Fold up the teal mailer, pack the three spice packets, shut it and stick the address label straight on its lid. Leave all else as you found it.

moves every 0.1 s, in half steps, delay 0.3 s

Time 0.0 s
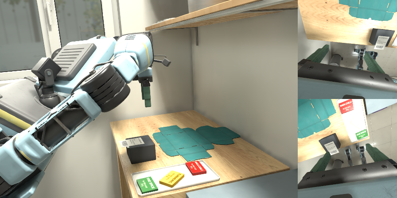C513 R490551474500600500512500401110e468522405 L460550569500600500511501401110e385510577

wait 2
L499498501499500499500
L499496504499502496500
L500496508499504493500
L498494510497504491500
L498490513496504487500
L498488516496506484500
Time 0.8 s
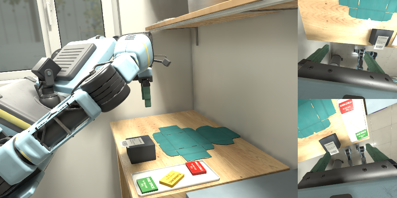C513 R490551474500600500512500401110e468522405 L460550570501600500511500401110e384511577

L498488518496508482500
L500488520496508479500
L498486521496510479500
L498484521496512476500e473538521
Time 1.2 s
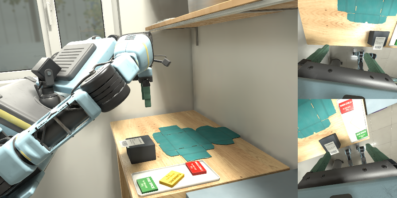C513 R490551474500600500512500401110e468522405 L460548573512599497506496400110e380515580

L501482521495512472500e471544522
L503480520496514470500
L505480520498516469500
L508478517498516466500
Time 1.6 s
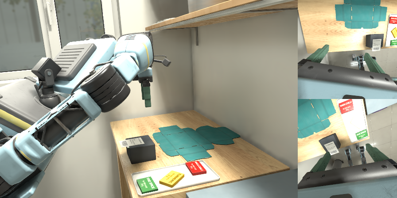C513 R490551474500600500512500401110e468522405 L460545577526596492498493400110e375523585

L511476514498518463500
L514472511499518462500e501568524
L517468509500520460500e510566521
L518464502503520458500e520568520
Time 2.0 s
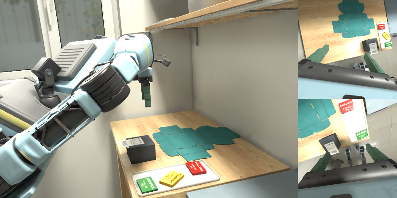C513 R490551474500600500512500401110e468522405 L461540581550585484483492402110e371536591

L521460496505520456500e531568517
L524452490505522453500
L530446485506526452500e555562511
L533440476506526449500e565554506
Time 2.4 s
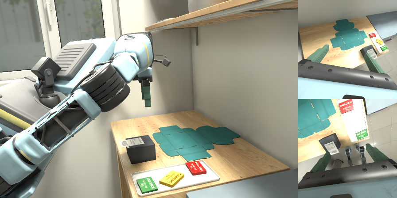C513 R490551474501600500512500401110e468522405 L465532582571566476466502406110e373551596

L536438468505526451500e582552501
L546458455499524465500e595540494
L563510441489520497500e589530488
L572564433481512532500e578516485
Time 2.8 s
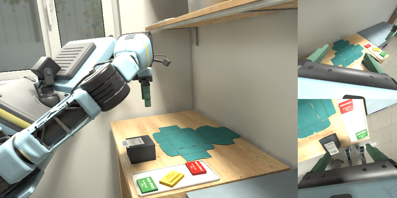C513 R490551474501600500512500401110e468522405 L472520578585538463453521414110e385565599

L569590427480506551500e564508485
L557594424482504554500e555504485
L546590421488502554500e555502482
L538586421492500552500e560500478
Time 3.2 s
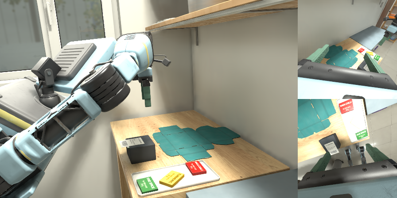C513 R490551474501600500512500401110e468522405 L485526564577538449442510419110e404571596

L532582421497500551500e558494477
L526578424502498548500e553490477
L516574428507494547500e547488476
L509570435511492543500e546486475
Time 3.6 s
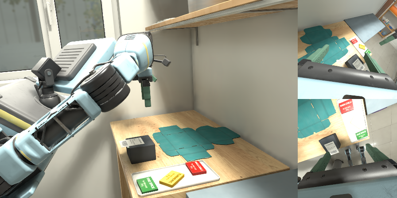C513 R490551474501600500512500401110e468522405 L495545547557561445443480420110e416572592

L505566439512492538500e543488475
L502560445515492536500e540484475
L499554453518490533500e538482474
L495550460518488530500e536482474
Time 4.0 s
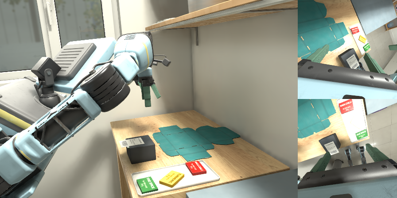C513 R490551474501600500512500401110e468522405 L498561532535580451457467416110e427569587

L493546465518488527500e530482476
L492542472520490523500e531482475
L492536477521490519500e527484476
L493532482520488517500e521482479
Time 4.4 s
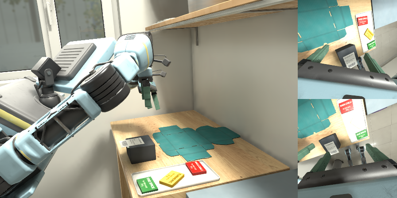C513 R490551474501600500512500401110e468522405 L498573522518592464472470409110e436566581

L493526484518490513500e517478480
L493524490517490512500e517488483
L493520493515492510500e514492486
L494518494513492507500e511492489
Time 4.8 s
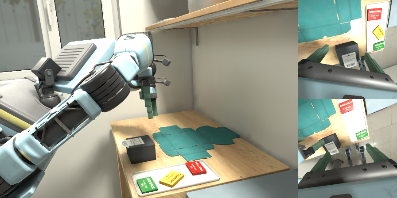C513 R490551474501600500512500401110e468522405 L496580518508597478482479404110e442562576

L496508496510494504500e506488492
L496508499507496504500e506490492
L499506499506498503500
hold
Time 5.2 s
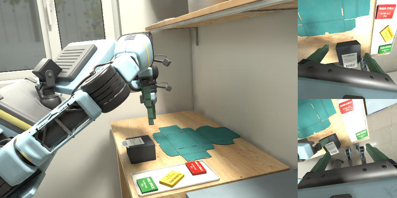C513 R490551474500600500512500401110e468523405 L495585516501600491490491401110e445559573

hold
hold
hold
R499500501
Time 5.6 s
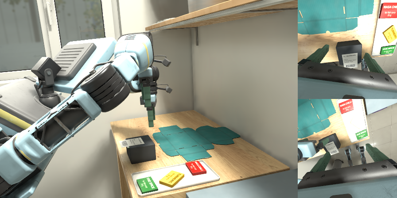C513 R490551474500600500512500401110e468522405 L494586516499600494492494400110e446558572

R496502504503502503500
R491502508506504506500
R490502513508504506500
R486504517511506509500e501500496
R480504522514510514500e501502493
R474502525517512517500e504504490
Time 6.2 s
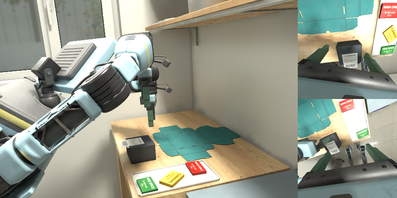C513 R489551475499600502510502401110e468523405 L494586516500600494492494401110e446558572

R470500529518514519500e506506489
R467496532520516523500e506506489
R463492536522518529500e506506489
R457488539522522534500e507510487
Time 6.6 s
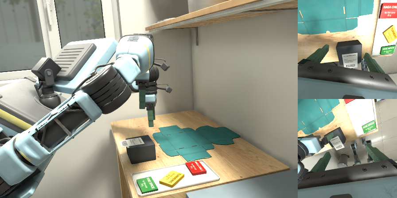C513 R485552480490599512503512401110e469523403 L494586516500600494492494401110e446558572

R454480539521524538500e509514486
R453472540522526543500e509510483
R453464540522530548500e509510480
R456456538519532554500e509512480
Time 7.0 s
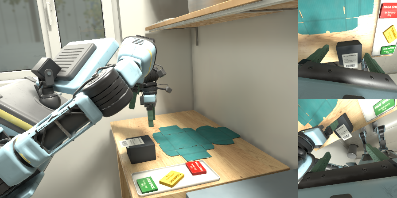C513 R477551488473592530485526405110e470525401 L494586516499600494492494401110e446558572

R459446535516532560500e509514480
R463438534513534568500e509512480
R473430529510534574500e510516479
R484424527508534579500e510518479
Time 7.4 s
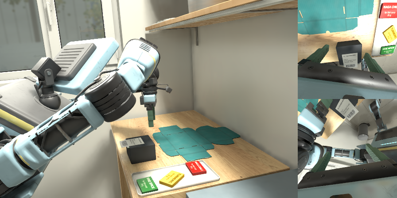C513 R466543496452572551454529416110e472527397 L494586516499600494492494401110e446558572

R497420523505534585500e510518476
R510418518500532589500e509518477
R524420513496530596500e509518477
R539428509493528602500e509520475
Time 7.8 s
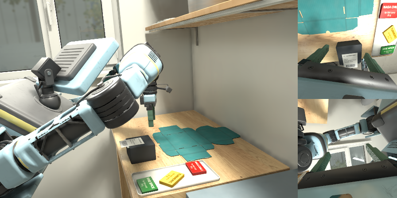C513 R460528503438536570425500434110e474530393 L494586516500600494492494401110e446558572

R555438505490526605500e509520475
R569452502487522607500e507520476
R579466498487520610500e506520475
R589486497485520616500e506520475
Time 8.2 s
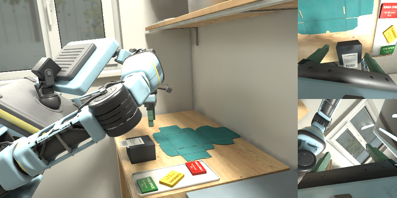C513 R465511506446496584432444453110e475533388 L494586516500600494492494401110e446558572

R593508495483518617500e505520473
R593530493483518620500
R591556490480518620500
R582574487480518617500
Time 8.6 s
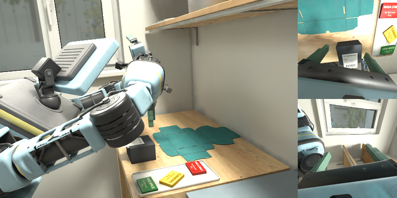C513 R482503506476472593493405469110e477537382 L494586516499600494492494401110e446558572

R569588485479520610500
R554600481478522603500
R541604474475526597500e499506484
R530608468475528592500e497498489
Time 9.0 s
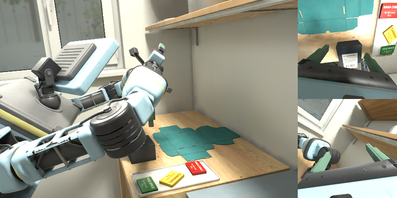C513 R501514504513481597569431478110e477541377 L494586516500600494492494401110e446558572

R517606463475530583500e496496487
R508602456474532576500e496494490
R496598450472532569500
R488592445472534563500
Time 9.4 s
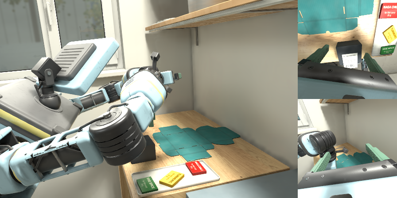C513 R511537499533517593594491469110e477543373 L494586516500600494492494401110e446558572

R482584442471534559500
R479576439472534555500
R474570436471534551500e500502497
R468560436471534545500
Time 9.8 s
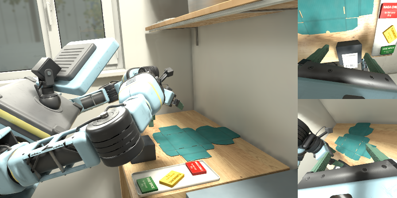C513 R511558488535553577577530444110e476542371 L494586516500600494492494401110e446558572

R465552439471532539500
R467544440473530535500
R467536440473528532500e499500496
R467528443474526528500e501506499
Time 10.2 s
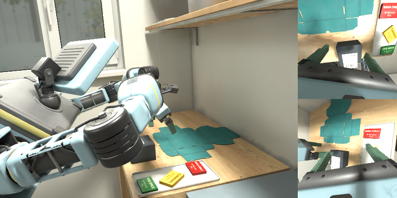C513 R505574474527580554545539420110e476541369 L494586516500600494492494401110e446558572

R468524447476524524500e499500496
R472518452479520521500e497494497
R474514456479518518500e499496499
R476510462481516515500e500500500
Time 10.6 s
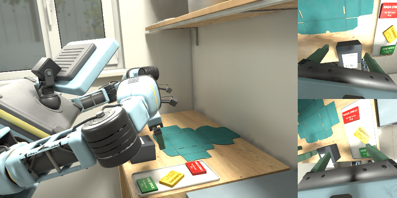C513 R498582461515594532517529406110e475541368 L494586516499600494492494401110e446558572

R479508467484514513500
R485506473487510510500
R488504479490508507500
R492502486493506504500
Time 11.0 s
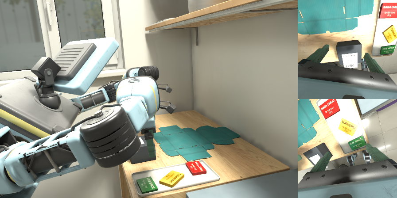C513 R492585451506599515500515401110e475540367 L494586516500600494492494401110e446558572

R494500491494504503500
hold
hold
hold
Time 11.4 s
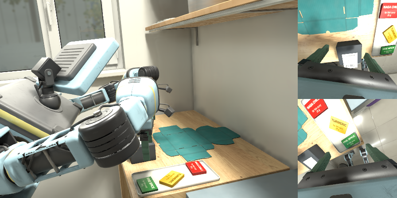C513 R489586446501600507493507401110e474540366 L494586516500600494492494401110e446558572

R500494500e506512503 L500494500
R500484500e507516501 L500482500e503504494
R499472499e506506503 L500470500e506502492
R500460500e503498506 L499460501e503492489
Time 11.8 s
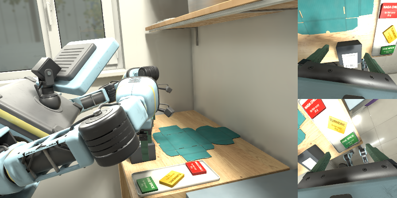C513 R489586446501600506492506401110e474540367 L494586516500600494492494401110e446558572

R499450501e503490509 L499450501e503480489
R500454500e500482506 L500454500499500499500e502476490
R499464499e499480504 L500462500e500476492
R500464500e499478504 L500462500e500472492
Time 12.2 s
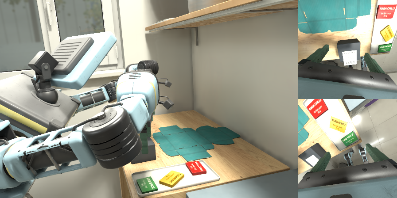C513 R489578446501600506492506401110e476541368 L494578516500600494492494401110e447557570

R500460500500500497500e499476504 L500462500e500470492
R500460500e497474506 L500460500e499466493
R500458500e497474506 L500458500e497462494
R500460500e497474506 L500460500e497460494
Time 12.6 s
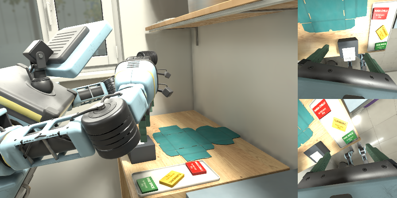C513 R489569446501600506492506401110e475537369 L494569516500600493492493401110e447551568

R501458501e497472506 L500458500e496456496
R500456500e497470506 L500456500e496454496
R500456500e497470506 L500458500e496456496
R500456500e497472508 L501456499e496454496
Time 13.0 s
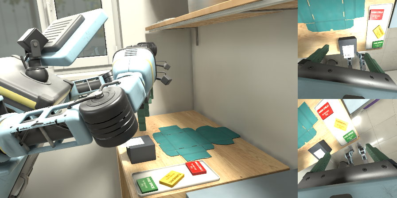C513 R488561446502600506492507401110e475531370 L494561516500600493492494401110e446543567

R501456499e497474508 L501456499e496454496
R500462500e497478508 L500462500e496460496
R500474500500500503500e497482506 L500474500e493466499
Re499498507 L501488501e496478499
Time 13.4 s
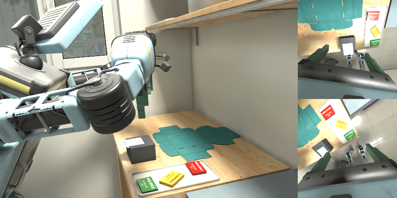C513 R489550446502600506492507401110e474524371 L494550516500600494492494401110e445533566

L501500501
hold
R500498500 L500498500500500500500
hold
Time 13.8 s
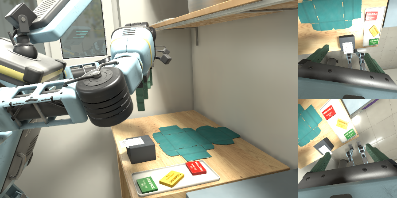C513 R489545446500600507492507401110e473521373 L494545516500600494492494401110e444526565

hold
B503501503
B512504515
B525509532
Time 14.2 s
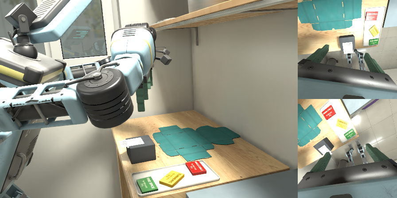C513 R489545446500600506492506401110e473522373 L494545516500600494492494401110e444526565

B537514548
B546518559
B550520565
B549520563
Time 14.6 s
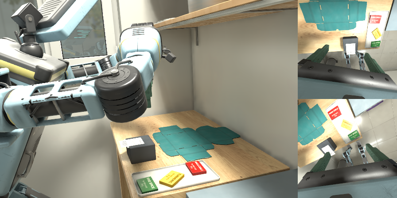C513 R495545456501600507498507400110e482522380 L496545526501600494498494400110e444526571

B543517556
B534513544
B522508528
B508503510
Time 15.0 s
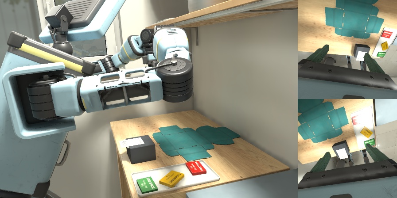C513 R512545493499600506517506402110e512522414 L500546562501600494517494402110e439526594

hold
hold
hold
hold
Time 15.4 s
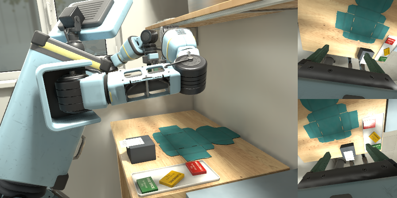C513 R516546507498600506524506403110e525522433 L499546575502600494524493403110e435526605

hold
hold
hold
R500500500 L500500500 E490502
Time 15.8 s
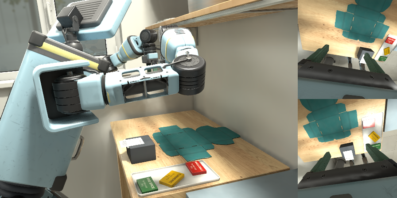C513 R516545506498600506524506403110e524522432 L499545574502600494524494403110e435526605

E465505
E432510
E402515
E386518
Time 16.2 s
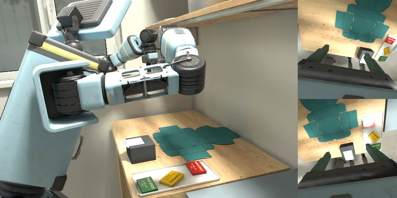C513 R516545506498600506524507403110e524522432 L499545574502600494524494403110e435526605

E388517
E409514
E443509
hold
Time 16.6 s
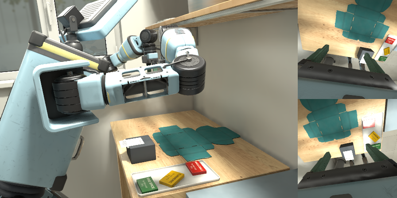C513 R516545506498600506524506403110e524522432 L499545574502600494524494403110e435526605

hold
hold
hold
hold
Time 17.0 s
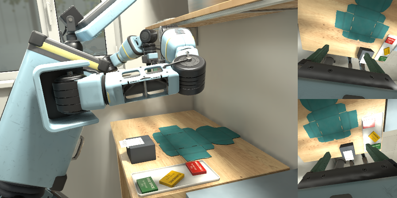C513 R516545506498600506524506403110e524522432 L499545574502600494524494403110e435526605

hold
R499536502500500500460e501500489 L500534500500500500460e487502509
R497572505500500500460e503500479 L501572498500500500460e475504515
R497596505500500500463e503514479 L501598498500500500464e469506519
R497604505e503536488 L500604500e473514516
R497612505e501554494 L497610501500498500500e479532512
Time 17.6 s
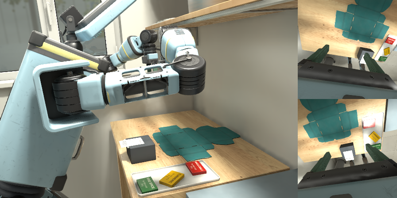C513 R516548506499600506524506403103e525522431 L499548574502600494524494403102e434526606

R497612507e498558499 L498610499
R497612507e496558498 L500610500
R497610507500498500500e493566506 L501610498
R498610508 L500610496e494558495
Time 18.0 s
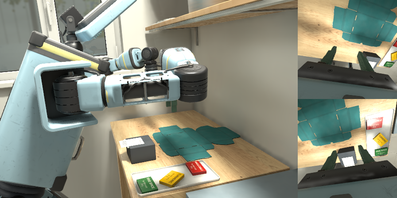C513 R515570507498600506524506403066e525529428 L498571574502600494524494403066e429530609

R498606510 L501606494e498558490
R498590508 L503588493
R497566505 L503564493
R498534504 L502534496500498500500
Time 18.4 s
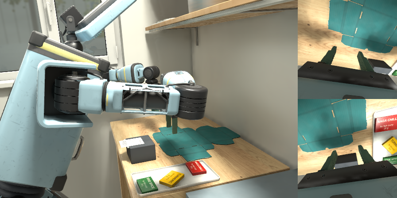C513 R514595509498600506525506403066e524542429 L498595573502600494524494403066e427541608

L499512497
hold
R500500500
L500500500
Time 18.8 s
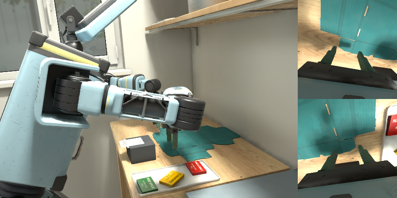C513 R514610511498600506525506403066e522550430 L498610572501600494525494403066e428549607

R501506498 L502508501
R501514498 L504516502500502500500
R503518499500502500500 L504522502
R503520499 L504524500
R503520499 L504524500
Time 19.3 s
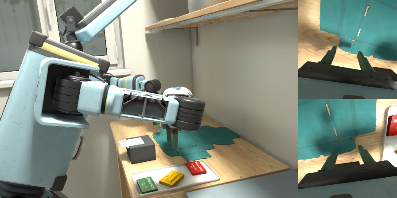C513 R514610511498600506525507403066e522550430 L499610572502600494525494403066e428549606

R503520499 L504524502
R501520498500502500500 L505524503500502500500
R501522498 L504526502
R503522499 L502524501
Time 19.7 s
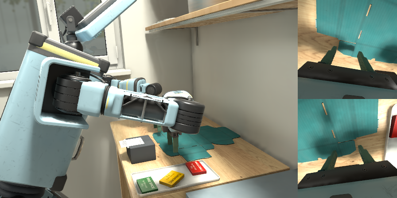C513 R514614510498600506524507403066e521552430 L499615572501600494524494403066e428551605

R500520500 L503520499
R500512500 L503512499
R500506500
R500506500500500500500 L500506500498500499500
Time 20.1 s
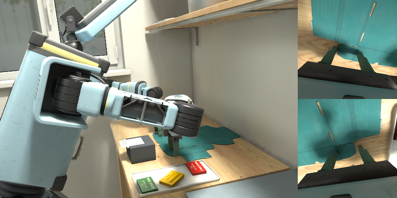C513 R515619510498600506523506403066e520555430 L500620572501600494523494403066e429554604

hold
hold
R497504505 L502504496
R497502512 L502502490
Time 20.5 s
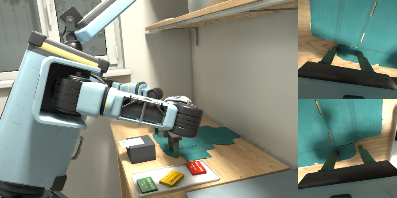C513 R515620510499600506523506403066e520555430 L500622572501600495523495403066e429554604

R495502515 L504502486
R495500515 L502500486
R497500512
L502500492
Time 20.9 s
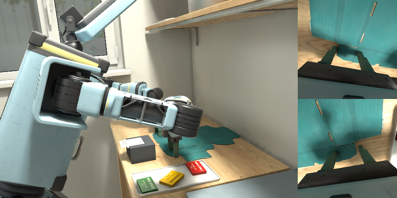C513 R515620511499600505523505403067e520555431 L500622572501600495523495403066e429554603

hold
hold
R488500508 L493500492
R476500509 L481500493
R470500508 L475500493e482494511
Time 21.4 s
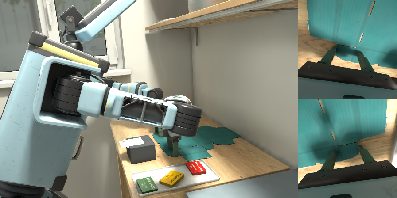C513 R514620512499600505523505403068e520555433 L501622571501600495523495403067e430555603

R468500507 L475500493
R470500508 L475500493
R472500507 L477502492
R481500507 L485500493
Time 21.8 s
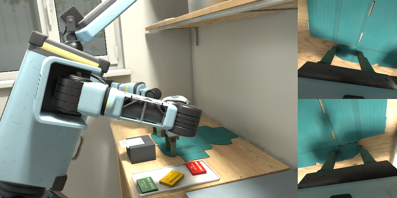C513 R511620512499600505523505403068e519556433 L497622571501600495523495403067e427554605

hold
R492500507
hold
hold
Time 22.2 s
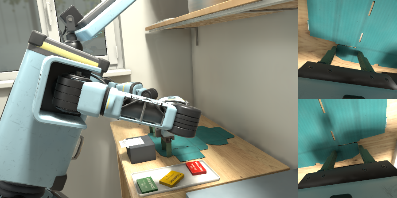C513 R507620512499600505523505403068e519557434 L493622571502600495523495403067e424554607

R495496506 L500496491
R496492505 L500490491
R497484507 L502484492
R498478508e505484503 L502480492
R497474512 L501478487
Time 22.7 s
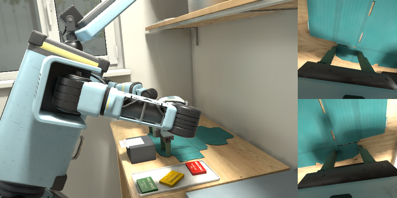C513 R506620512499600505523505403068e519557434 L493621571501600495523495403067e424554607

R498478510 L501478487
R500492500 L500492500
R503508488 L497510512
R503524488 L496526514
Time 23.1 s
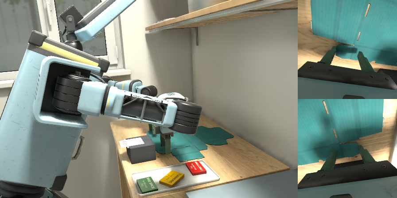C513 R506616513499600505523505403068e520554434 L493617570501600495523495403067e424552607

R500530496 L499530506
R497522505 L503520495
R497506512 L504506486
R499498513 L503498488
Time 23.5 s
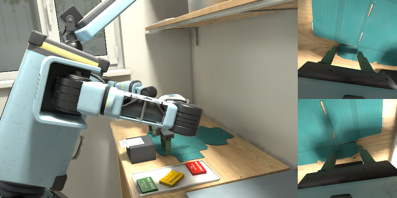C513 R507618511499600506523506403066e520555432 L492620572501600494523494403066e423553608

R498492508 L502492492
R498480510 L501480487
R498470514 L503470484
R494466522 L504466478
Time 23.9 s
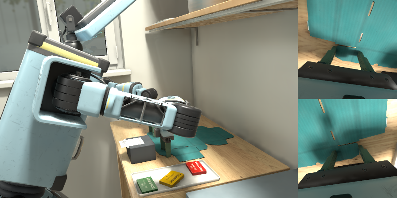C513 R506620512499600505523505403068e519556433 L493621571501600494523494403067e423554607

R492466527 L506470472
R490470535505500503500 L507474466494502499500e514488498
R490478540510500502500 L508478459492502498500
R492482536514500502500e500494509 L507482466488500497500
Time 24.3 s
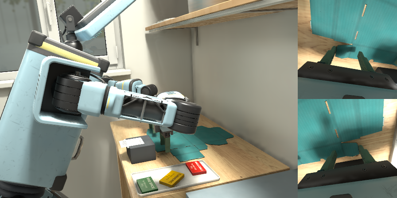C513 R506614514499600505523505403068e520554435 L493615569501600495523495403067e424552607

R494484532518500504479 L507484470482500496480
R495494526522500506500 L505494474477500494500
R494506523526500505464 L506504477475500493465
R494516528530500507500 L506516472470500493500
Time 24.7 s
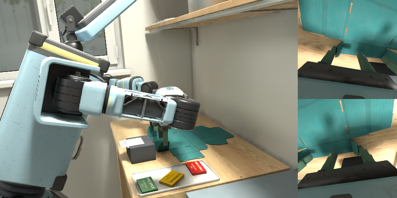C513 R504609522497599512523512404066e519552439 L495610561503599488523488403066e427551606

R494522532532500508500 L510522469468500492500
R495530526530502507500 L507528475470500493500
R496530518526502505500 L504528482474500495500
R498518508516500503500 L502520490484500497500
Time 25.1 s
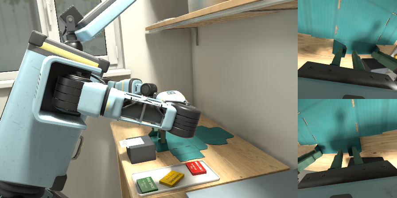C513 R503611528492595532522533408030e519557435 L496612555508595468522467408030e424554607

R500504500504500500500 L501504498496500498500
R502482490488500497500 L498484510514500502500
R504468478474500495500 L494468523526500505500
R508468464466500493500e518450528 L490468535532500508500
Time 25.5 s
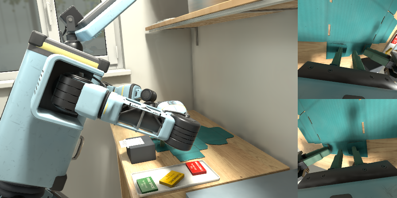C513 R502615531489588546520547414029e516564429 L497617552511588454520453414030e420560606

R510476454464500492500e517452521 L487476547533500509500
R514480447470500493500e513462506 L488482554532500508500
R516480446476500495536 L491480558525500507536
R530472459484500497500 L509474548515500505500
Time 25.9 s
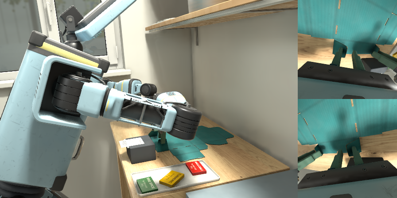C513 R503610525493596528522529407030e519557433 L496611558507596472522471407030e422555607

R548468478490500498500 L533468539510500502500e524472496
R570476493492500498500 L558476538508500502500
R588492496492500498500 L576490540505500503500
R596506502494500499500 L586506538505500503500
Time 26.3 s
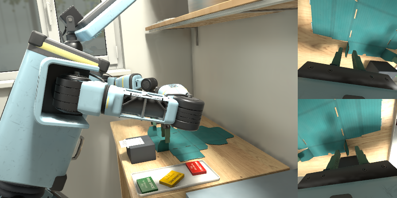C513 R509604515497599513523513403054e521550432 L496606569503599488523487403030e424549608

R596516507494500499500 L590516533
R588524514 L588528525504500500500
R581532520 L582534518503500499500
R570534519e490502540 L572534511
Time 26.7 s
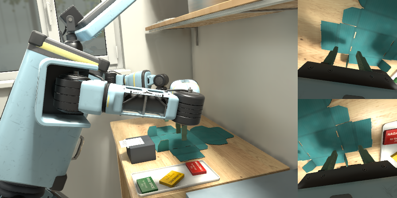C513 R528603515498600507523508403065e522547433 L513604578501600492523492403064e436546602

R556530517 L558530507
R534518511 L538520504
R513506506 L515508500
hold
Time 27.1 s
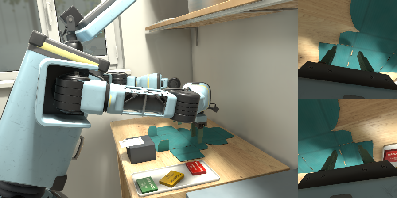C513 R543609519497600506523506403065e520547442 L528610582501600494523494403066e451547588

hold
L500502500
hold
R500506500 L500506500
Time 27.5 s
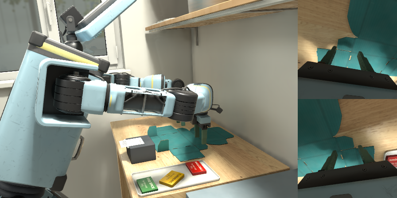C513 R547611520498600506523506403065e519547446 L533612582502600494523494403066e455547582

R501520503500498500500 L500520500500498500500
R503534503 L500534500
R503536503500498500500 L499536502500498500500
R503532503 L499532502
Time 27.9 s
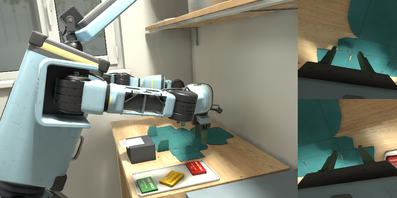C513 R547612520498600506523506403065e519548445 L533613582502600494523494403066e455548582

R500524504 L500524500
R498516504 L502514496
R500506504 L503508495
R498504508 L502508490
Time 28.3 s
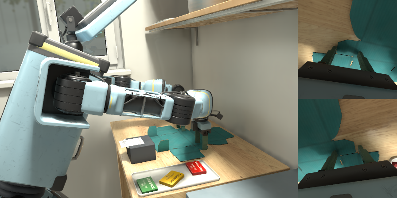C513 R548619521498600506524506403065e517551448 L532621582502600494524494403066e456551579

R499504513 L505508485497500501500
R497502516 L504506482
hold
hold
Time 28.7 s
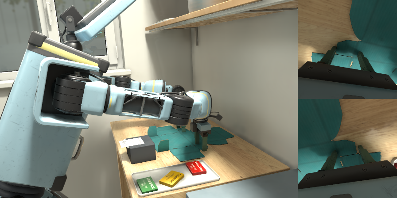C513 R548620522498600505524505403066e516552450 L533621582502600496524496403068e456551578

R498502508504498500500
hold
R498502508
hold
R498500508 L503504488
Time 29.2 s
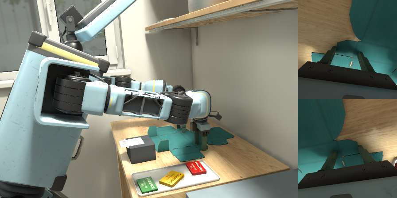C513 R547620523499600505524505403067e516552451 L533621582501600496524496403068e457551578

R498496508 L502498490
R499490506 L502490492e498490510
R498482508 L502482492e497486512
R496478509 L502476490
R495476511 L501476487
R496480509 L502480490
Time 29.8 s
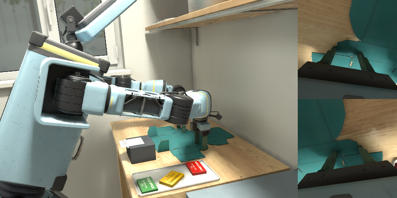C513 R548620523499600505524505403067e516552450 L533621581501600495524495403067e457551578

R499494497 L501496503
R501512487 L499514513
R503528488 L497528512
R501530498 L499530502
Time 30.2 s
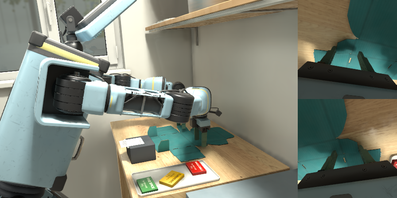C513 R547615523499600505524505403066e517550450 L533616581501600495524495403067e456548580

R498518508 L502518492
R497502512 L503504488
R498498510 L502498490
R497490512e501488507 L502490492
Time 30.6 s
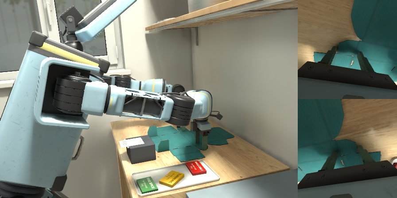C513 R548619521498600506525506403065e517552449 L532620583501600494524494403066e457550579

R496478514 L503478488
R494468517 L503468484
R492466523 L506468477
R490468531 L507470470496500498500
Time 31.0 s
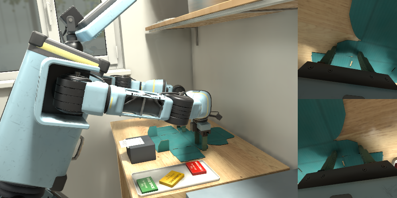C513 R548620523499600505524505403067e516551450 L533620581501600495524495403067e457550579

R489472537505500503500 L511472463495500497500
R487480542510500502500 L511480457490500498500
R489484537516500503500 L510484465484500497500
R492486532520500505480 L507486470480500495480
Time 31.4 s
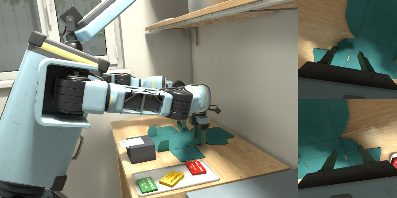C513 R547613525499600505524505403067e516548453 L533613579502600495525495403068e456547580

R495496526523500506500 L505494474477500494500
R495506526528500506464 L507506475473500492469
R494518528530500507500 L508516473470500493500
R492524532530500507500 L507524470470500493500
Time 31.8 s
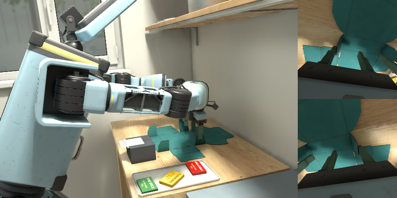C513 R545609533496599514524515404066e516547454 L535610571504599485525485404061e457547580

R493530525530500507500 L507530475470500493500
R497528516524500505500 L504528482477500494500
R499518506514500504500 L502516492488500497500
R501500498500500500500 L499500502500500500500
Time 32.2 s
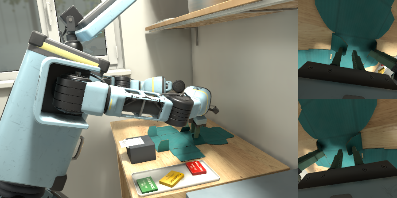C513 R543612539491593535523536410030e516554450 L537612565509593465523464410030e456552579

R503480488485500495500e510470507 L496480514515500505500
R507466475472500494500 L494466528528500506500e499466522
R509468462468500494500 L490468540534500507500
R511476452467500491500 L487476547533500509500
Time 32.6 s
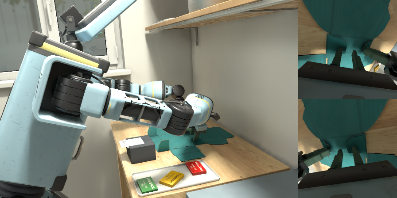C513 R543615541489589545522546414030e515558448 L537616563511589455522454414030e456555577

R513484444470500493500 L486484553527500508500
R511478443477500494536 L483480556522500506536
R499470445484500497500 L473470549515500505500
R487466443490500498500 L462464544510500502500
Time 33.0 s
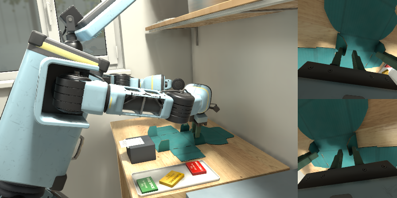C513 R545609534494597524524524406030e517549450 L535610570506597477524476406030e455548581

R474478428492500498500 L443478551510500502500
R463502419492500498500e516498417 L427502557510500502500e435498569
R455526417493500501500 L423526552
R453540425 L426538545502500501500
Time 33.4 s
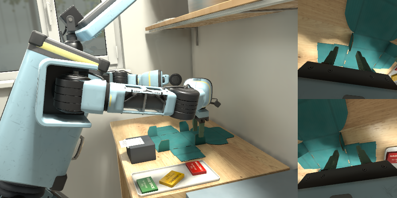C513 R545603521498599511524511404062e521545442 L530604581503599489525489404063e451544589

R461542442497500501500 L441540532
R472534461 L458534520
R486518483 L480518510
hold
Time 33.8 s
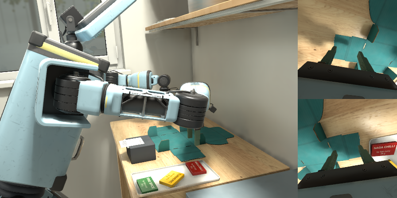C513 R536607504498600507524507403066e523547424 L513608592502600494525493403066e436546602

L500500500
hold
R500506500 L501506498
R503520499 L502520496
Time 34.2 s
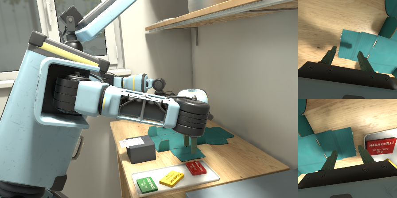C513 R532611499499600506524506403066e522549419 L508612595502600494525493403066e431548605

R504534500500498500500 L502534496
R504536500 L502536496500498500500
R503530499 L502530496
R502522501 L502524496
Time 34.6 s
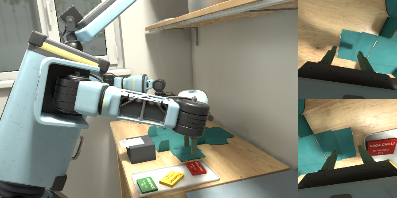C513 R532613499498600506524506403066e522550419 L508614595502600493525493403066e431549604

R499516502 L502516496
R497508505 L501506494
R498504508e501496507 L502502492
R497504512 L502502490
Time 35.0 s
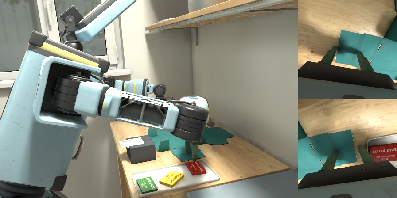C513 R533620499498600506525506403066e521554420 L508621594502600493525493404066e432552603

R495502515 L502500490
hold
hold
hold
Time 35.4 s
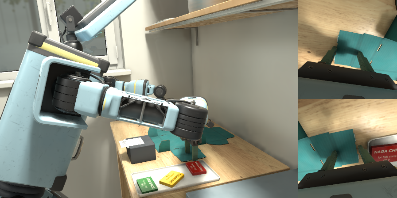C513 R533620499499600505525505403067e521553421 L509621592502600494525494403066e432553602

R500502500 L500502504
R501504494 L499504513
L499506511
R500504500 L500506504
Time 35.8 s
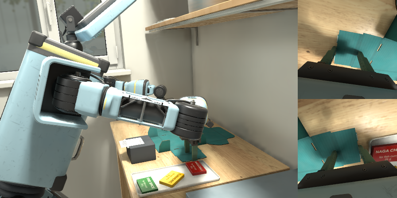C513 R533620500499600505525505403067e521553422 L509621592502600494525494403066e432553602

R497504505 L502506496
R498504510 L502504492
L502504492e502494501
hold
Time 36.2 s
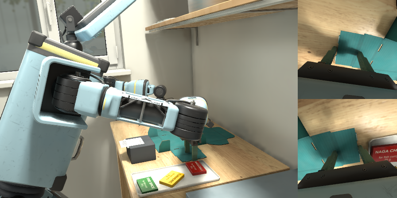C513 R533620500499600506525506403066e521553421 L508621593502600494525494404066e432553602

hold
hold
R497498507 L503498495
R497492507 L503492493
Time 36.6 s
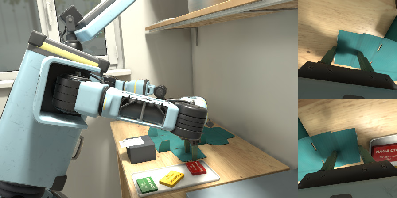C513 R533620500499600505525505403067e521553422 L509621592501600495525494403067e433552602

R498482508 L503482493498500499500
R498472510 L502472490
R496468514 L502470486
R495472515 L504474486
R497494501 L502496501
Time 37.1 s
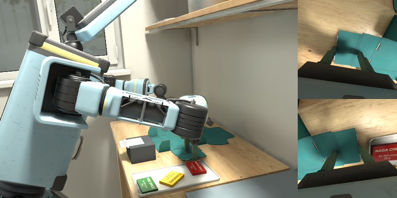C513 R533618501499600505525505403067e521553422 L509619592501600495525495403067e433551603

R502518486 L498518514
R503532484 L496532514
R503532495 L500532504
R499520506 L503522493
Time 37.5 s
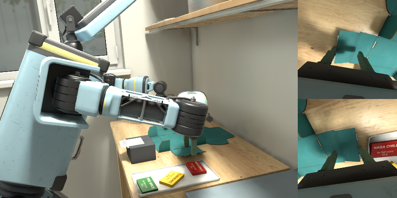C513 R532615501499600505525506403066e522551422 L509616592501600495525494403066e432550603

R496506514e500498513 L503506488
R497498512 L502498490
R498490510 L502490492
R497478512 L503478488
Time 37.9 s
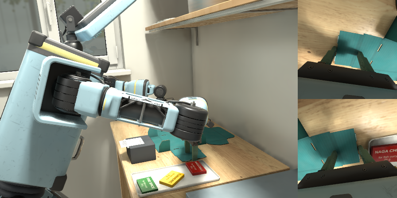C513 R533620500499600506525506403066e521554421 L509621592502600494525494403066e432552602

R495466515 L505468485
R492462523 L506464478
R492464527 L508466473
R491470524 L506470477
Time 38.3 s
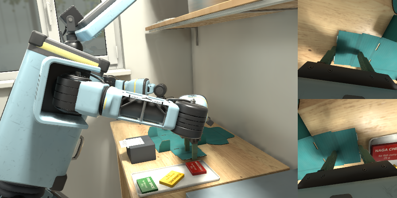C513 R533618501499600505525505403068e521552422 L509619592501600495526495403068e432552603

R493472521506500501500 L505474480
R493472521 L506474478
R493468525504500502500 L506468472496500498500e506484501
R489460537504500502500 L509460462495500497500e509480500
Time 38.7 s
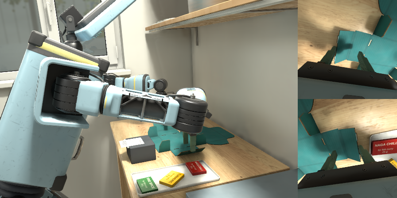C513 R532610504499600505525505403067e522549424 L510611589501600495526495403067e433549603

R489456548506500501500 L511458457494502499500
R487458558508500502500 L514458447492502498500
R483460565510500502500e499482546 L517460435490500498500
R482466573510500502500e495482553 L518468427490500498500
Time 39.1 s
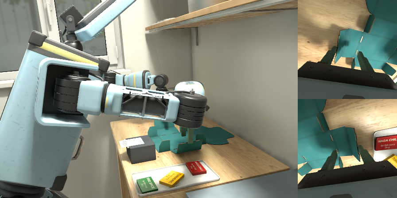C513 R530603510498600507525507403066e523547428 L511604582502600493526493404066e434546603

R483478565508500502500 L515478434492500498500
R497496516502500501500 L505494485498500499500
R510512460496500498500 L490512540504500502500
R518528431492500498500 L482530567508500502500
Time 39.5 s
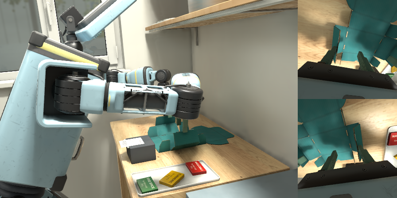C513 R526595524497599513525514404066e522543438 L515596568503599487525486404066e439544600

R518540427492500498500 L482540571508500502500
R518540429494500499500 L482542573505500503500e477502516
R518532431494500499500 L481532570505500503500
R516496457495500497500 L484490543506500501500
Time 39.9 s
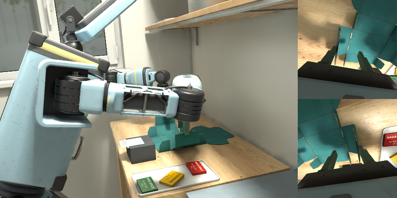C513 R529598516497600510525510404066e522544435 L513600576503600490525490404066e438545601

R512464484495500497468e505474494 L483454514507500499468
R516450508494500499500e506464520 L474444486511500490500
R525458523492500503500 L458462467515498483500
R533474539492500503500 L447486458516498470500
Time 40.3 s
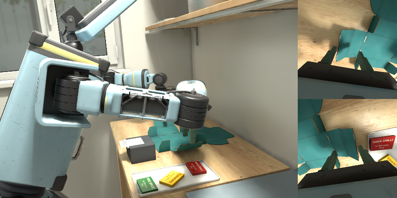C513 R532601504499600506525506403066e523546424 L509602588502600495525494403066e433544605

R537490548493500506500 L445504452514498460500
R541504554495500506500 L440516448512500455500
R544512558498500508500 L440518444513500453500
R537520553498500508500 L450526446512500455500
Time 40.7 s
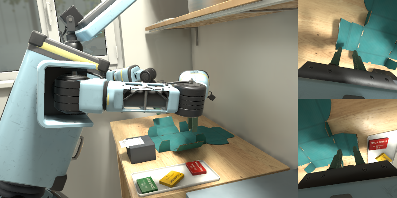C513 R538594510497600500525501403034e524540432 L499595581519598506526501403034e422542611

R529526547498500508500 L466534454511500457500
R523528541497500505500 L477538463510500460500
R517528534498500504500 L487536470509500467500e478542490
R511528525499500502500 L493532477508500473500e487536490
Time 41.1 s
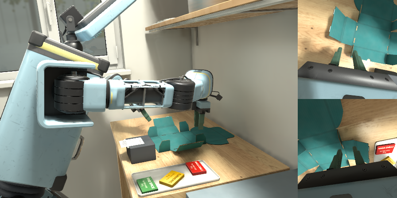C513 R546597522490599498525500403034e519539451 L488600569551585514526500403034e406548615

R506518511 L499520484504500482500
R503508503500500500500
hold
hold
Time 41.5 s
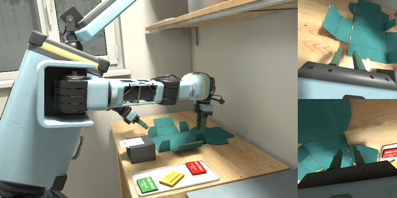C513 R549602528486599496525500403034e509540470 L485608562569570518526500403034e401557613

R502526496500498500500 L522520501
R501552494 L541540501500498500500
R497556497500498500500 L540542503
R496542498e477516520 L531528505500498500500
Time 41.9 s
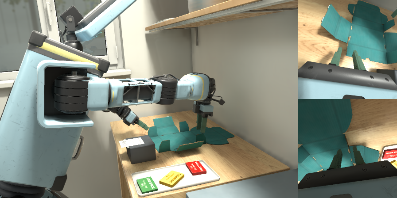C513 R549603529486599497526500403034e507540472 L485608562570569518526500403034e400558612

R496524500 L515514505
L505504503
R500498500
R501500498500500500466 L500500500500500500466
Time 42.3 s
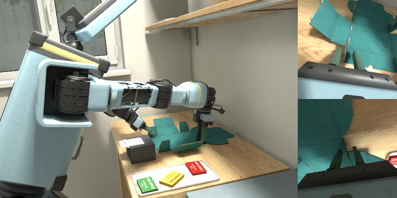C513 R549613528486599496527500404034e502544477 L493616563569569519527500404034e405563609

hold
R500500500
hold
hold
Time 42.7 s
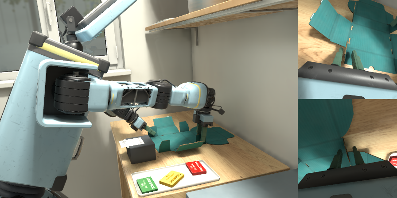C513 R549614528486599496527500404025e501544477 L494616563569569519527500404020e406563609

hold
hold
hold
R506500501499500493500e526504468 L501500503498498508500
R506498501501500489500e551510433 L503498503497498516500
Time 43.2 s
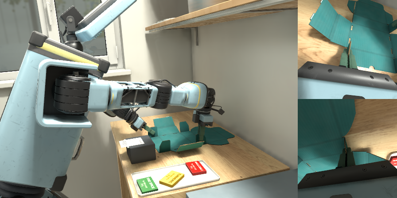C513 R548614528486599497527501404002e501544478 L494616563570569518526499403002e406563609

R499500493503502488500 L502498501496498518500
R497500492503502488500 L501498503496498518500
R496498494501500487500 L501496503495498520500
R498498495502500486500 L503496503496498522500e529478500
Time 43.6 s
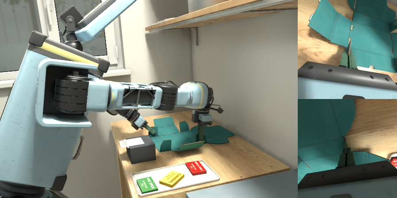C513 R549614529491600498527500404002e507545471 L494616563565574517526499403002e407562610

R498496495505500476500 L506496505493498534500
R496494494508500468500 L509496504487498547500
R494494493510500465500 L512494503486498553500
R494496493510500465500 L512494503486500553500
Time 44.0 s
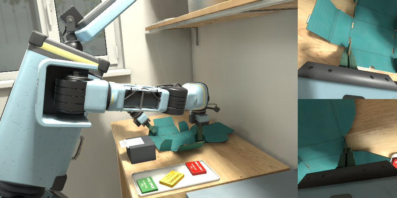C513 R547613528501600501527500404002e514546460 L495615563553584514526500403002e412558610

R494496495508500464500 L512496503486500553500
R494496495508500464500 L513498501485498551500
R492498494508500464500 L513500501485498551500e572488458
R492498494509500467500 L514502502485500551500
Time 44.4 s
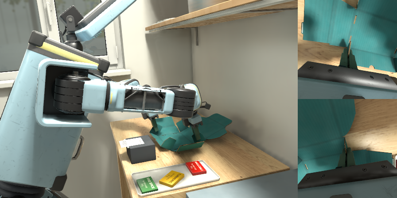C513 R545612527526596508527501404002e519546448 L498614565518598504526500403002e424553607

R492500494509500467500 L513502501486502549500
R493500497508498468500 L513504501487500547500
R493500497506498472500 L510506502490500541500
R495502497506500477500 L508506502491500533500
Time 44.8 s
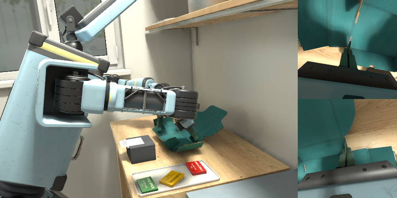C513 R543611526550586514526500404002e520547444 L501614565480598494527499404002e439551598

R495502497506500478500 L507506503491500529500
R496502500503500484500 L504506502492500523528
R498502499502500492500 L502504501497500512500
hold
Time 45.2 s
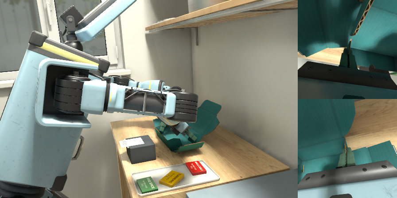C513 R542611526565573518527500404002e520549442 L504614566453587487527500404002e453551583

hold
L507488503501502498500
L523462508499504497500
L533444511495510491530
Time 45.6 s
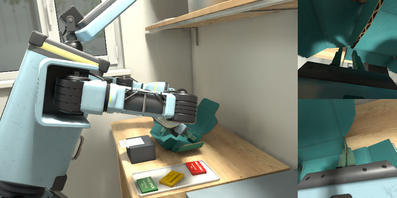C513 R541611525569570519527500404002e519550442 L504615566446583485527500404030e459551574

L525448512493524481500
L514460513491538472500
L508466512487546465500e460476572
L502470510484550464500
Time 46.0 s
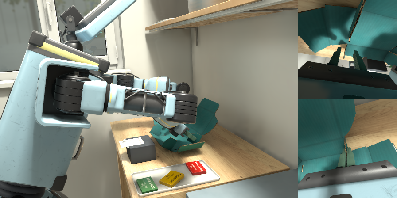C513 R541611525569570519527500404002e519550443 L509606568449585486521497402046e461547572

L500474509484550464500
L500478509485550466540
L501484507488552468540
L501492503489554471540
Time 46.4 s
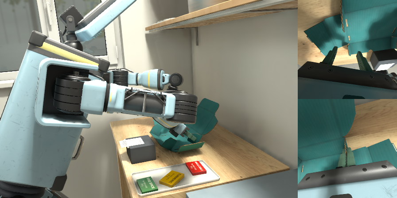C513 R541611525569570519527500404002e519550443 L510600570465593492488487402060e454542586

L503500499491556476527
L503502497493560477500e477498520
L502504496495560478500
L501504498493558477500
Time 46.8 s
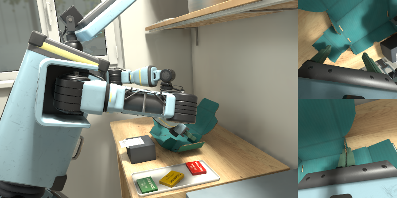C513 R541611525569570519527500404002e519550443 L510596571487599492443486419104e444542596

L501510498492556479500
L501516498495546482500
L503526499497532488500
L503524499499518493500
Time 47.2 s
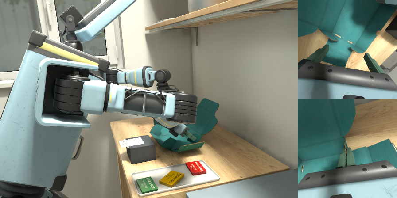C513 R541611525569570519527500404002e519550443 L511597570498600490414494449110e439543601

L501514498499506497500
hold
hold
L502510501
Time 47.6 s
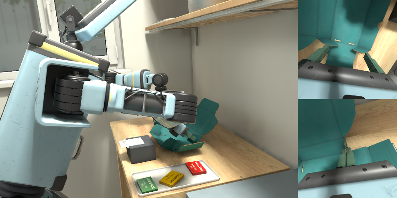C513 R541611525569570519527500404002e519550443 L511602569505599487404502473110e436546602

L505520503
L505518503
L505510503
L508508502499500502500
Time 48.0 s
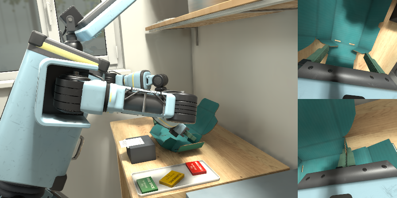C513 R541611525569570519527500404002e519550443 L511604570505599487404502473110e436546602

L508510502498500504488
L511510501
L513510501501500498478
L513512501
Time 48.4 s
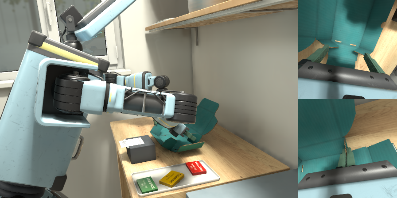C513 R541611525569570519527500404002e519550443 L513605570504599486404500473110e437547601

L508512502502500496500
L506512501501500498495
hold
hold
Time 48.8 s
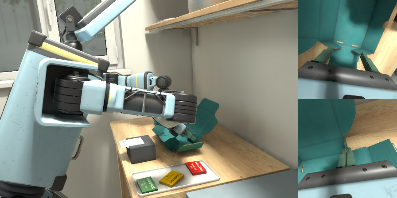C513 R541611525569570519527500404002e519550443 L515605570504599486404501473087e439547599

hold
hold
hold
R501502503500500500528
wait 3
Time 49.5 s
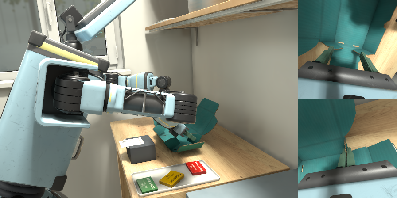C513 R541611525569570519527500404002e519550443 L516606570505599487404502473082e439548599

hold
hold
R489486495
R468464488498500504500
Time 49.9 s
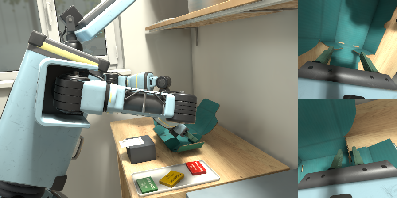C513 R541612526569570519527500404030e519550443 L516606570506599487404502473082e439548599

R454446475498500514470 L498510499501500503496
R455438459493500530500e520456461 L496512498502500501500
R465442442487500542500e520450447 L495514496502498501485e498498504
R479450431485500551500 L494516495501498503500
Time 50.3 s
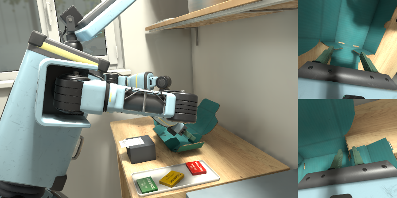C513 R538608524568570519527500404030e520549442 L516606570506599487404502473082e439548599

R499468422486500555500 L493514497503500503484
R519488412486500555500 L493518497504500506500
R530510410485500551500 L497518497504500506486
R531532419489500543500 L497520497503500508500
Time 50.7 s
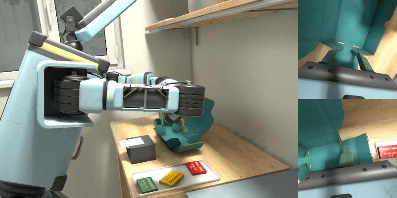C513 R530596512546588513527500404000e524540430 L516606570506599488404503473064e439547600

R524556438491500533500e493518462 L497518497504500506490
R515582458493500521500e493528481 L496518498505500504500
R508586477495502511500e493536497 L498514499503500503496
R504576491497502505500e494534504
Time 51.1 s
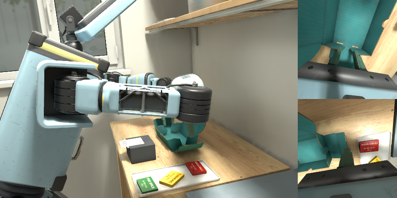C513 R535597494511599504527500404000e524540415 L515608569503599490404500473037e441547598

R502548501
R499522502
hold
hold
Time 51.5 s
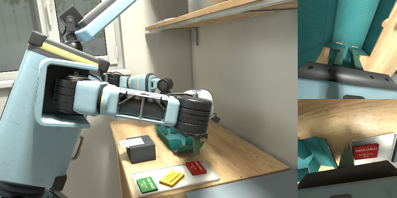C513 R537614488500600500527500404000e523547413 L515609569501600492404499473023e442547597

R493500510 L498516499
R486496520500502500500 L498522499502500501489
R486474531
R489450537
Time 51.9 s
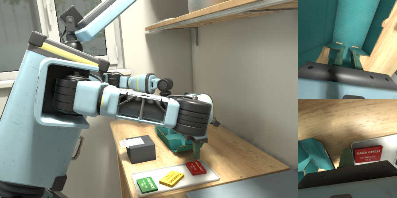C513 R537617488500600500527500404000e522548413 L515609569501600492404499473023e442547597

R490438546
R487438558500500500510
R486448564
R484460568501500498524e500476562
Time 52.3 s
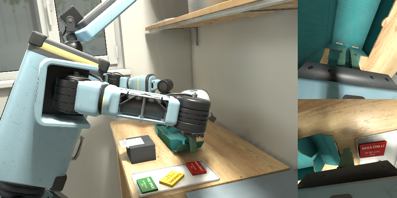C513 R534611494500600500526500403000e523546418 L515610569501600493404499473011e442548597

R489470563502500490500
R495478559506500478526
R497490549507500475500
R500502538508500473526
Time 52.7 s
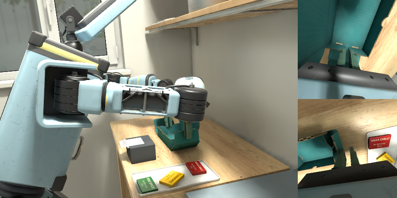C513 R531599507501600500526500403024e524541430 L515610569501600493404499473011e442548597

R507514528508500473500
R510522522508500473500
R510532522505500474500
R511540523505502474500
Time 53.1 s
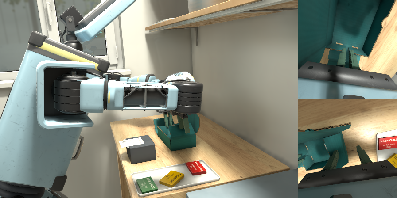C513 R530597518518598505526500403063e523539438 L515610569501600493404499473011e442548597

R514544513508502473500e494516513
R516544503508500473490
R519538498506500472500
R517532497505500474478
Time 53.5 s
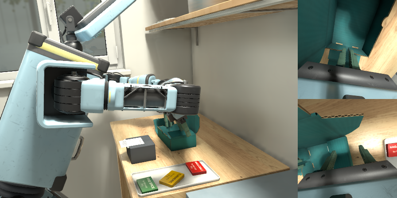C513 R531603523537592510525500403069e522542441 L515610569501600493404499473011e442548597

R513522500505500474500
R513520495503502475484
R510510498504500482500
R509504495502500492485
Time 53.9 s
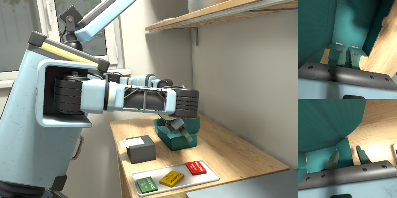C513 R534610524555582516526501403046e521546442 L515610569501600493404499473011e442548597

hold
R505502498498502499492
hold
R504502500498502499490
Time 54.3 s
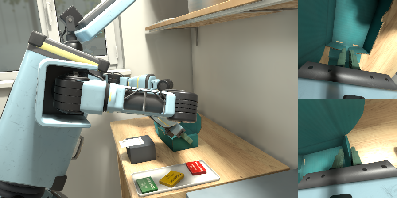C513 R536612523565573518526501403021e520549442 L515610569501600493404499473012e442548597

R504502500498502499490
R504502500498502499491
R504502502498504499491
R504502502496504498492
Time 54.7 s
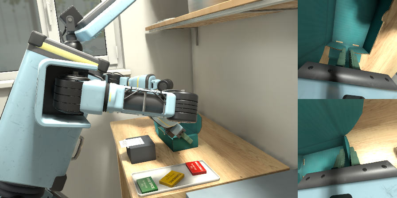C513 R536612523565573519527501404017e520549441 L515610569501600493404499473012e442548597

hold
hold
hold
hold
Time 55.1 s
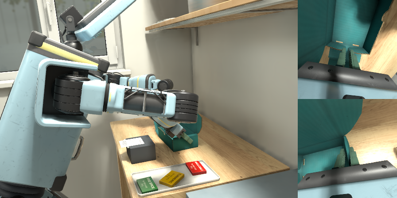C513 R536612523565573519527501404016e520549441 L515610569501600493404499473012e442548597

hold
hold
hold
hold
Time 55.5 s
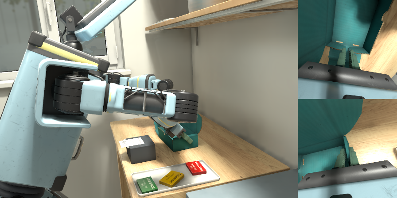C513 R536612523565573519527501404015e520549441 L515610569501600493404499473012e442548597

L497512501
hold
hold
hold
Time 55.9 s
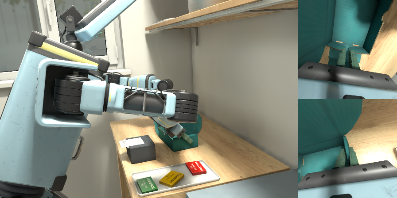C513 R536612523565573519527501404014e520549441 L515610569501600493404499473012e442548597

hold
hold
hold
hold
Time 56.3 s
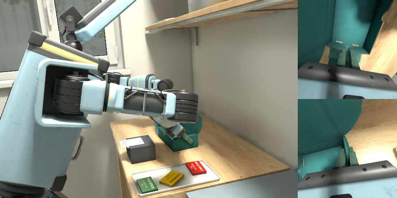C513 R536612522565573519527501404013e520549441 L515610569501600493404499473012e442548597

hold
hold
hold
hold
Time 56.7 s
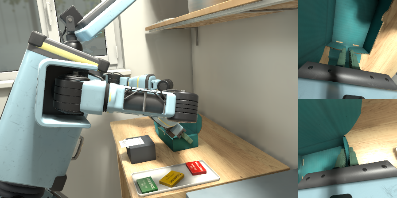C513 R536612522565573518527501404013e520549441 L515610569501600493404499473012e442548597

hold
R502502505498502499490
hold
hold
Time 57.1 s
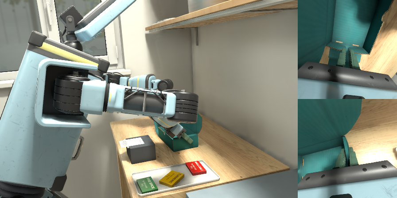C513 R536612522565573518526501404012e520549441 L515610569501600493404499473012e442548597

R501502503498504499500
R501502503498504499504
R499506502498500499500
R500512500498498499500
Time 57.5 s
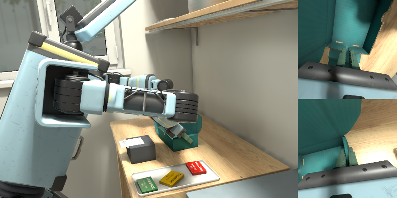C513 R536612523565573519527501404011e520549441 L515610569501600493404499473012e442548597

R500522500
R500534500e494510508
R500544500
R500544500497500503506
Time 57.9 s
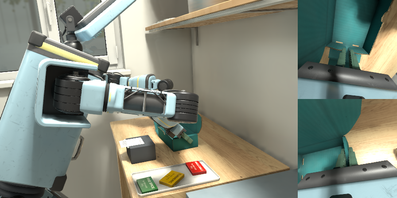C513 R536612523565573520528501404010e520549440 L515610569502600493404500473012e442548597

R500540500
R499538502498502504500
R500538500
R502536501
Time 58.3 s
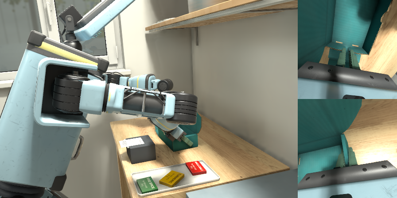C513 R536616523566572520529500404010e519550441 L515610569501600493404499473012e442548597

R502534501
hold
hold
R502526501 L497482497501496498503
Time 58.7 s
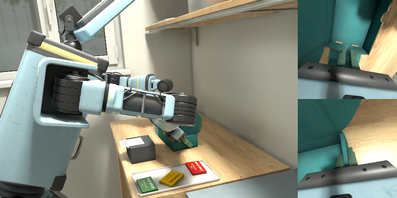C513 R536617522564575520528501404010e519551441 L515610569501600493404499473012e442548597

R502520501 L495454496503488493489
R501514498 L494442508504472495500
R501508498 L491452524504456502500
R500506500 L489464534504446506500
L486470540503440508500
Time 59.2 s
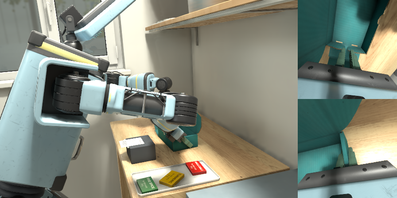C513 R536618523563575520529501404009e519551441 L514605568504600494405502469014e440546599

L486478540501440507500
L488486541500438504500e485488513
L490494541499438502500e483492514
L492502541498438499500e480500515
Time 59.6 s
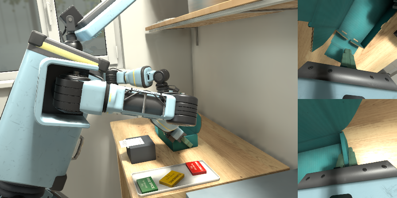C513 R536617522564574520529500404009e519551441 L511596575503600499424502436000e438542602

Re499500506 L492506541499438497500
L495506540500440496500
L494504541500440496500
L492510541497440497500
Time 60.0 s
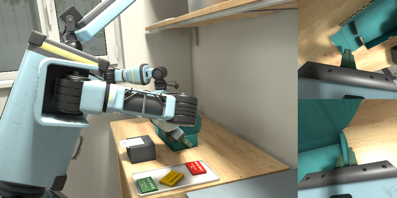C513 R536617522564574520529500404009e519551441 L509595583502600500461500408000e434541605

L494522541498446499500
L493538539498456504500
L495566531497474507500
L495588524497488507500
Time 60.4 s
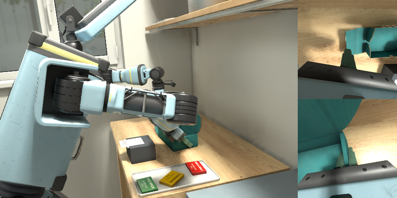C513 R536617522564574520529500404009e520551441 L507596592506600501506500400000e429542607

L499586513499498506500e509528486
L500568504
L500536500500500500500
hold
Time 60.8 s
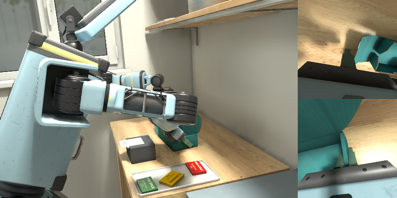C513 R536617522564574520529500404009e520551441 L506609599501600500528499404000e429548606

hold
hold
L502502486500498500500
L504498471500496500500
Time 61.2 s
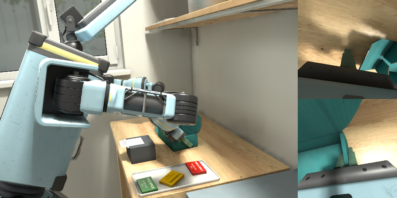C513 R536617522564574520529500404009e520551441 L506618600500600500528500404000e430551605

L508474464
L511450463
L514438456
L518440447499500502510
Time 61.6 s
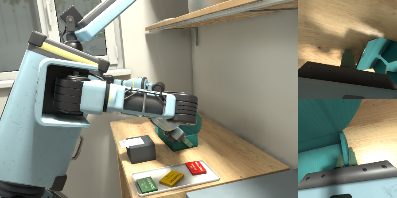C513 R536617522564574520529500404009e520551441 L506618596500600500530500405000e430551604

L520448439
L520460437501500498530e529482485
L523470440503500488500e518486491
L524478447507500479526
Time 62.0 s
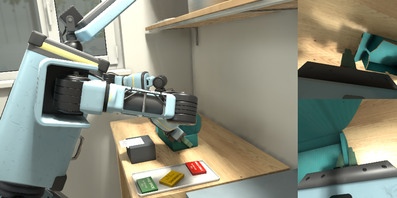C513 R536617522564574519529500404009e520551441 L509605587500600500530500405000e434547603

L523490460507500475500
L521502470507500475526
L520514481507500475500
L519524487508500473500
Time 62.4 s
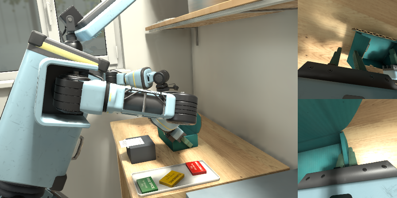C513 R536617522564574519528500404009e519550441 L514598574509600503530500405044e438545601

L521532488508498473500
L520538490508498473500
L519544498508500473500
L515542507508500473490
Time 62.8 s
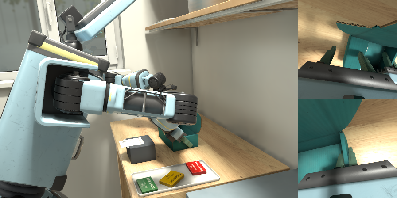C513 R536617522564575519528500404009e519550441 L518600568528596509530500404070e436548601

L514538513510498474500
L514530513509498476476e480522504
L511524510507498475500e480520504
L507520514509498476484
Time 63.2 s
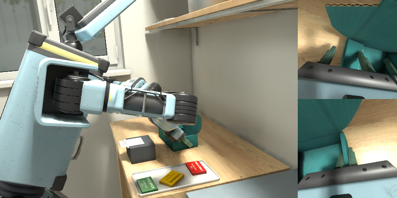C513 R536617522564575519528500404009e519550441 L522608567547587514530500404068e432555602

L507514514508498484500
L505504513504498491485
hold
L503500508
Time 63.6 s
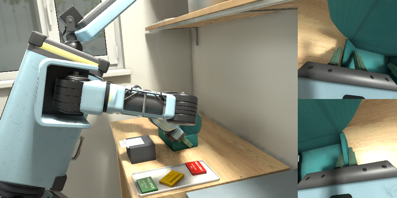C513 R536617523564574520528501404009e519551441 L524613568562576518529499404031e428560602

L503500508502498501494
L501500507502498501490
L501500507502498501491
L502500505502498501492
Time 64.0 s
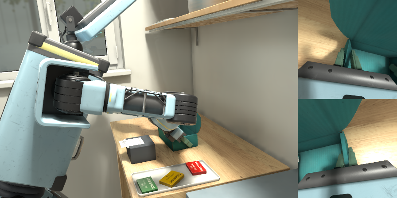C513 R536617523564574520528501404009e519551442 L524614568566573519529499404020e427561602

L502500505502498501492
R502508496 L502500505502498501492
hold
hold
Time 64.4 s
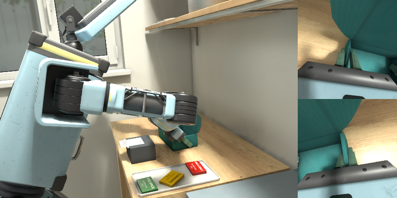C513 R536617523564574519528501404009e519551442 L524614569565573519529499404016e427561602

hold
hold
hold
hold
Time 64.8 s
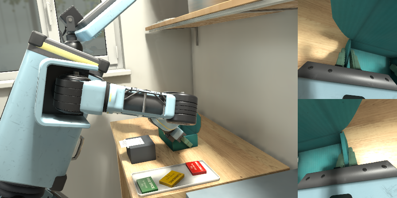C513 R536617523564574519528501404009e519551441 L524614569565573519529499404015e427561602

hold
hold
hold
hold
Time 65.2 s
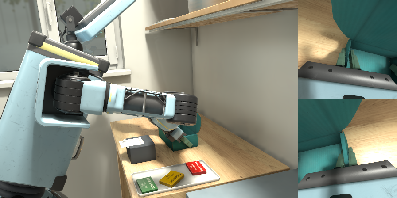C513 R536617523564574519528501404009e519551441 L524614569565573520529499404014e427561602

hold
L502504501502498501492
L501510498
L501520498
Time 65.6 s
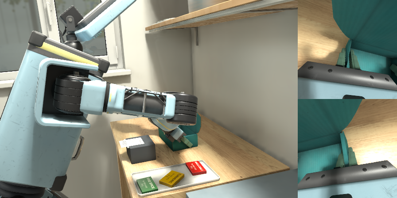C513 R536617523564574519528501404009e519551441 L524614569565573520529499404013e427561602

L501530498500498500504
L499538497
L499546497
L499548497
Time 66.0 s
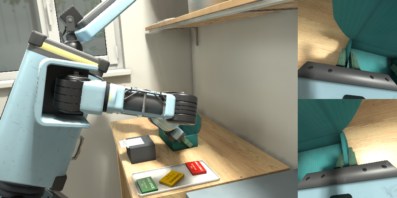C513 R536617523564575519528501404009e519551442 L524614569565573519529500404011e427561602

L500544496500498504507
L500540496
L502538496500498500505
hold
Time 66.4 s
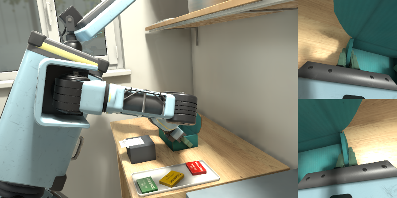C513 R536617523564574519528501404009e519551441 L525617569567572520529500404010e426563601

hold
hold
hold
hold
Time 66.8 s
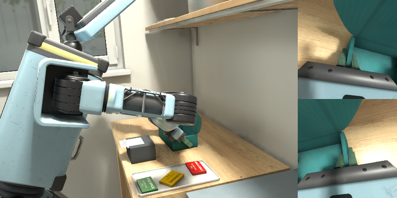C513 R536617523564574519528501404009e519551441 L524619569564574519530499404010e427563601

R513504500500500496513 L504514500502502496512
R522498499500500496527 L508500502502504496526e501494503
R522490499 L507486503
R508480497500500500500 L502476501501500498500
R485456495498500510500 L485456495498502508500
R468438488492498523536e514456484 L468436492495504520494
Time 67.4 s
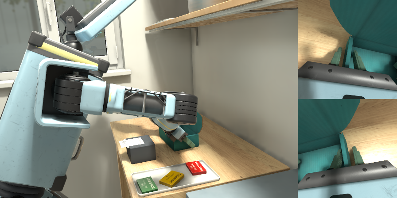C513 R538617523565574519528500404036e520550441 L525618569565574519528500404036e427562601

R464440477488494536500e516450474 L457426498496510531500
R468452463483490545500e515456463 L453428507499520541500
R471466453480486553500 L452432518501530547500
R473478450478482556500 L452436522501536547500
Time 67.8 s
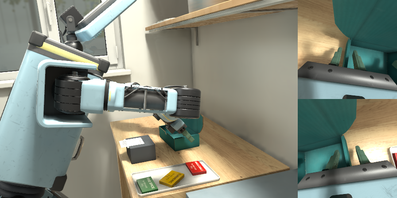C513 R534607520556581517529500404057e522545439 L521607569557580516526500404030e427556604

R473486444479480554500 L460442525502542543500
R473488435481480546500 L469448523505548537500
R468496421488478530500 L484460519504552528500
R462502405493474515500e500494419 L497466516504556520500
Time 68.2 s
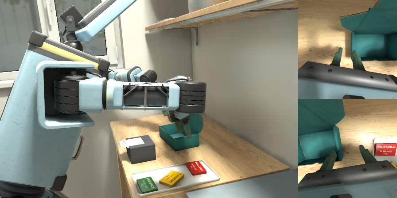C513 R528600510520598507540498408072e524538430 L511593573531595507503507400030e427543608

R458504395497472505500 L501470516502558514500
R456504394499472502500 L501470516502558514500e517474492
R457506392499470502500 L504472515502558514500e520474490
R459506393499470502500 L505472513502558514500e524478487
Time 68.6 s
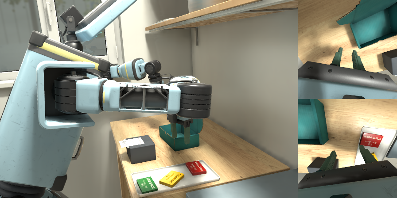C513 R521599492501600500556500417072e525537417 L508584578514599502463507408030e430535608

R460514396500474500500 L503480512503548512500
R467522405498478499500 L502484510503536508500
R481532427497486501500 L501490507501520503500
R493536453499492502500
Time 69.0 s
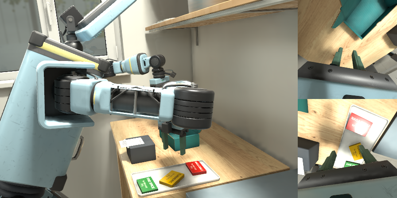C513 R512600468500600501573501432072e520536394 L509578581503600499427501431030e434530606

R499524478
hold
hold
hold
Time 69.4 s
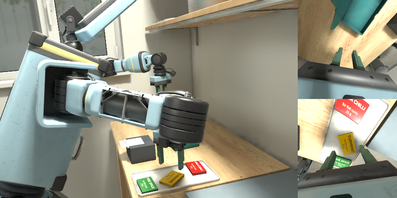C513 R508607454500600500579500439072e513538379 L509576582501600500419500441030e436529605

R502530501
R500558500500498500500
R499560497e501520512
R501544498
R500522500
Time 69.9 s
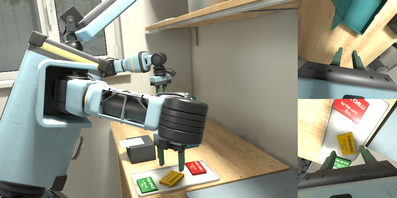C513 R509609454500600500579500439072e512539378 L509576582501600500419500441030e436529605

R500508500
hold
R499500502500500500497
hold
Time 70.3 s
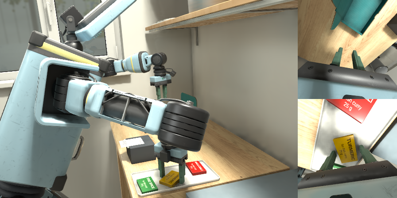C513 R508619454499600500580501440072e513542380 L509576582501600500419500441030e436529605

hold
hold
hold
R501500498500500500497
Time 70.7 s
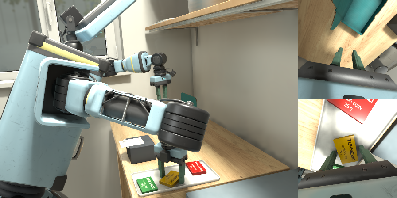C513 R508619454499600500580500440072e513543380 L509576582501600500419500441030e436529605

hold
R500500500500500500497
hold
R500500500500500500497
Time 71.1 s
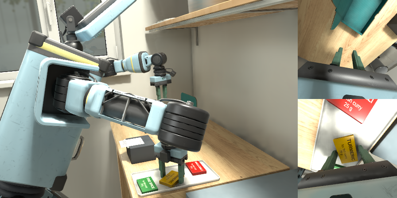C513 R508619454499600500580500440066e513543380 L509576582501600500419500441030e436529605

hold
R500500500500500500497
hold
R500500500500500500497
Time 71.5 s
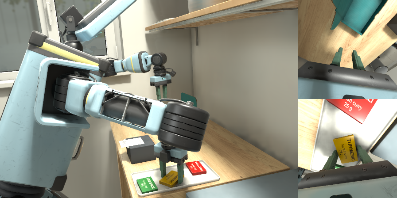C513 R508619454499600500580500440060e513542380 L509576582501600500419500441030e436529605

hold
R500500500500500500497
hold
hold
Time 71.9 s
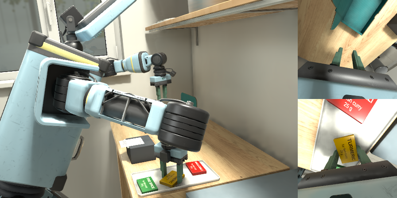C513 R508619454499600500580500440054e513542380 L509576582501600500419500441030e436529605

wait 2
R501466503
R500432509
R500418524500504500500
R503424541500506500500
R518448566500512500500e533480562
R531474585500520500500e538490584
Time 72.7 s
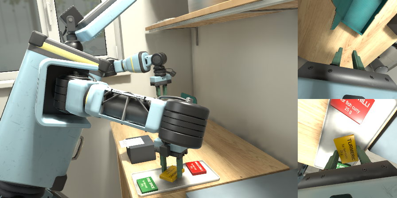C513 R509612455500600500580500440054e513540379 L509576582501600500419500441030e436529605

R540490595500524500500e535500596
R542494599500526500500
R544494600500526500500
R544496600500526500500
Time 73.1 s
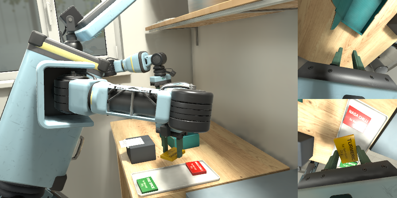C513 R512600468500600500574500433054e519536391 L509576582501600500419500441030e436529605

R544498600501524498500
R538498599501524498500
R525498602500522500500e497498602
R513500605500520500500e489496605
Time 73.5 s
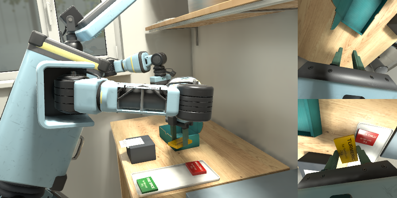C513 R521599490499600500559500419054e524537413 L509576582501600500419500441030e436529605

R501500606501518498500e480500605
R493500607501516498500e472502604
R489504605501514498500e464504607
R489510601501514498500e456506601
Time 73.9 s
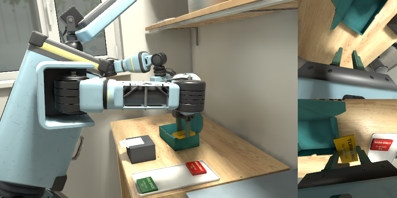C513 R527599512499600499545500411054e524537436 L509576582501600500419500441030e436529605

R492532580501510498500e454518580
R495560555501506498500e459530560
R498578528e468538536
R499580513e476540520
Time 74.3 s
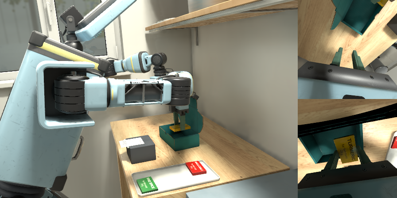C513 R525599535499600499534500406054e516538459 L509576582501600500419500441030e436529605

R500562504
R502538501501500498514
R501516498
hold
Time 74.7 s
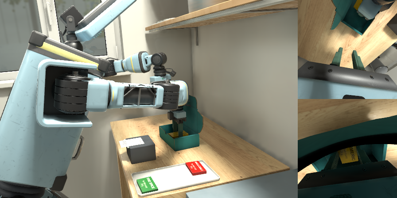C513 R524614543499600499531500405054e508546469 L509576582501600500419500441030e436529605

hold
R502494501
R502464501
R501430498
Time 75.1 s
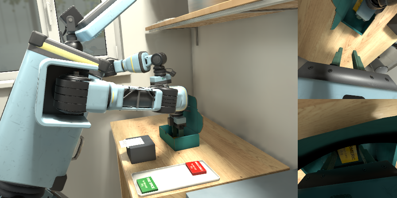C513 R524619543500600500531500405068e507548470 L509576582501600500419500441030e436529605

R502414486502496501500
R504420469501490503500e537454458
R512446437499480502500
R516474408500470500500
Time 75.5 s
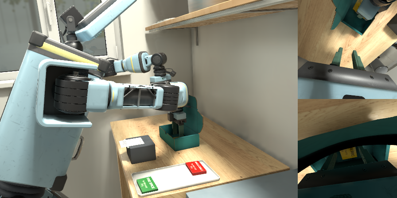C513 R524611543500600500531500405068e509545468 L509576582501600500419500441030e436529605

R519492392500464500500
R519496388500462500500
R515498390499458502500e525492393
R515500397497454501500e517490402
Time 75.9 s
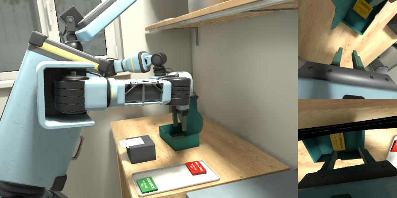C513 R526599531500600501544500410068e518538453 L509576583501600500419500441030e436529605

R511502410497448501500e509492414
R506506421499442502500e504496425
R504504429500440500500
R504506429500438500500
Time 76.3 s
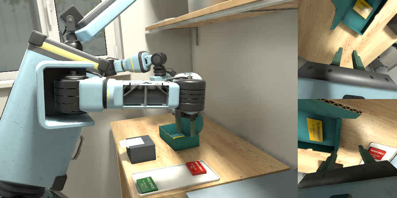C513 R530598507500600501570500429068e524536430 L509576582501600500419500441030e435529605

R504506429500438500500
R504506429500438500500
R503512431500442500500
R505520436499450502500e487496443
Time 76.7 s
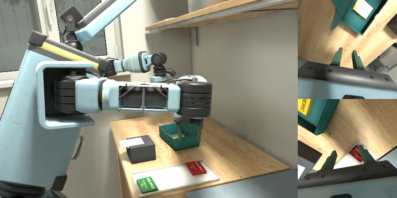C513 R531599490500600500594500467068e524536413 L509576582501600500419500441030e435529605

R506532448497466501500
R508536464498482499500
R505526480
hold
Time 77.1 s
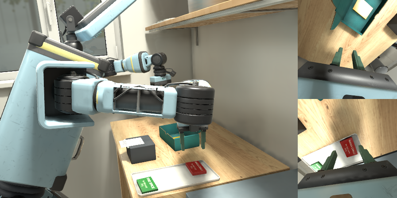C513 R532602475500600501600500509068e522536399 L509576582501600500419500441030e435529605

hold
hold
R499528502500498500503
R497556501500496500500
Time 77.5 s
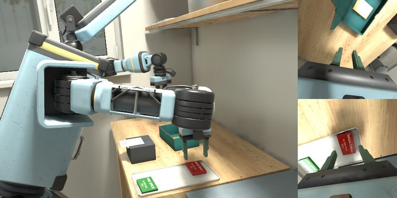C513 R533607470500600500599500517068e520537395 L509576582501600500419500441030e435529605

R496558500
R497542501
R500524500
hold
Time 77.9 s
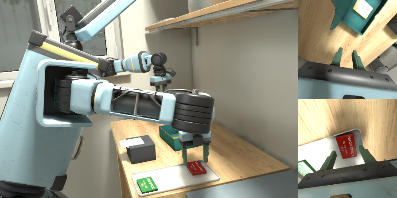C513 R533615471500600500598500519071e520540396 L509576582501600500419500441030e435529605

R500500500
R500500500500500500497
R500500500
R500500500500500500497
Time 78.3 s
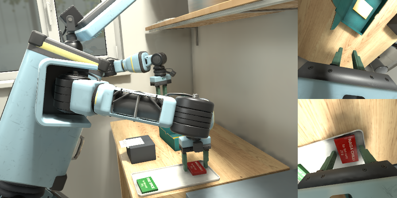C513 R533619471500600500598500519071e520543397 L509576582501600500419500441030e435529605

hold
R500500500500500500497
hold
R500500500500500500497
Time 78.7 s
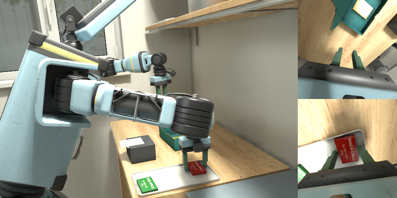C513 R533619471500600500598500519065e520543397 L509576582501600500419500441030e436529605

hold
R500498500500500500497
hold
R500500500500500500497
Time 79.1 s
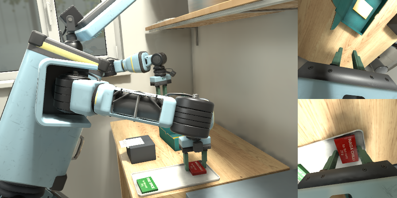C513 R533619471500600500598500519059e520543397 L509576582501600500419500441030e435529605

hold
R500500500500500500497
hold
hold
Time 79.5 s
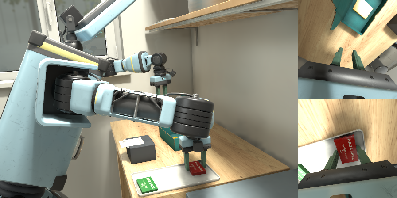C513 R533619471500600500598500519054e520543397 L509576582501600500419500441030e435529605

hold
R499464502
R498428508500502500500e506464496
R495414524500508500500e510458511
R492424541500518500500
R494450557500536500500
R495478564499554502500
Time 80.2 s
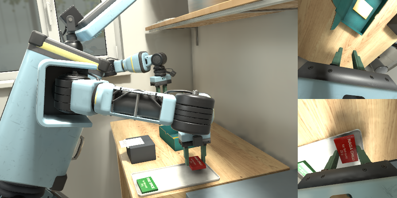C513 R533611471500600500598500518054e521539397 L509576582501600500419500441030e436529605

R497492569500562500500
R499496570500562500500e509502566
R499496570500564500500e507500571
R498494572500564500500e503502570
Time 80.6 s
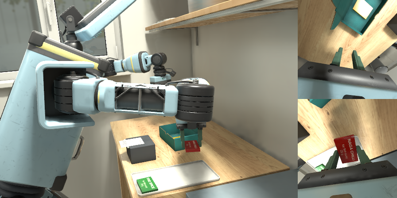C513 R531600482500600500600500492054e523536406 L509576582501600500419500441030e436529605

R494496574500562500500e500504572
R494498581501560498500e495504577
R489498594501552498500e488504592
R486500606500546500500e480506605
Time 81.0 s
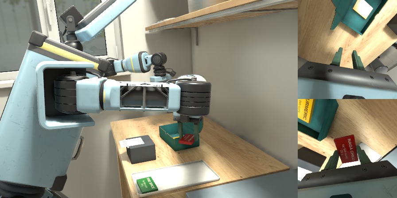C513 R530599498500600500585500447054e525536421 L509576582501600500419500441030e436529605

R483502613500542500500e469506614
R483504613501540498500e461506614
R483518603501534498500e453510606
R486538582501526498500e451520587
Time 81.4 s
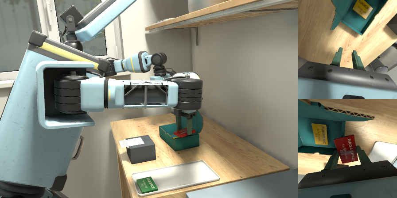C513 R528599518500600500557500418054e522537441 L509576582501600500419500441030e436529605

R492560551503516499500e462532559
R495576524e472538531
R499564506
R502538501501500498514
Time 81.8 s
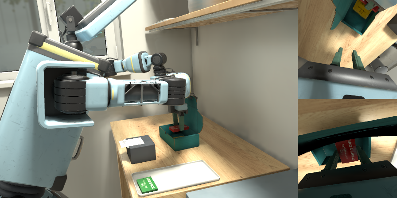C513 R524603540500600499534499406054e512540464 L509576582501600500419500441030e436529605

R502518501
R500506500
hold
R501494498
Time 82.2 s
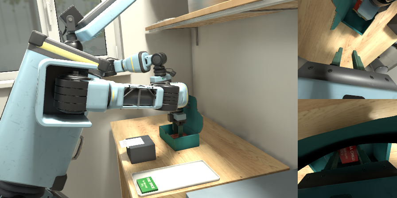C513 R524615543500600500531500405058e508546469 L509576582501600500419500441030e436529605

R500464500
R500432496499498502500
R502424477499492502500
R507436452499484502500
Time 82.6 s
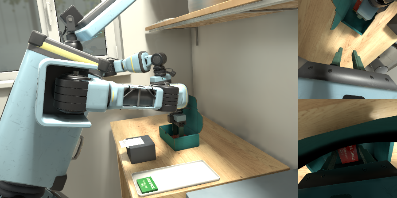C513 R524616543500600500531500405068e508546469 L509576582501600500419500441030e435529605

R511460424499474502500e548478416
R511482399499464502500e550484397
R513494387498460504500e542492390
R509498385500458504500e532496387
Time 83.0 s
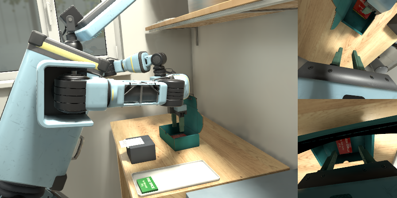C513 R524603540500600500535500406068e514540462 L509576582501600500419500441030e435529605

R496500390500456504500e523494389
R478500395498454504500e513498400
R455502402498452504500e505500408
R437504407498448504500e500500414
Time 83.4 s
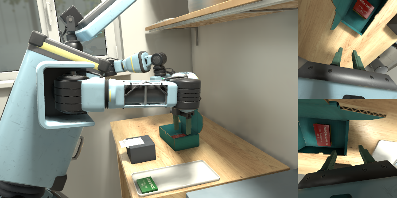C513 R527598515498600500562501421068e523537438 L509576582501600500419500441030e435529605

R427504409498446504500e496498423
R425506410497446505500e492500426
R426506413497446505500e489500429
R426506413498446504500e485500432
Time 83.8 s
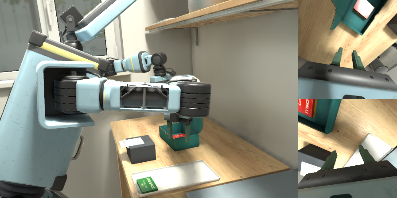C513 R518598493497600499586502449068e525537417 L509576582501600500419500441030e435529605

R425504410498446504500e483498433
R425506410497448505500e480500433
R432512413496452514500e477504436
R442520420494456522500
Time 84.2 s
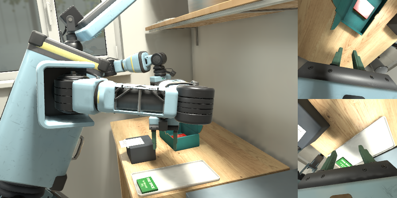C513 R502599474496600496599504487068e522536401 L509576582501600500419500441030e435529605

R463530437496470518500
R485534456498486510500
R497524479
hold
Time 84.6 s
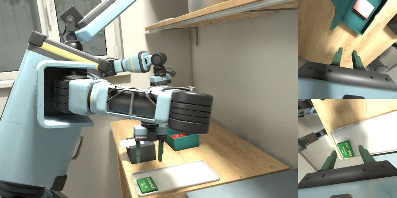C513 R488602455489599491596513523068e517537387 L509576582501600500419500441030e435529605

R500500500500500500500
hold
R500504500
R501530498501500494500
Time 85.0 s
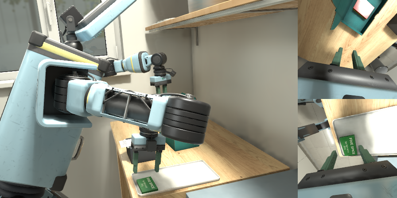C513 R486607449485598490594517529068e514539381 L509576582501600500419500441030e435529605

R502554496503500488500
R500556496504500486500
R499544497503500488500
R498522499
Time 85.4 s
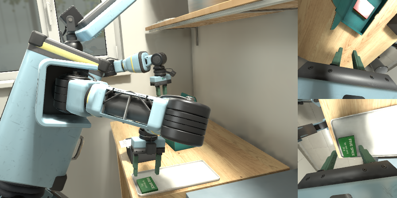C513 R486611449488599490595514529068e514541381 L509576582501600500419500441030e435529605

R500506500501500498500
hold
R500502500501500498497
hold
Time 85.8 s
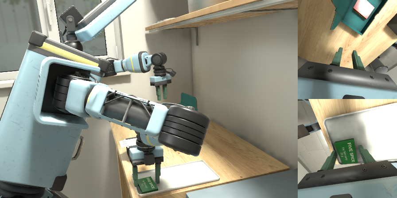C513 R486619449494600492595508530068e513546381 L509576582501600500419500441030e436529605

R500502500500500500497
hold
R503502499500500500497
hold
R503502499501500498497
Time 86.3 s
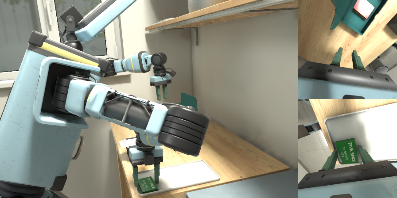C513 R485618449495600493595507530063e513546381 L509576582501600500419500441030e436529605

hold
R500502500500500500497
hold
R502502501501500498497
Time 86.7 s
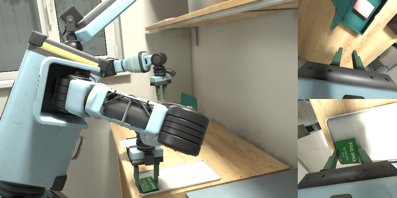C513 R486618449494600493595507530058e513546381 L509576582501600500419500441030e435529605

hold
hold
R503502499498502499500
hold
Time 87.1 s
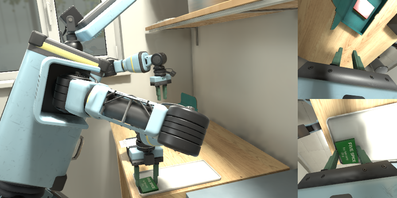C513 R485618449494600493595507530055e513546381 L509576582501600500419500441030e436529605

hold
R502466505498500508500e508474506
R505430513496502514500e515458511
R512416532497506505500
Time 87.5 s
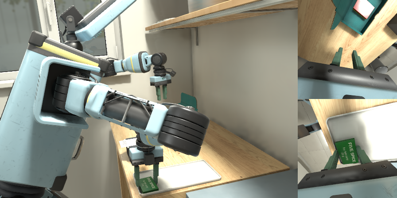C513 R486618448494600493595508529054e513546381 L509576582501600500419500441030e436529605

R517426550500514496500
R539450569502530490500
R560476581501544487500
R570492587501552489500
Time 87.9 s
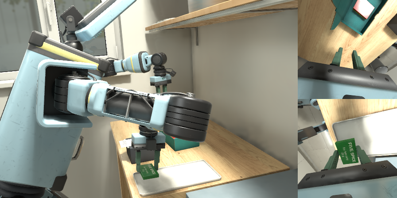C513 R487605453490599491596512526054e515539384 L509576582501600500419500441030e436529605

R574496592501554494500e522496572
R575496590502554496500e517498567
R575496590502554496500e514500570
R573498589502554496500e510502573
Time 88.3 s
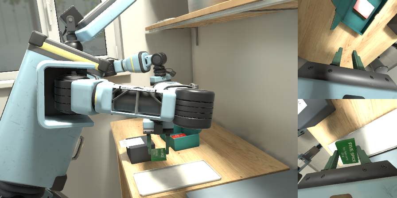C513 R500600471495600495600505493054e521537397 L509576582501600500419500441030e436529605

R573498589503554495500e507500576
R570498592501552494500
R562498595500552496497
R540500600502550496500
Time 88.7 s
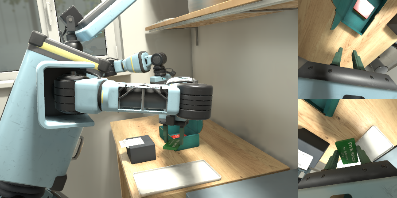C513 R516599491495600497588503453054e524537413 L509576582501600500419500441030e436529605

R517502607502546496500
R501502613502542496500e476500610
R492504613500540496500e465498614
R490512608501538494500e456504610
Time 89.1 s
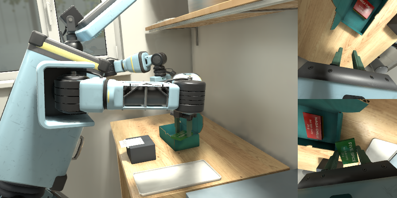C513 R527598509497600499568501426054e524538433 L509576582501600500419500441030e436529605

R490524597502534496500e450512598
R493546567502522496500e456524572
R494566537501510498500e465534541
R498558514501504498500
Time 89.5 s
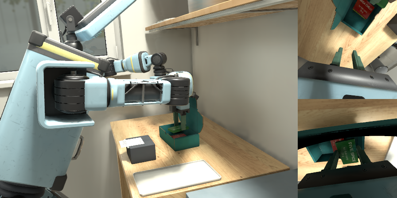C513 R525600536499600499539500408054e516538457 L509576582501600500419500441030e436529605

R499538502501500498515
R501516498
R500506500500500500500
hold
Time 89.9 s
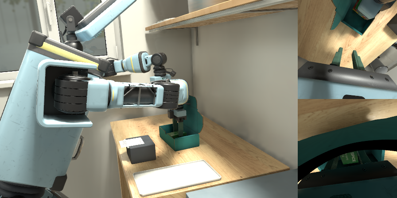C513 R524610544499600500531500405054e508544469 L509576582501600500419500441030e436529605

R500500500
hold
hold
hold
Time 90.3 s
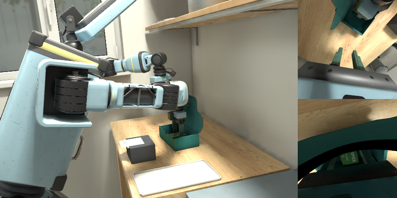C513 R524612544500600500531500405069e508545469 L509576582501600500419500441030e436529605

R496468498500498500500 L508500493
R493434492500494500461 L514498484502502501500
R491418476500484500500 L519496478502504501500
R492422459500470500500e537456449 L522496477500504500500
R496428443500456500500e540456437 L523496478500506500500
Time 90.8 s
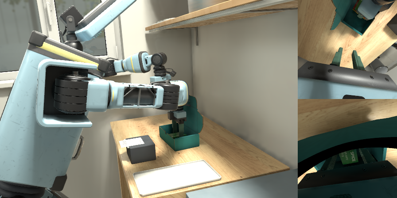C513 R524610543500600500531500405069e509544468 L510576582501600500419500441030e436529604

R499436436499448502500e536464431 L524496480500506500500
R505446441499442502500e528472440 L525498483500506500500
R516454452499440502500e519476454 L525498485500508500500
R525462465499442502500e511478466 L524498491500512500500
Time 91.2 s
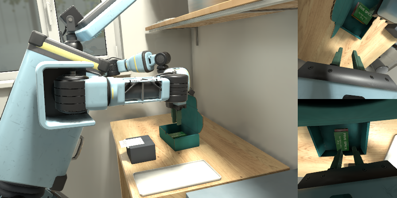C513 R522593535501600500551500414030e517535458 L514575577500600500417500444030e441528601

R530468472500442500500 L524502496500512500500
R533468476500442500500 L526502497498512499500
R534472478500442500500 L524504500500514500500
R536472479500442500500 L525504503501516498500
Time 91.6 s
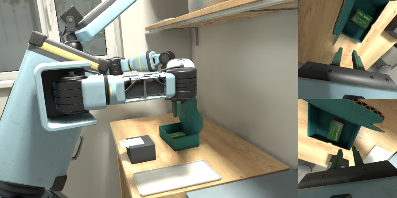C513 R526583524500600500583500444030e521529447 L520575574500600500414500449030e446528596

R539476483500442500500 L524506505501514498500
R551484495500442500500 L522510506500514500500
R560496508500446500500 L520512505500512500500
R555510514500456500500 L516512503500510500500
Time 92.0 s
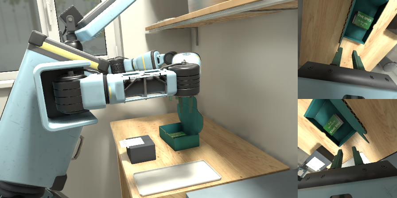C513 R533576519500600500599500484030e523526443 L525575574500600500409500459030e451527592

R542520513499468497500 L512510503500508500500
R525516507499482497500 L505506503
R507506503 L502502501
hold
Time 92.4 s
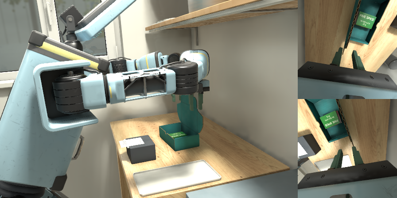C513 R545575520499600500597501523030e521526447 L529577575500600500405500467030e454528588

hold
R502516501e500500496 L502516501
R504530502500500500496 L502530501500500500496
R502532501 L501534498
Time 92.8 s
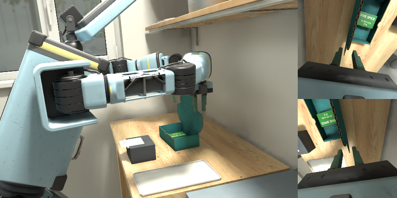C513 R548577521500600500595500531030e521527449 L530578576500600500405500469030e454528587

R500526500 L501524498
R498516499 L500514500
hold
hold
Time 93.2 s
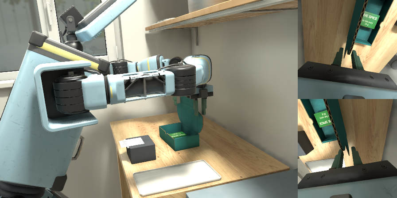C513 R548582522500600500595500531026e521528449 L530583576500600500405500469026e455531587

R500500500500500500493 L500500500500500500493
hold
R500500500500500500493
L500500500500500500493
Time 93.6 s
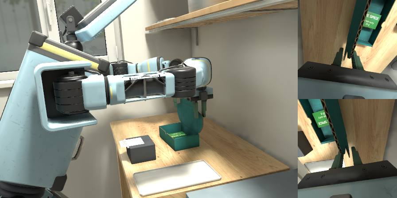C513 R548584521500600500595500531026e521529449 L531585576500600500405500469026e455532587

R500500500500500500495
L500500500500500500496
R500500500500500500497
L500500500500500500497
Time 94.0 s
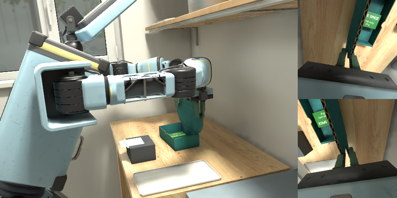C513 R548584521500600500595500531014e521529449 L531585576500600500405500469012e455532587

R500500500500500500497
hold
hold
R500500500500500500504 L500500500500500500497
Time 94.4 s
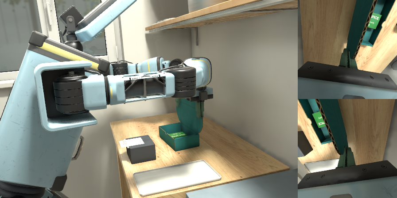C513 R548584521500600500595500531002e521529449 L531585576500600500405500469002e455532587

hold
hold
L500500500500500500504
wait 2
R498500499500518500500 L496500498500480500500
R494498499500540500500 L491500496500460500500e493496510
R489498499500554500500 L489500495500446500500e490496511
R487498500500562500500 L490500493499438502500e492500507
R486500502500568500500 L489500490499432502500e495502506
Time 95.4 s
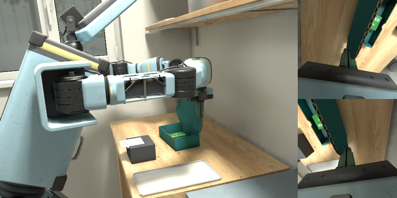C513 R548584521500600500598500522002e521529449 L530585575500600500409500459002e454532587

R486502502500572500500 L490500489499428502500e495504506
R487498505500574500500 L492500488499426502500e497506503
R486500507500574500500 L493500486499426502500e500506500
R487500509502570501500 L495500487499430502500e500500500
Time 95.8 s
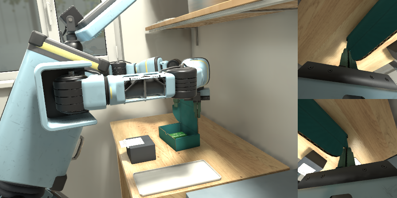C513 R545584521500600500597500474002e521530448 L528585574500600500437500422002e452532589

R489500510502566501500 L497500488499434502500
R493500510500558500500 L499500488499442502500
R496500509500548500500 L498500490499452502500
R497500505501528498500 L499500493499472502500
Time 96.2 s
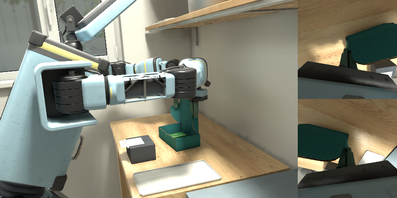C513 R542584523500600500570500429002e521530448 L527585571500600500486500401002e452533590

hold
hold
hold
R504500491501500498540 L498500510498500499540
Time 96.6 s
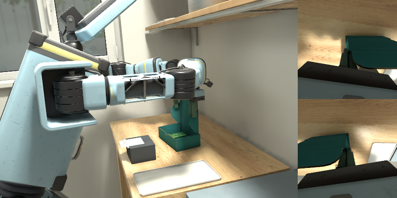C513 R541584524500600499547500412002e520531450 L526585569500600501514501401002e452533590

R507500479501500498540 L493500519498500499540
R510498474500500500540 L492498527499500502538
R506496477e507492475 L492492523
R505484485502500501500 L496468514500506500500
R504472491501502503460 L500442500500516500460
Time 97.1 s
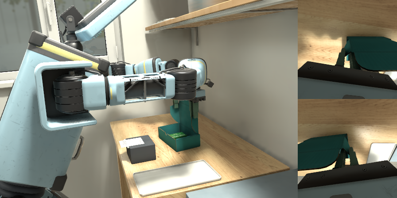C513 R542584522500600500547500412020e521531448 L526585571501600500514500401022e451534591

R503468493502504505460 L502428490500530500460e508458493
R507472490503506508462 L502430481500544500460
R509478485504508511500 L503436475501552498500
R509486480507510514500 L504444471501556498500
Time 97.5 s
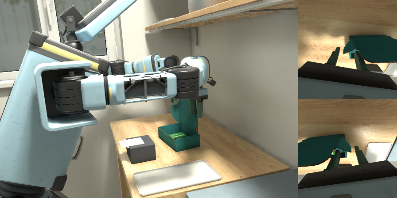C513 R543580519499600500547501412038e522529444 L525578574500600500508500400040e450530592

R511494476507512519500 L507452470503558497500
R511500476506514520500 L512464470506558496500
R512508479506514520500 L519478469508558493500
R510512483507512519500 L523492469510556489500e511488485
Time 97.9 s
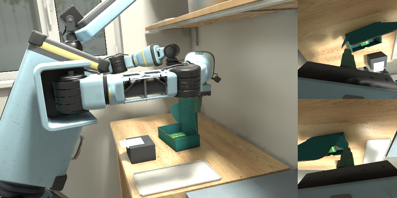C513 R545575515491600504541507409000e523528441 L526564569501600500472500404000e452523589

R510522487503508517500 L525498465510556487500e508490488
R510528492501506518500 L527500466510554487500
R508536497499504517500 L526504468510554487500
R508540502498502514500 L525508470510550487500
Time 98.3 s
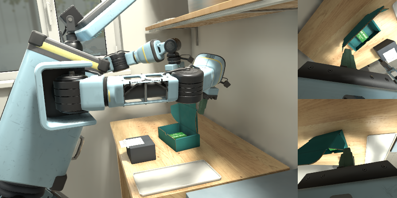C513 R547577511477597510530517406000e524531437 L530559562506600504434507425000e455519586

R507536503497500512500 L519512478507538490500
R505528503497500507500 L511516485503524493500
R502516501498500504500 L505512494502512496500
R500506500
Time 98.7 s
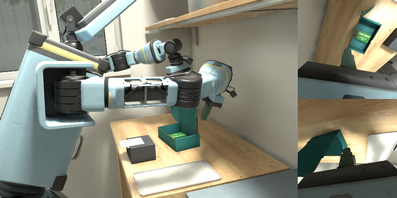C513 R549584510465593511525520405000e522535442 L535559555518598507411519459000e457520583

hold
hold
L495504496500494500500
L493508492500490500500
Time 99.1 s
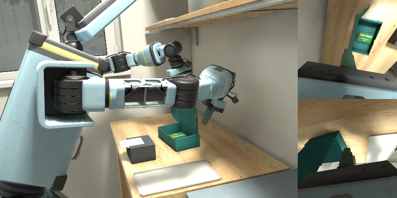C513 R550588510461592510524520405000e521537446 L537562553522597507407523470000e457521583

L495512496
L498514499
L491512496
L481510493
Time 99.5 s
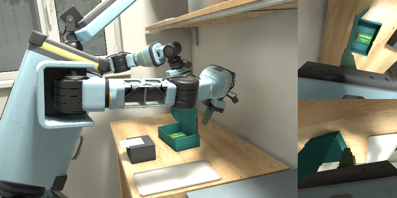C513 R550588510462592510524520405000e521537446 L536563552521597508409523466000e457521583

L474514490
L472516489e488502516
L467518489
L462522487
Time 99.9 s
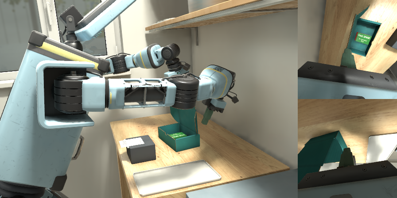C513 R550588510462592510524520405000e521537446 L533565551522597508409523466000e456523585

L462530487
L467536489
L475542493
L483550494
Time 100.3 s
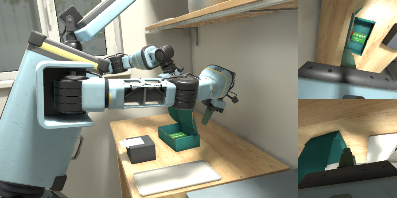C513 R550588510462592510524520405000e521537446 L525566548522597508409524466000e453523589

L490558498
L499562502
L506550505501498503500
L511538505
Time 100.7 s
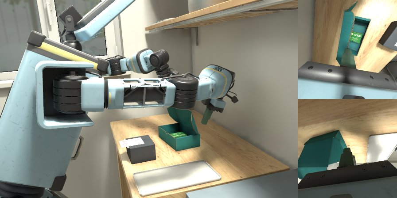C513 R549588510462592510524520405000e521537446 L520572546522597508409524466000e451526592

L517532506
L521528507
hold
L502500501
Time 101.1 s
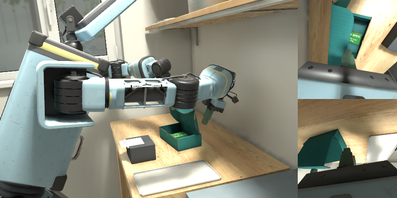C513 R550588510462592510524520405000e521537446 L521581546521597508409523465000e451531591

L495476497e495482506
L492456498e498472504
L502446501e503470497
L512442508497498501500e504470495
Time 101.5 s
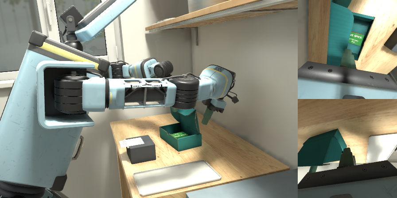C513 R550588510462592510524520405000e521537446 L523583547521597508409523465000e452533590

L509450524492484507500
L497460540488468512500
L492476551486454516500
L491488553485446517500
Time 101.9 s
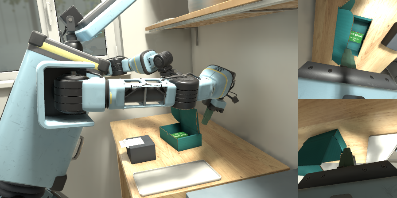C513 R550588510462592510524520405000e521537446 L524571548520598507410521463000e452526590

L493500549484446519500
L495504548483444518500
L495508548484444517500
L495508548486444516500e495500506
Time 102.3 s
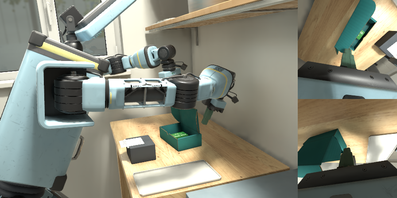C513 R550588510462592510524520405000e521537446 L522566559507600502427506432000e451524592

L493508548487444518500
L497512545487444518500
L500526538488446521500
L505540531490448526500
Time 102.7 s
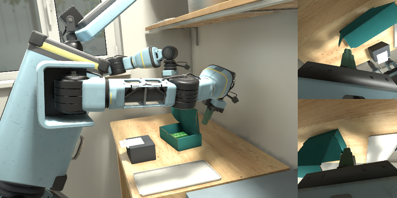C513 R550588510462592510524520405000e521537446 L521568570496599490463489408000e450526593

R500506504 L508552526494448528500
R500512509500498500500 L509558519496450529500
R499518511500494500500 L510566516497454521500
R499520511500494500500 L510570511499460511500
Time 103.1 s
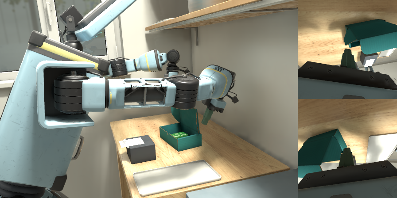C513 R550588510462592510524520405000e521537446 L521574578485596478506478403000e452528590

R498516510498496499500 L508566506503474503500
R498510508 L508554497503490499500
R500506504500498500500 L506532496502498496500
hold
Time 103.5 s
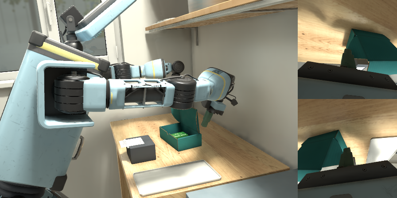C513 R550592513461592508527520406000e520538450 L523589581481594471539480410000e458534582

hold
hold
R499504517 L508504488500498500500
R494506532500498500500 L512508475
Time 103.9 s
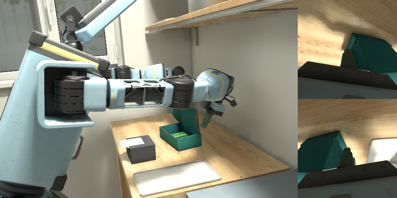C513 R550593513461592507528519406000e518538453 L524594580483594471541480411000e458538581

R485506533 L506508468499500502500
R479506521 L498506471497500505500
R478508519 L497506468497500507500
R482510520 L499510469
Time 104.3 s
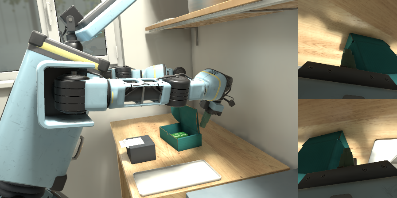C513 R548594518461592507529520406000e516538458 L526595577483594471542480411000e459539579

R484516517502500496500 L498516477499502502500
R486522507502500490500e517510464 L493522490502502501500e492506512
R488524497503500484500 L492522494507502490500
R488522497504500478500 L492518494511502481500
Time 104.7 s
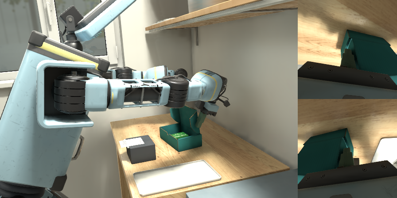C513 R544595522462592507529519406000e515539460 L525597571480593470542480412000e460540577

R484522497507498470500 L486520496516500474500
R482522496507498466500 L483522494518500471500
R483522494506500472500 L484520492514500474500
R486522496507500481500 L490516493509500480500
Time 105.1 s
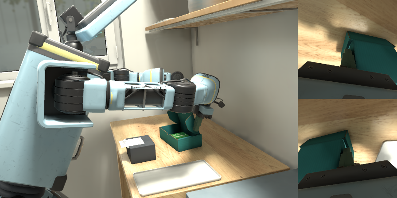C513 R542600522475596509532517407000e519541450 L523601569488596476539483410000e455542585

R490522498506500487500 L494514495505500485500
R493520497502500490500 L492508498502500490500
R496518498 L487478509501502498500
R500516500 L483444518501506503500
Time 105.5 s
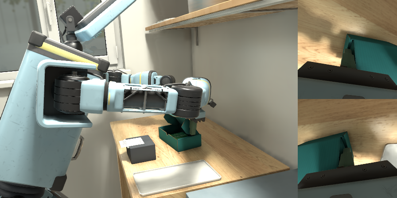C513 R538603520494599515536516408000e522543438 L520605568506599486536485408000e444545596

R500512500 L479418517503518503500e490456517
L474408503505530503500e493450515
L476414491507540499500e498452510
L481428480509546500500
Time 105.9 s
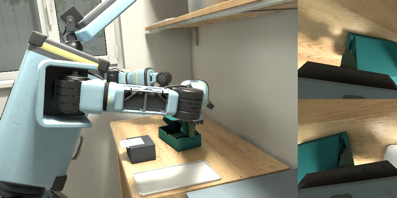C513 R537605520497599516537516408000e522544436 L517600570507599487534485407000e440543600

R500508500500500500500 L491450472509552500500
L500470467509554500540
L505484465507556499540
L508492464507558499536
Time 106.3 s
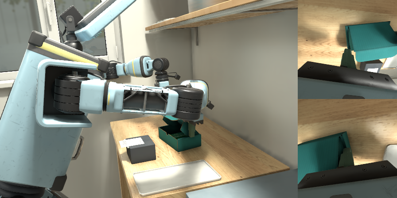C513 R537605520497599516537516408000e522544436 L512582568504599490507490401000e439533602

L509498462507558499500e526492477
L509502462507558499500e526490477
L511506461504558500500e524494476
L511510461504558500500
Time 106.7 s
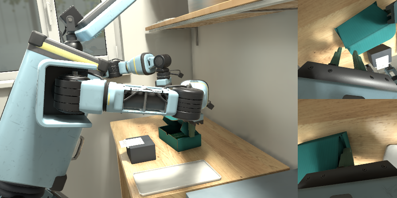C513 R537605520497599516537516408000e522544436 L513577559501600496460497409041e444530598

L515514458503558499500
L516522457502556501500
L515522463500548500500
L513518471500536500500
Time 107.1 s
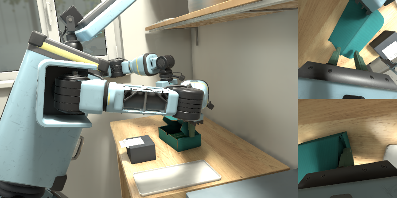C513 R537605520497599516537516408000e522544436 L516578551500600500424500435042e450529593

L509510485501520498500
hold
hold
hold
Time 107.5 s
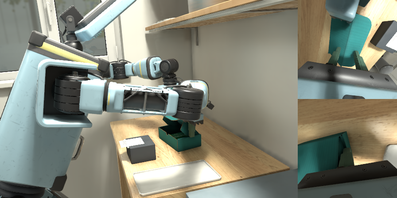C513 R537605520497599516537516408000e522544436 L519583543500600500407500463042e455531587

L497510497498498504500
L496522494497496505500
L499526497498496504500
L505524503
L511522505
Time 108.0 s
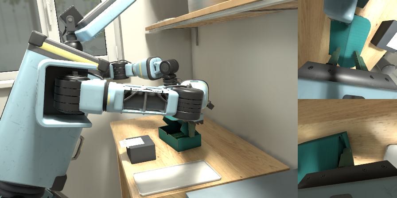C513 R537605520497599516537516408000e522544436 L519583543499600500407499463042e455532586

L514522504500500500496
L515518505
L515516505
L511512505
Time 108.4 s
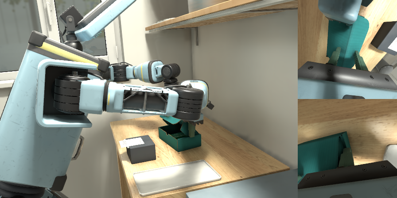C513 R537605520497599516537516408000e522544436 L519588543498600499408497461043e456535585

hold
hold
L498516499508500484500e487498518
L490526498512498468500
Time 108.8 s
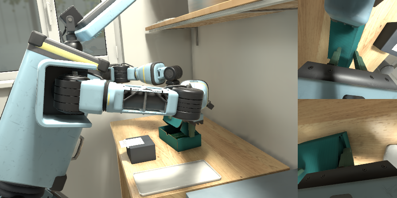C513 R537605520497599516537516408000e522544436 L521591544497600499408497462039e457536583

L486530496515498463500
L487530499514498465500
L490530498516500466500
L491532500516500466500
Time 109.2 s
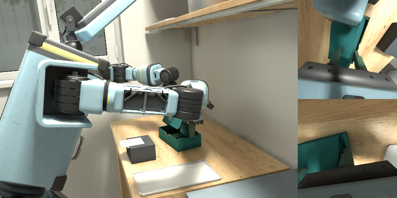C513 R537605520497599517537516408000e522544436 L521592543505600503408506462039e454536587

L494534499514498465500
L496532500513498466500
L497520501509500480500
L501508503503500493500
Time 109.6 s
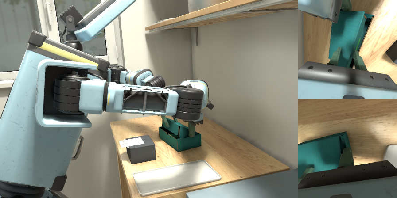C513 R537605520497599517537516408000e522544436 L517599542534593514414537465039e449539592

hold
hold
L499502502491500524500
L496500500481500546500
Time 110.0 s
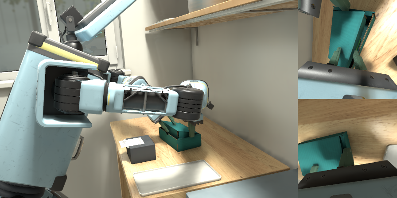C513 R537605520497599517537516408000e522544436 L516603541548585520421552468039e447543593

L493502497477500549500e517484486
L487510494480500544509
L485516493484500539500
L485518493487500534515
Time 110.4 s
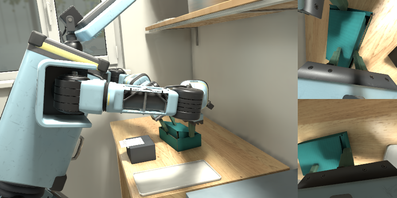C513 R537605520497599517537516408000e522544436 L516603541533593514414536465040e449541592

L491522496487500529500
L495522497488500525500
L497514497492500516500
hold
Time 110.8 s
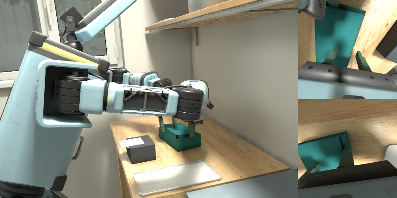C513 R537605520497599517537516408000e522544436 L513605540506600503408506462056e452541589

hold
R502482492498496495530e503482488 L499490502499500502460
R499458482500488487500e509468476 L500472504
R497452479501478474500e510464465 L502460514498498499500
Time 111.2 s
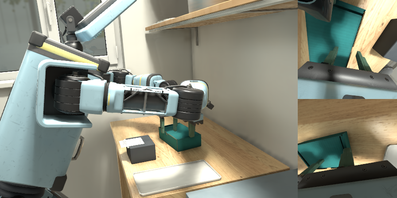C513 R537605520497599517537516408000e522544436 L513607540495600497408494461056e454543586

R489470477501470465500 L502462521
R485482480500464458500 L506470534499496497500
R485492480499462453500 L510480544497494497500
R485494480500462452500 L512484550497492497500
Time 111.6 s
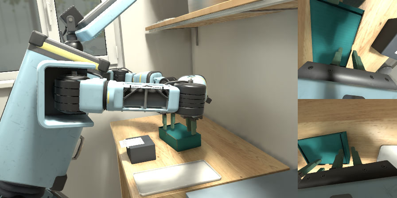C513 R537599517506598517546512412030e524539431 L513602542494600497408494461023e453541587

R483494479500462452500 L511484553497492497500
R481494480499462453500 L511486553497492497500
R481494480499460453500e500490476 L512488556497492497500
R482494481500460452500 L512488554497492497500
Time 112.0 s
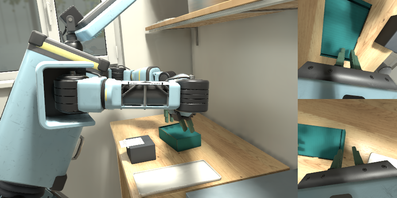C513 R533596513534591523570492429030e525535424 L515597550497600495410495457016e450538591

R481494478500460452500 L512488554497492497500e484488517
R472500476500462452500 L512488554498492495500
R463504474500462452500 L511490553498492495500
R456506475499460453500 L508492544497494497500
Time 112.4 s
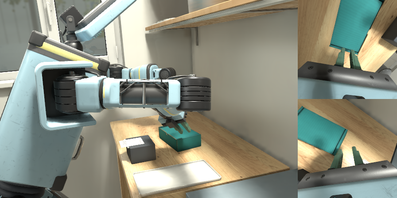C513 R529594508555575537580465452030e525534417 L517594563500600493412496452016e446537595

R453506474500460452500e494520475 L506494534496496498500
R450508475500460452500e489534466 L505496518498498499500
R450508475502460453500e477558441
R449508472502460453500e466564420
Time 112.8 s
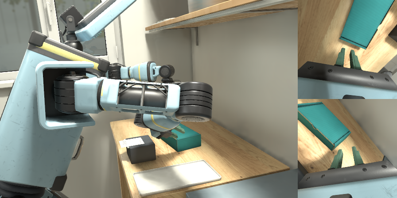C513 R521595503565553555573437475030e524538411 L520591574503600491415498447016e443536598

R449506472500460452500e459556413
R449506472500460452500e453544412
R446508473501460454500e449536415
R436508472502468463500e452532432
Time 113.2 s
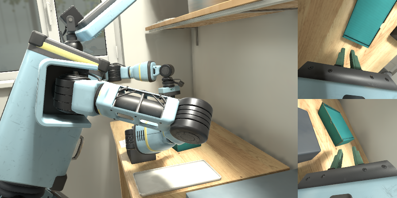C513 R510597497560529575551414493030e519549399 L520591576504599490416498446016e443536599

R424506474501476474500e456532451
R408504475500486485500
R395506475e461554489
R388506479e454566494
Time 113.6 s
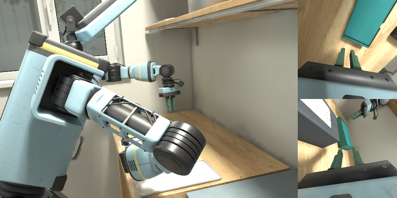C513 R498598490544512589521402503030e509557382 L520591576504599490416498446016e443536599

R389506484e455570508
R396506500e462576531
R408506522e465578548
R440504534e475562550
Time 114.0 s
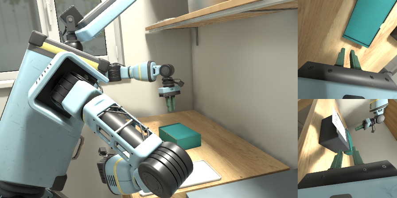C513 R476600485539509591514401504030e500568378 L520591576504599490416498446016e443535598

R472502538e489538543
R491502524
hold
hold
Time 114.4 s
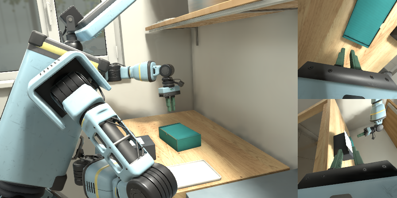C513 R457600488540509591514401503030e492584386 L520591576504599490416498446016e443535598

R500500500
R501500503
R505500513
R511502525
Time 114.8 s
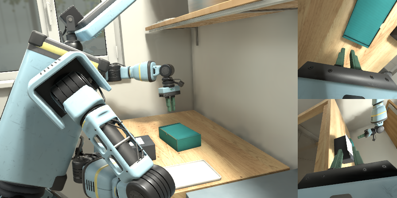C513 R456601491540509591514401504030e491586389 L520591576504599490416498446016e443535598

R514502531
R515502534501500498490
R514502533
R512502526
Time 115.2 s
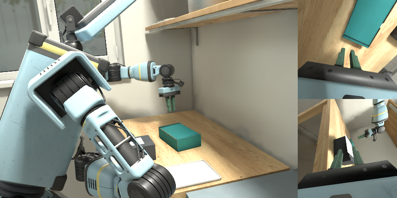C513 R457601495540509591514401503030e492587392 L520591576504599490416498446016e443535598

R507500514
hold
hold
R500500500500500500480
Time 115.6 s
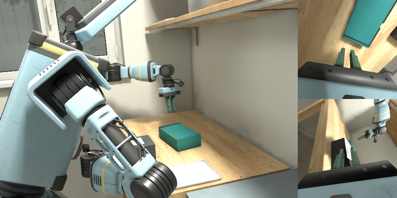C513 R460601501540508591513401503020e493588396 L520591576504599490416498446016e443535598

hold
hold
hold
hold
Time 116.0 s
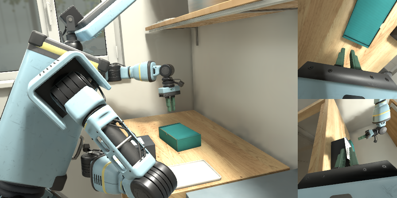C513 R460601501540508591513401503006e493588397 L520591576504599490416498446016e443535598

hold
R501474518497498503500e512498521
R508446539497498505500e523496541
R537440568498494508500e541480554
R565456579495492511500e558458547
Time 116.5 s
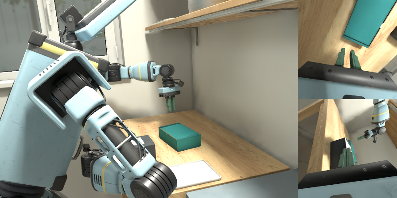C513 R460601501540507591513401502000e493588397 L520591576504599490416498446016e443535598

R582472560496492514500e561440520
R593486541497492512500e555430495 L501498494
R601496538498492510500e546432486 L507502475
R606500547498494510500e539438496 L517504455
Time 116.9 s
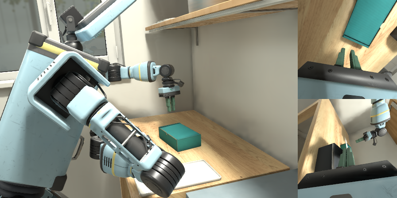C513 R468590513536512592518402506000e502584406 L520591576504599490416498446016e443536599

R607502550496496509500e535444505 L522508442
R608502548496496509500e529452509 L524508434
R606506547498494508500e523462513 L524508429
R599512544499496506500 L524508429
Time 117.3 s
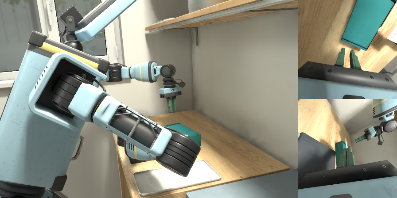C513 R489589523530517594526404509000e512569405 L522591571504599490416498446016e446536596

R579526534497498505500 L523512436499502502500
R553536523 L519516440498506504500
R521538507 L512526455497514507500
R498532499 L505534469494520508500
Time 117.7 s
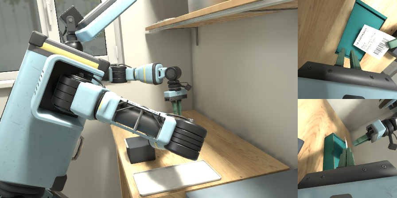C513 R512590534525520595531406511000e517562409 L527593556504599490416498446016e453537588

R490526498 L500534485494520508500
R490522498 L498528495494518508500
R495514497 L497518497497512505500
hold
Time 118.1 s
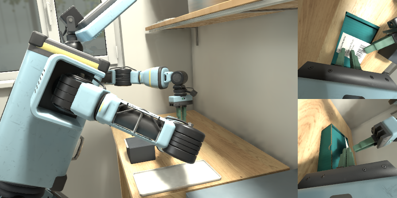C513 R518597536524521595532406513000e515566410 L530598546498599488411493455016e459540579

L500500500
hold
R498500499500498500500
R496500500500496500500 L499504502
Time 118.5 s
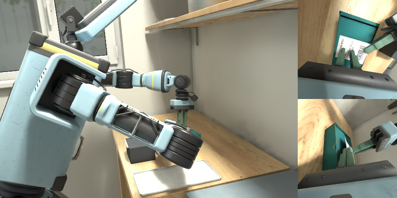C513 R517600536525521595532406512000e514568410 L530602545493599486408488463016e461542575

R495500502500494500500 L499510502
R497502503 L500516500e502500496
L501518498
R499504502 L503514499
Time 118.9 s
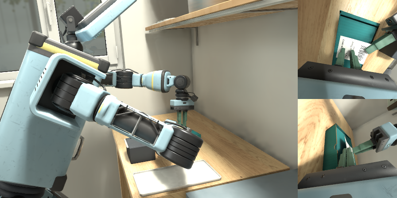C513 R517600536523521595532406513000e514568410 L530603545493599486408488463016e461542576

R502504501 L500514500
hold
L499508502
hold
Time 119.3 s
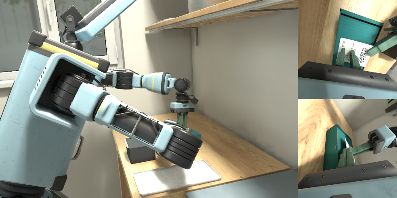C513 R516601536522521595532406513000e514568410 L530606545493599486408488463016e461543575

hold
R500492500500500500514 L499508502504500491500
R497486497 L501510503509500480500
R492484479 L501510503510500474500
R486486458 L501508503509498476500
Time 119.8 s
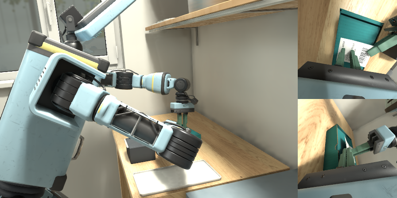C513 R516601536522521595532406513000e513569410 L530606545493599486408488463016e461543575

R490488449e500482452 L499508502507498485500
R490488449499502502516 L497506501502500496500
R497476454498516514500 L496492500498500504500
R503468460494532528500 L488480497497500507500
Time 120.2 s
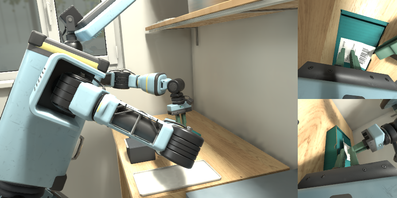C513 R515598532522521595531406513014e514566405 L530607545510599493407507463017e456543582

R504464462493540534500 L472476489496500509500
R504464462492542536500 L453486483495500511500e490490517
R506464463492542536500 L451504482496500514500
R506466463492540536500 L461516484496502514500
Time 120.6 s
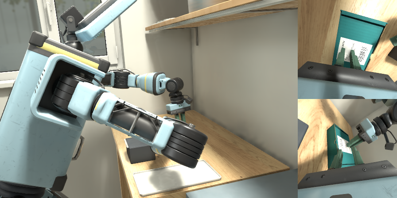C513 R514593522531526592543410511030e515561398 L529605545509599492407506462016e456543583

R505472469493534530500e513478515 L478524490
R504478478495524520500 L491522496498500504500
R501488489498514510500 L497516501
L500508500501500498500
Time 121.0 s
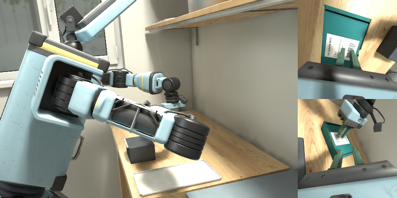C513 R515585513547542577567426499030e517556398 L520605541500599489407496463016e454543586

L499508502507500485500
L499508502509500476500
R502500501 L499506502507500481500
hold
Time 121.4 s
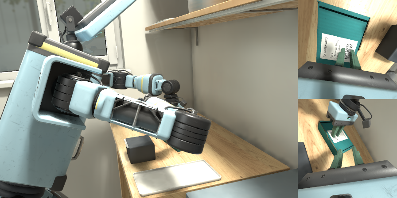C513 R515582510552549570574433492030e518554401 L519607540500599489407496463016e453544586

hold
hold
R516498494492508512510 L498474508502496501500
R532494488485516522500 L494444522501492503524
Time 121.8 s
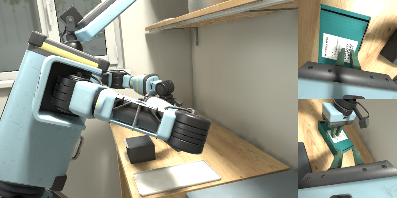C513 R516583510552548570573433492030e518554400 L519607540512599493407509463016e450544589

R542490486482520529500 L487432547500482504500e482456529
R545492483480522533500 L477444573501474507500
R546490482479524532500 L472450593503466508500
R546490482478524534500 L470456603502462510500
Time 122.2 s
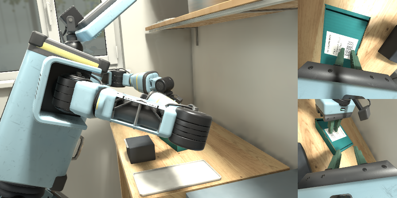C513 R519582509552556564578438491040e519551401 L518601543512599494409508460026e450541591

R546490482478524534500 L469458605502462510500
R546492482479524532500e510466527 L469462600501462512500
R536494484483520527500e508472521 L475466583502468510500
R527494488488514521500 L482474562501478507500
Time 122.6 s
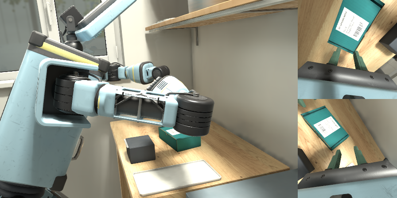C513 R529580505545577545589457485040e522543405 L512590561507600497421504439040e441534600

R514498493492508512500 L489488533501488503500
L498496510502496501500
L500500500
R500500500
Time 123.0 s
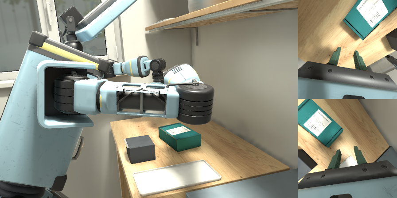C513 R538579502533590529593474476040e524537409 L507583580500600499437500422040e434531606

hold
hold
hold
hold
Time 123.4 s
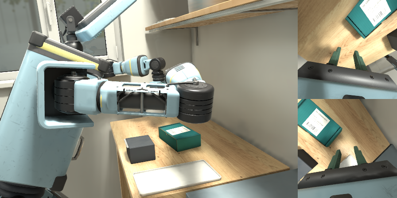C513 R538578501532591527593475475040e524537410 L506582581500600500438500421040e434530606

hold
hold
hold
hold
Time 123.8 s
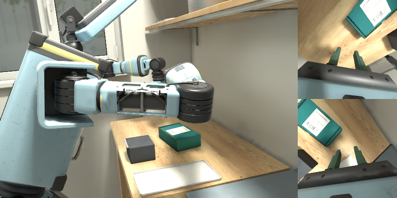C513 R538578502532591527593475475040e524537410 L506582581500600500438500421040e434530606

hold
hold
hold
hold
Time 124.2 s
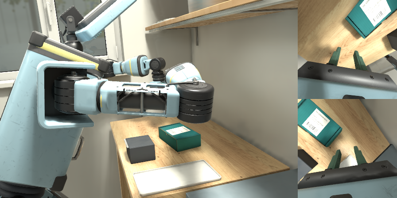C513 R538578502532591527593475475040e524537410 L506582581500600500438500421040e434530606

done
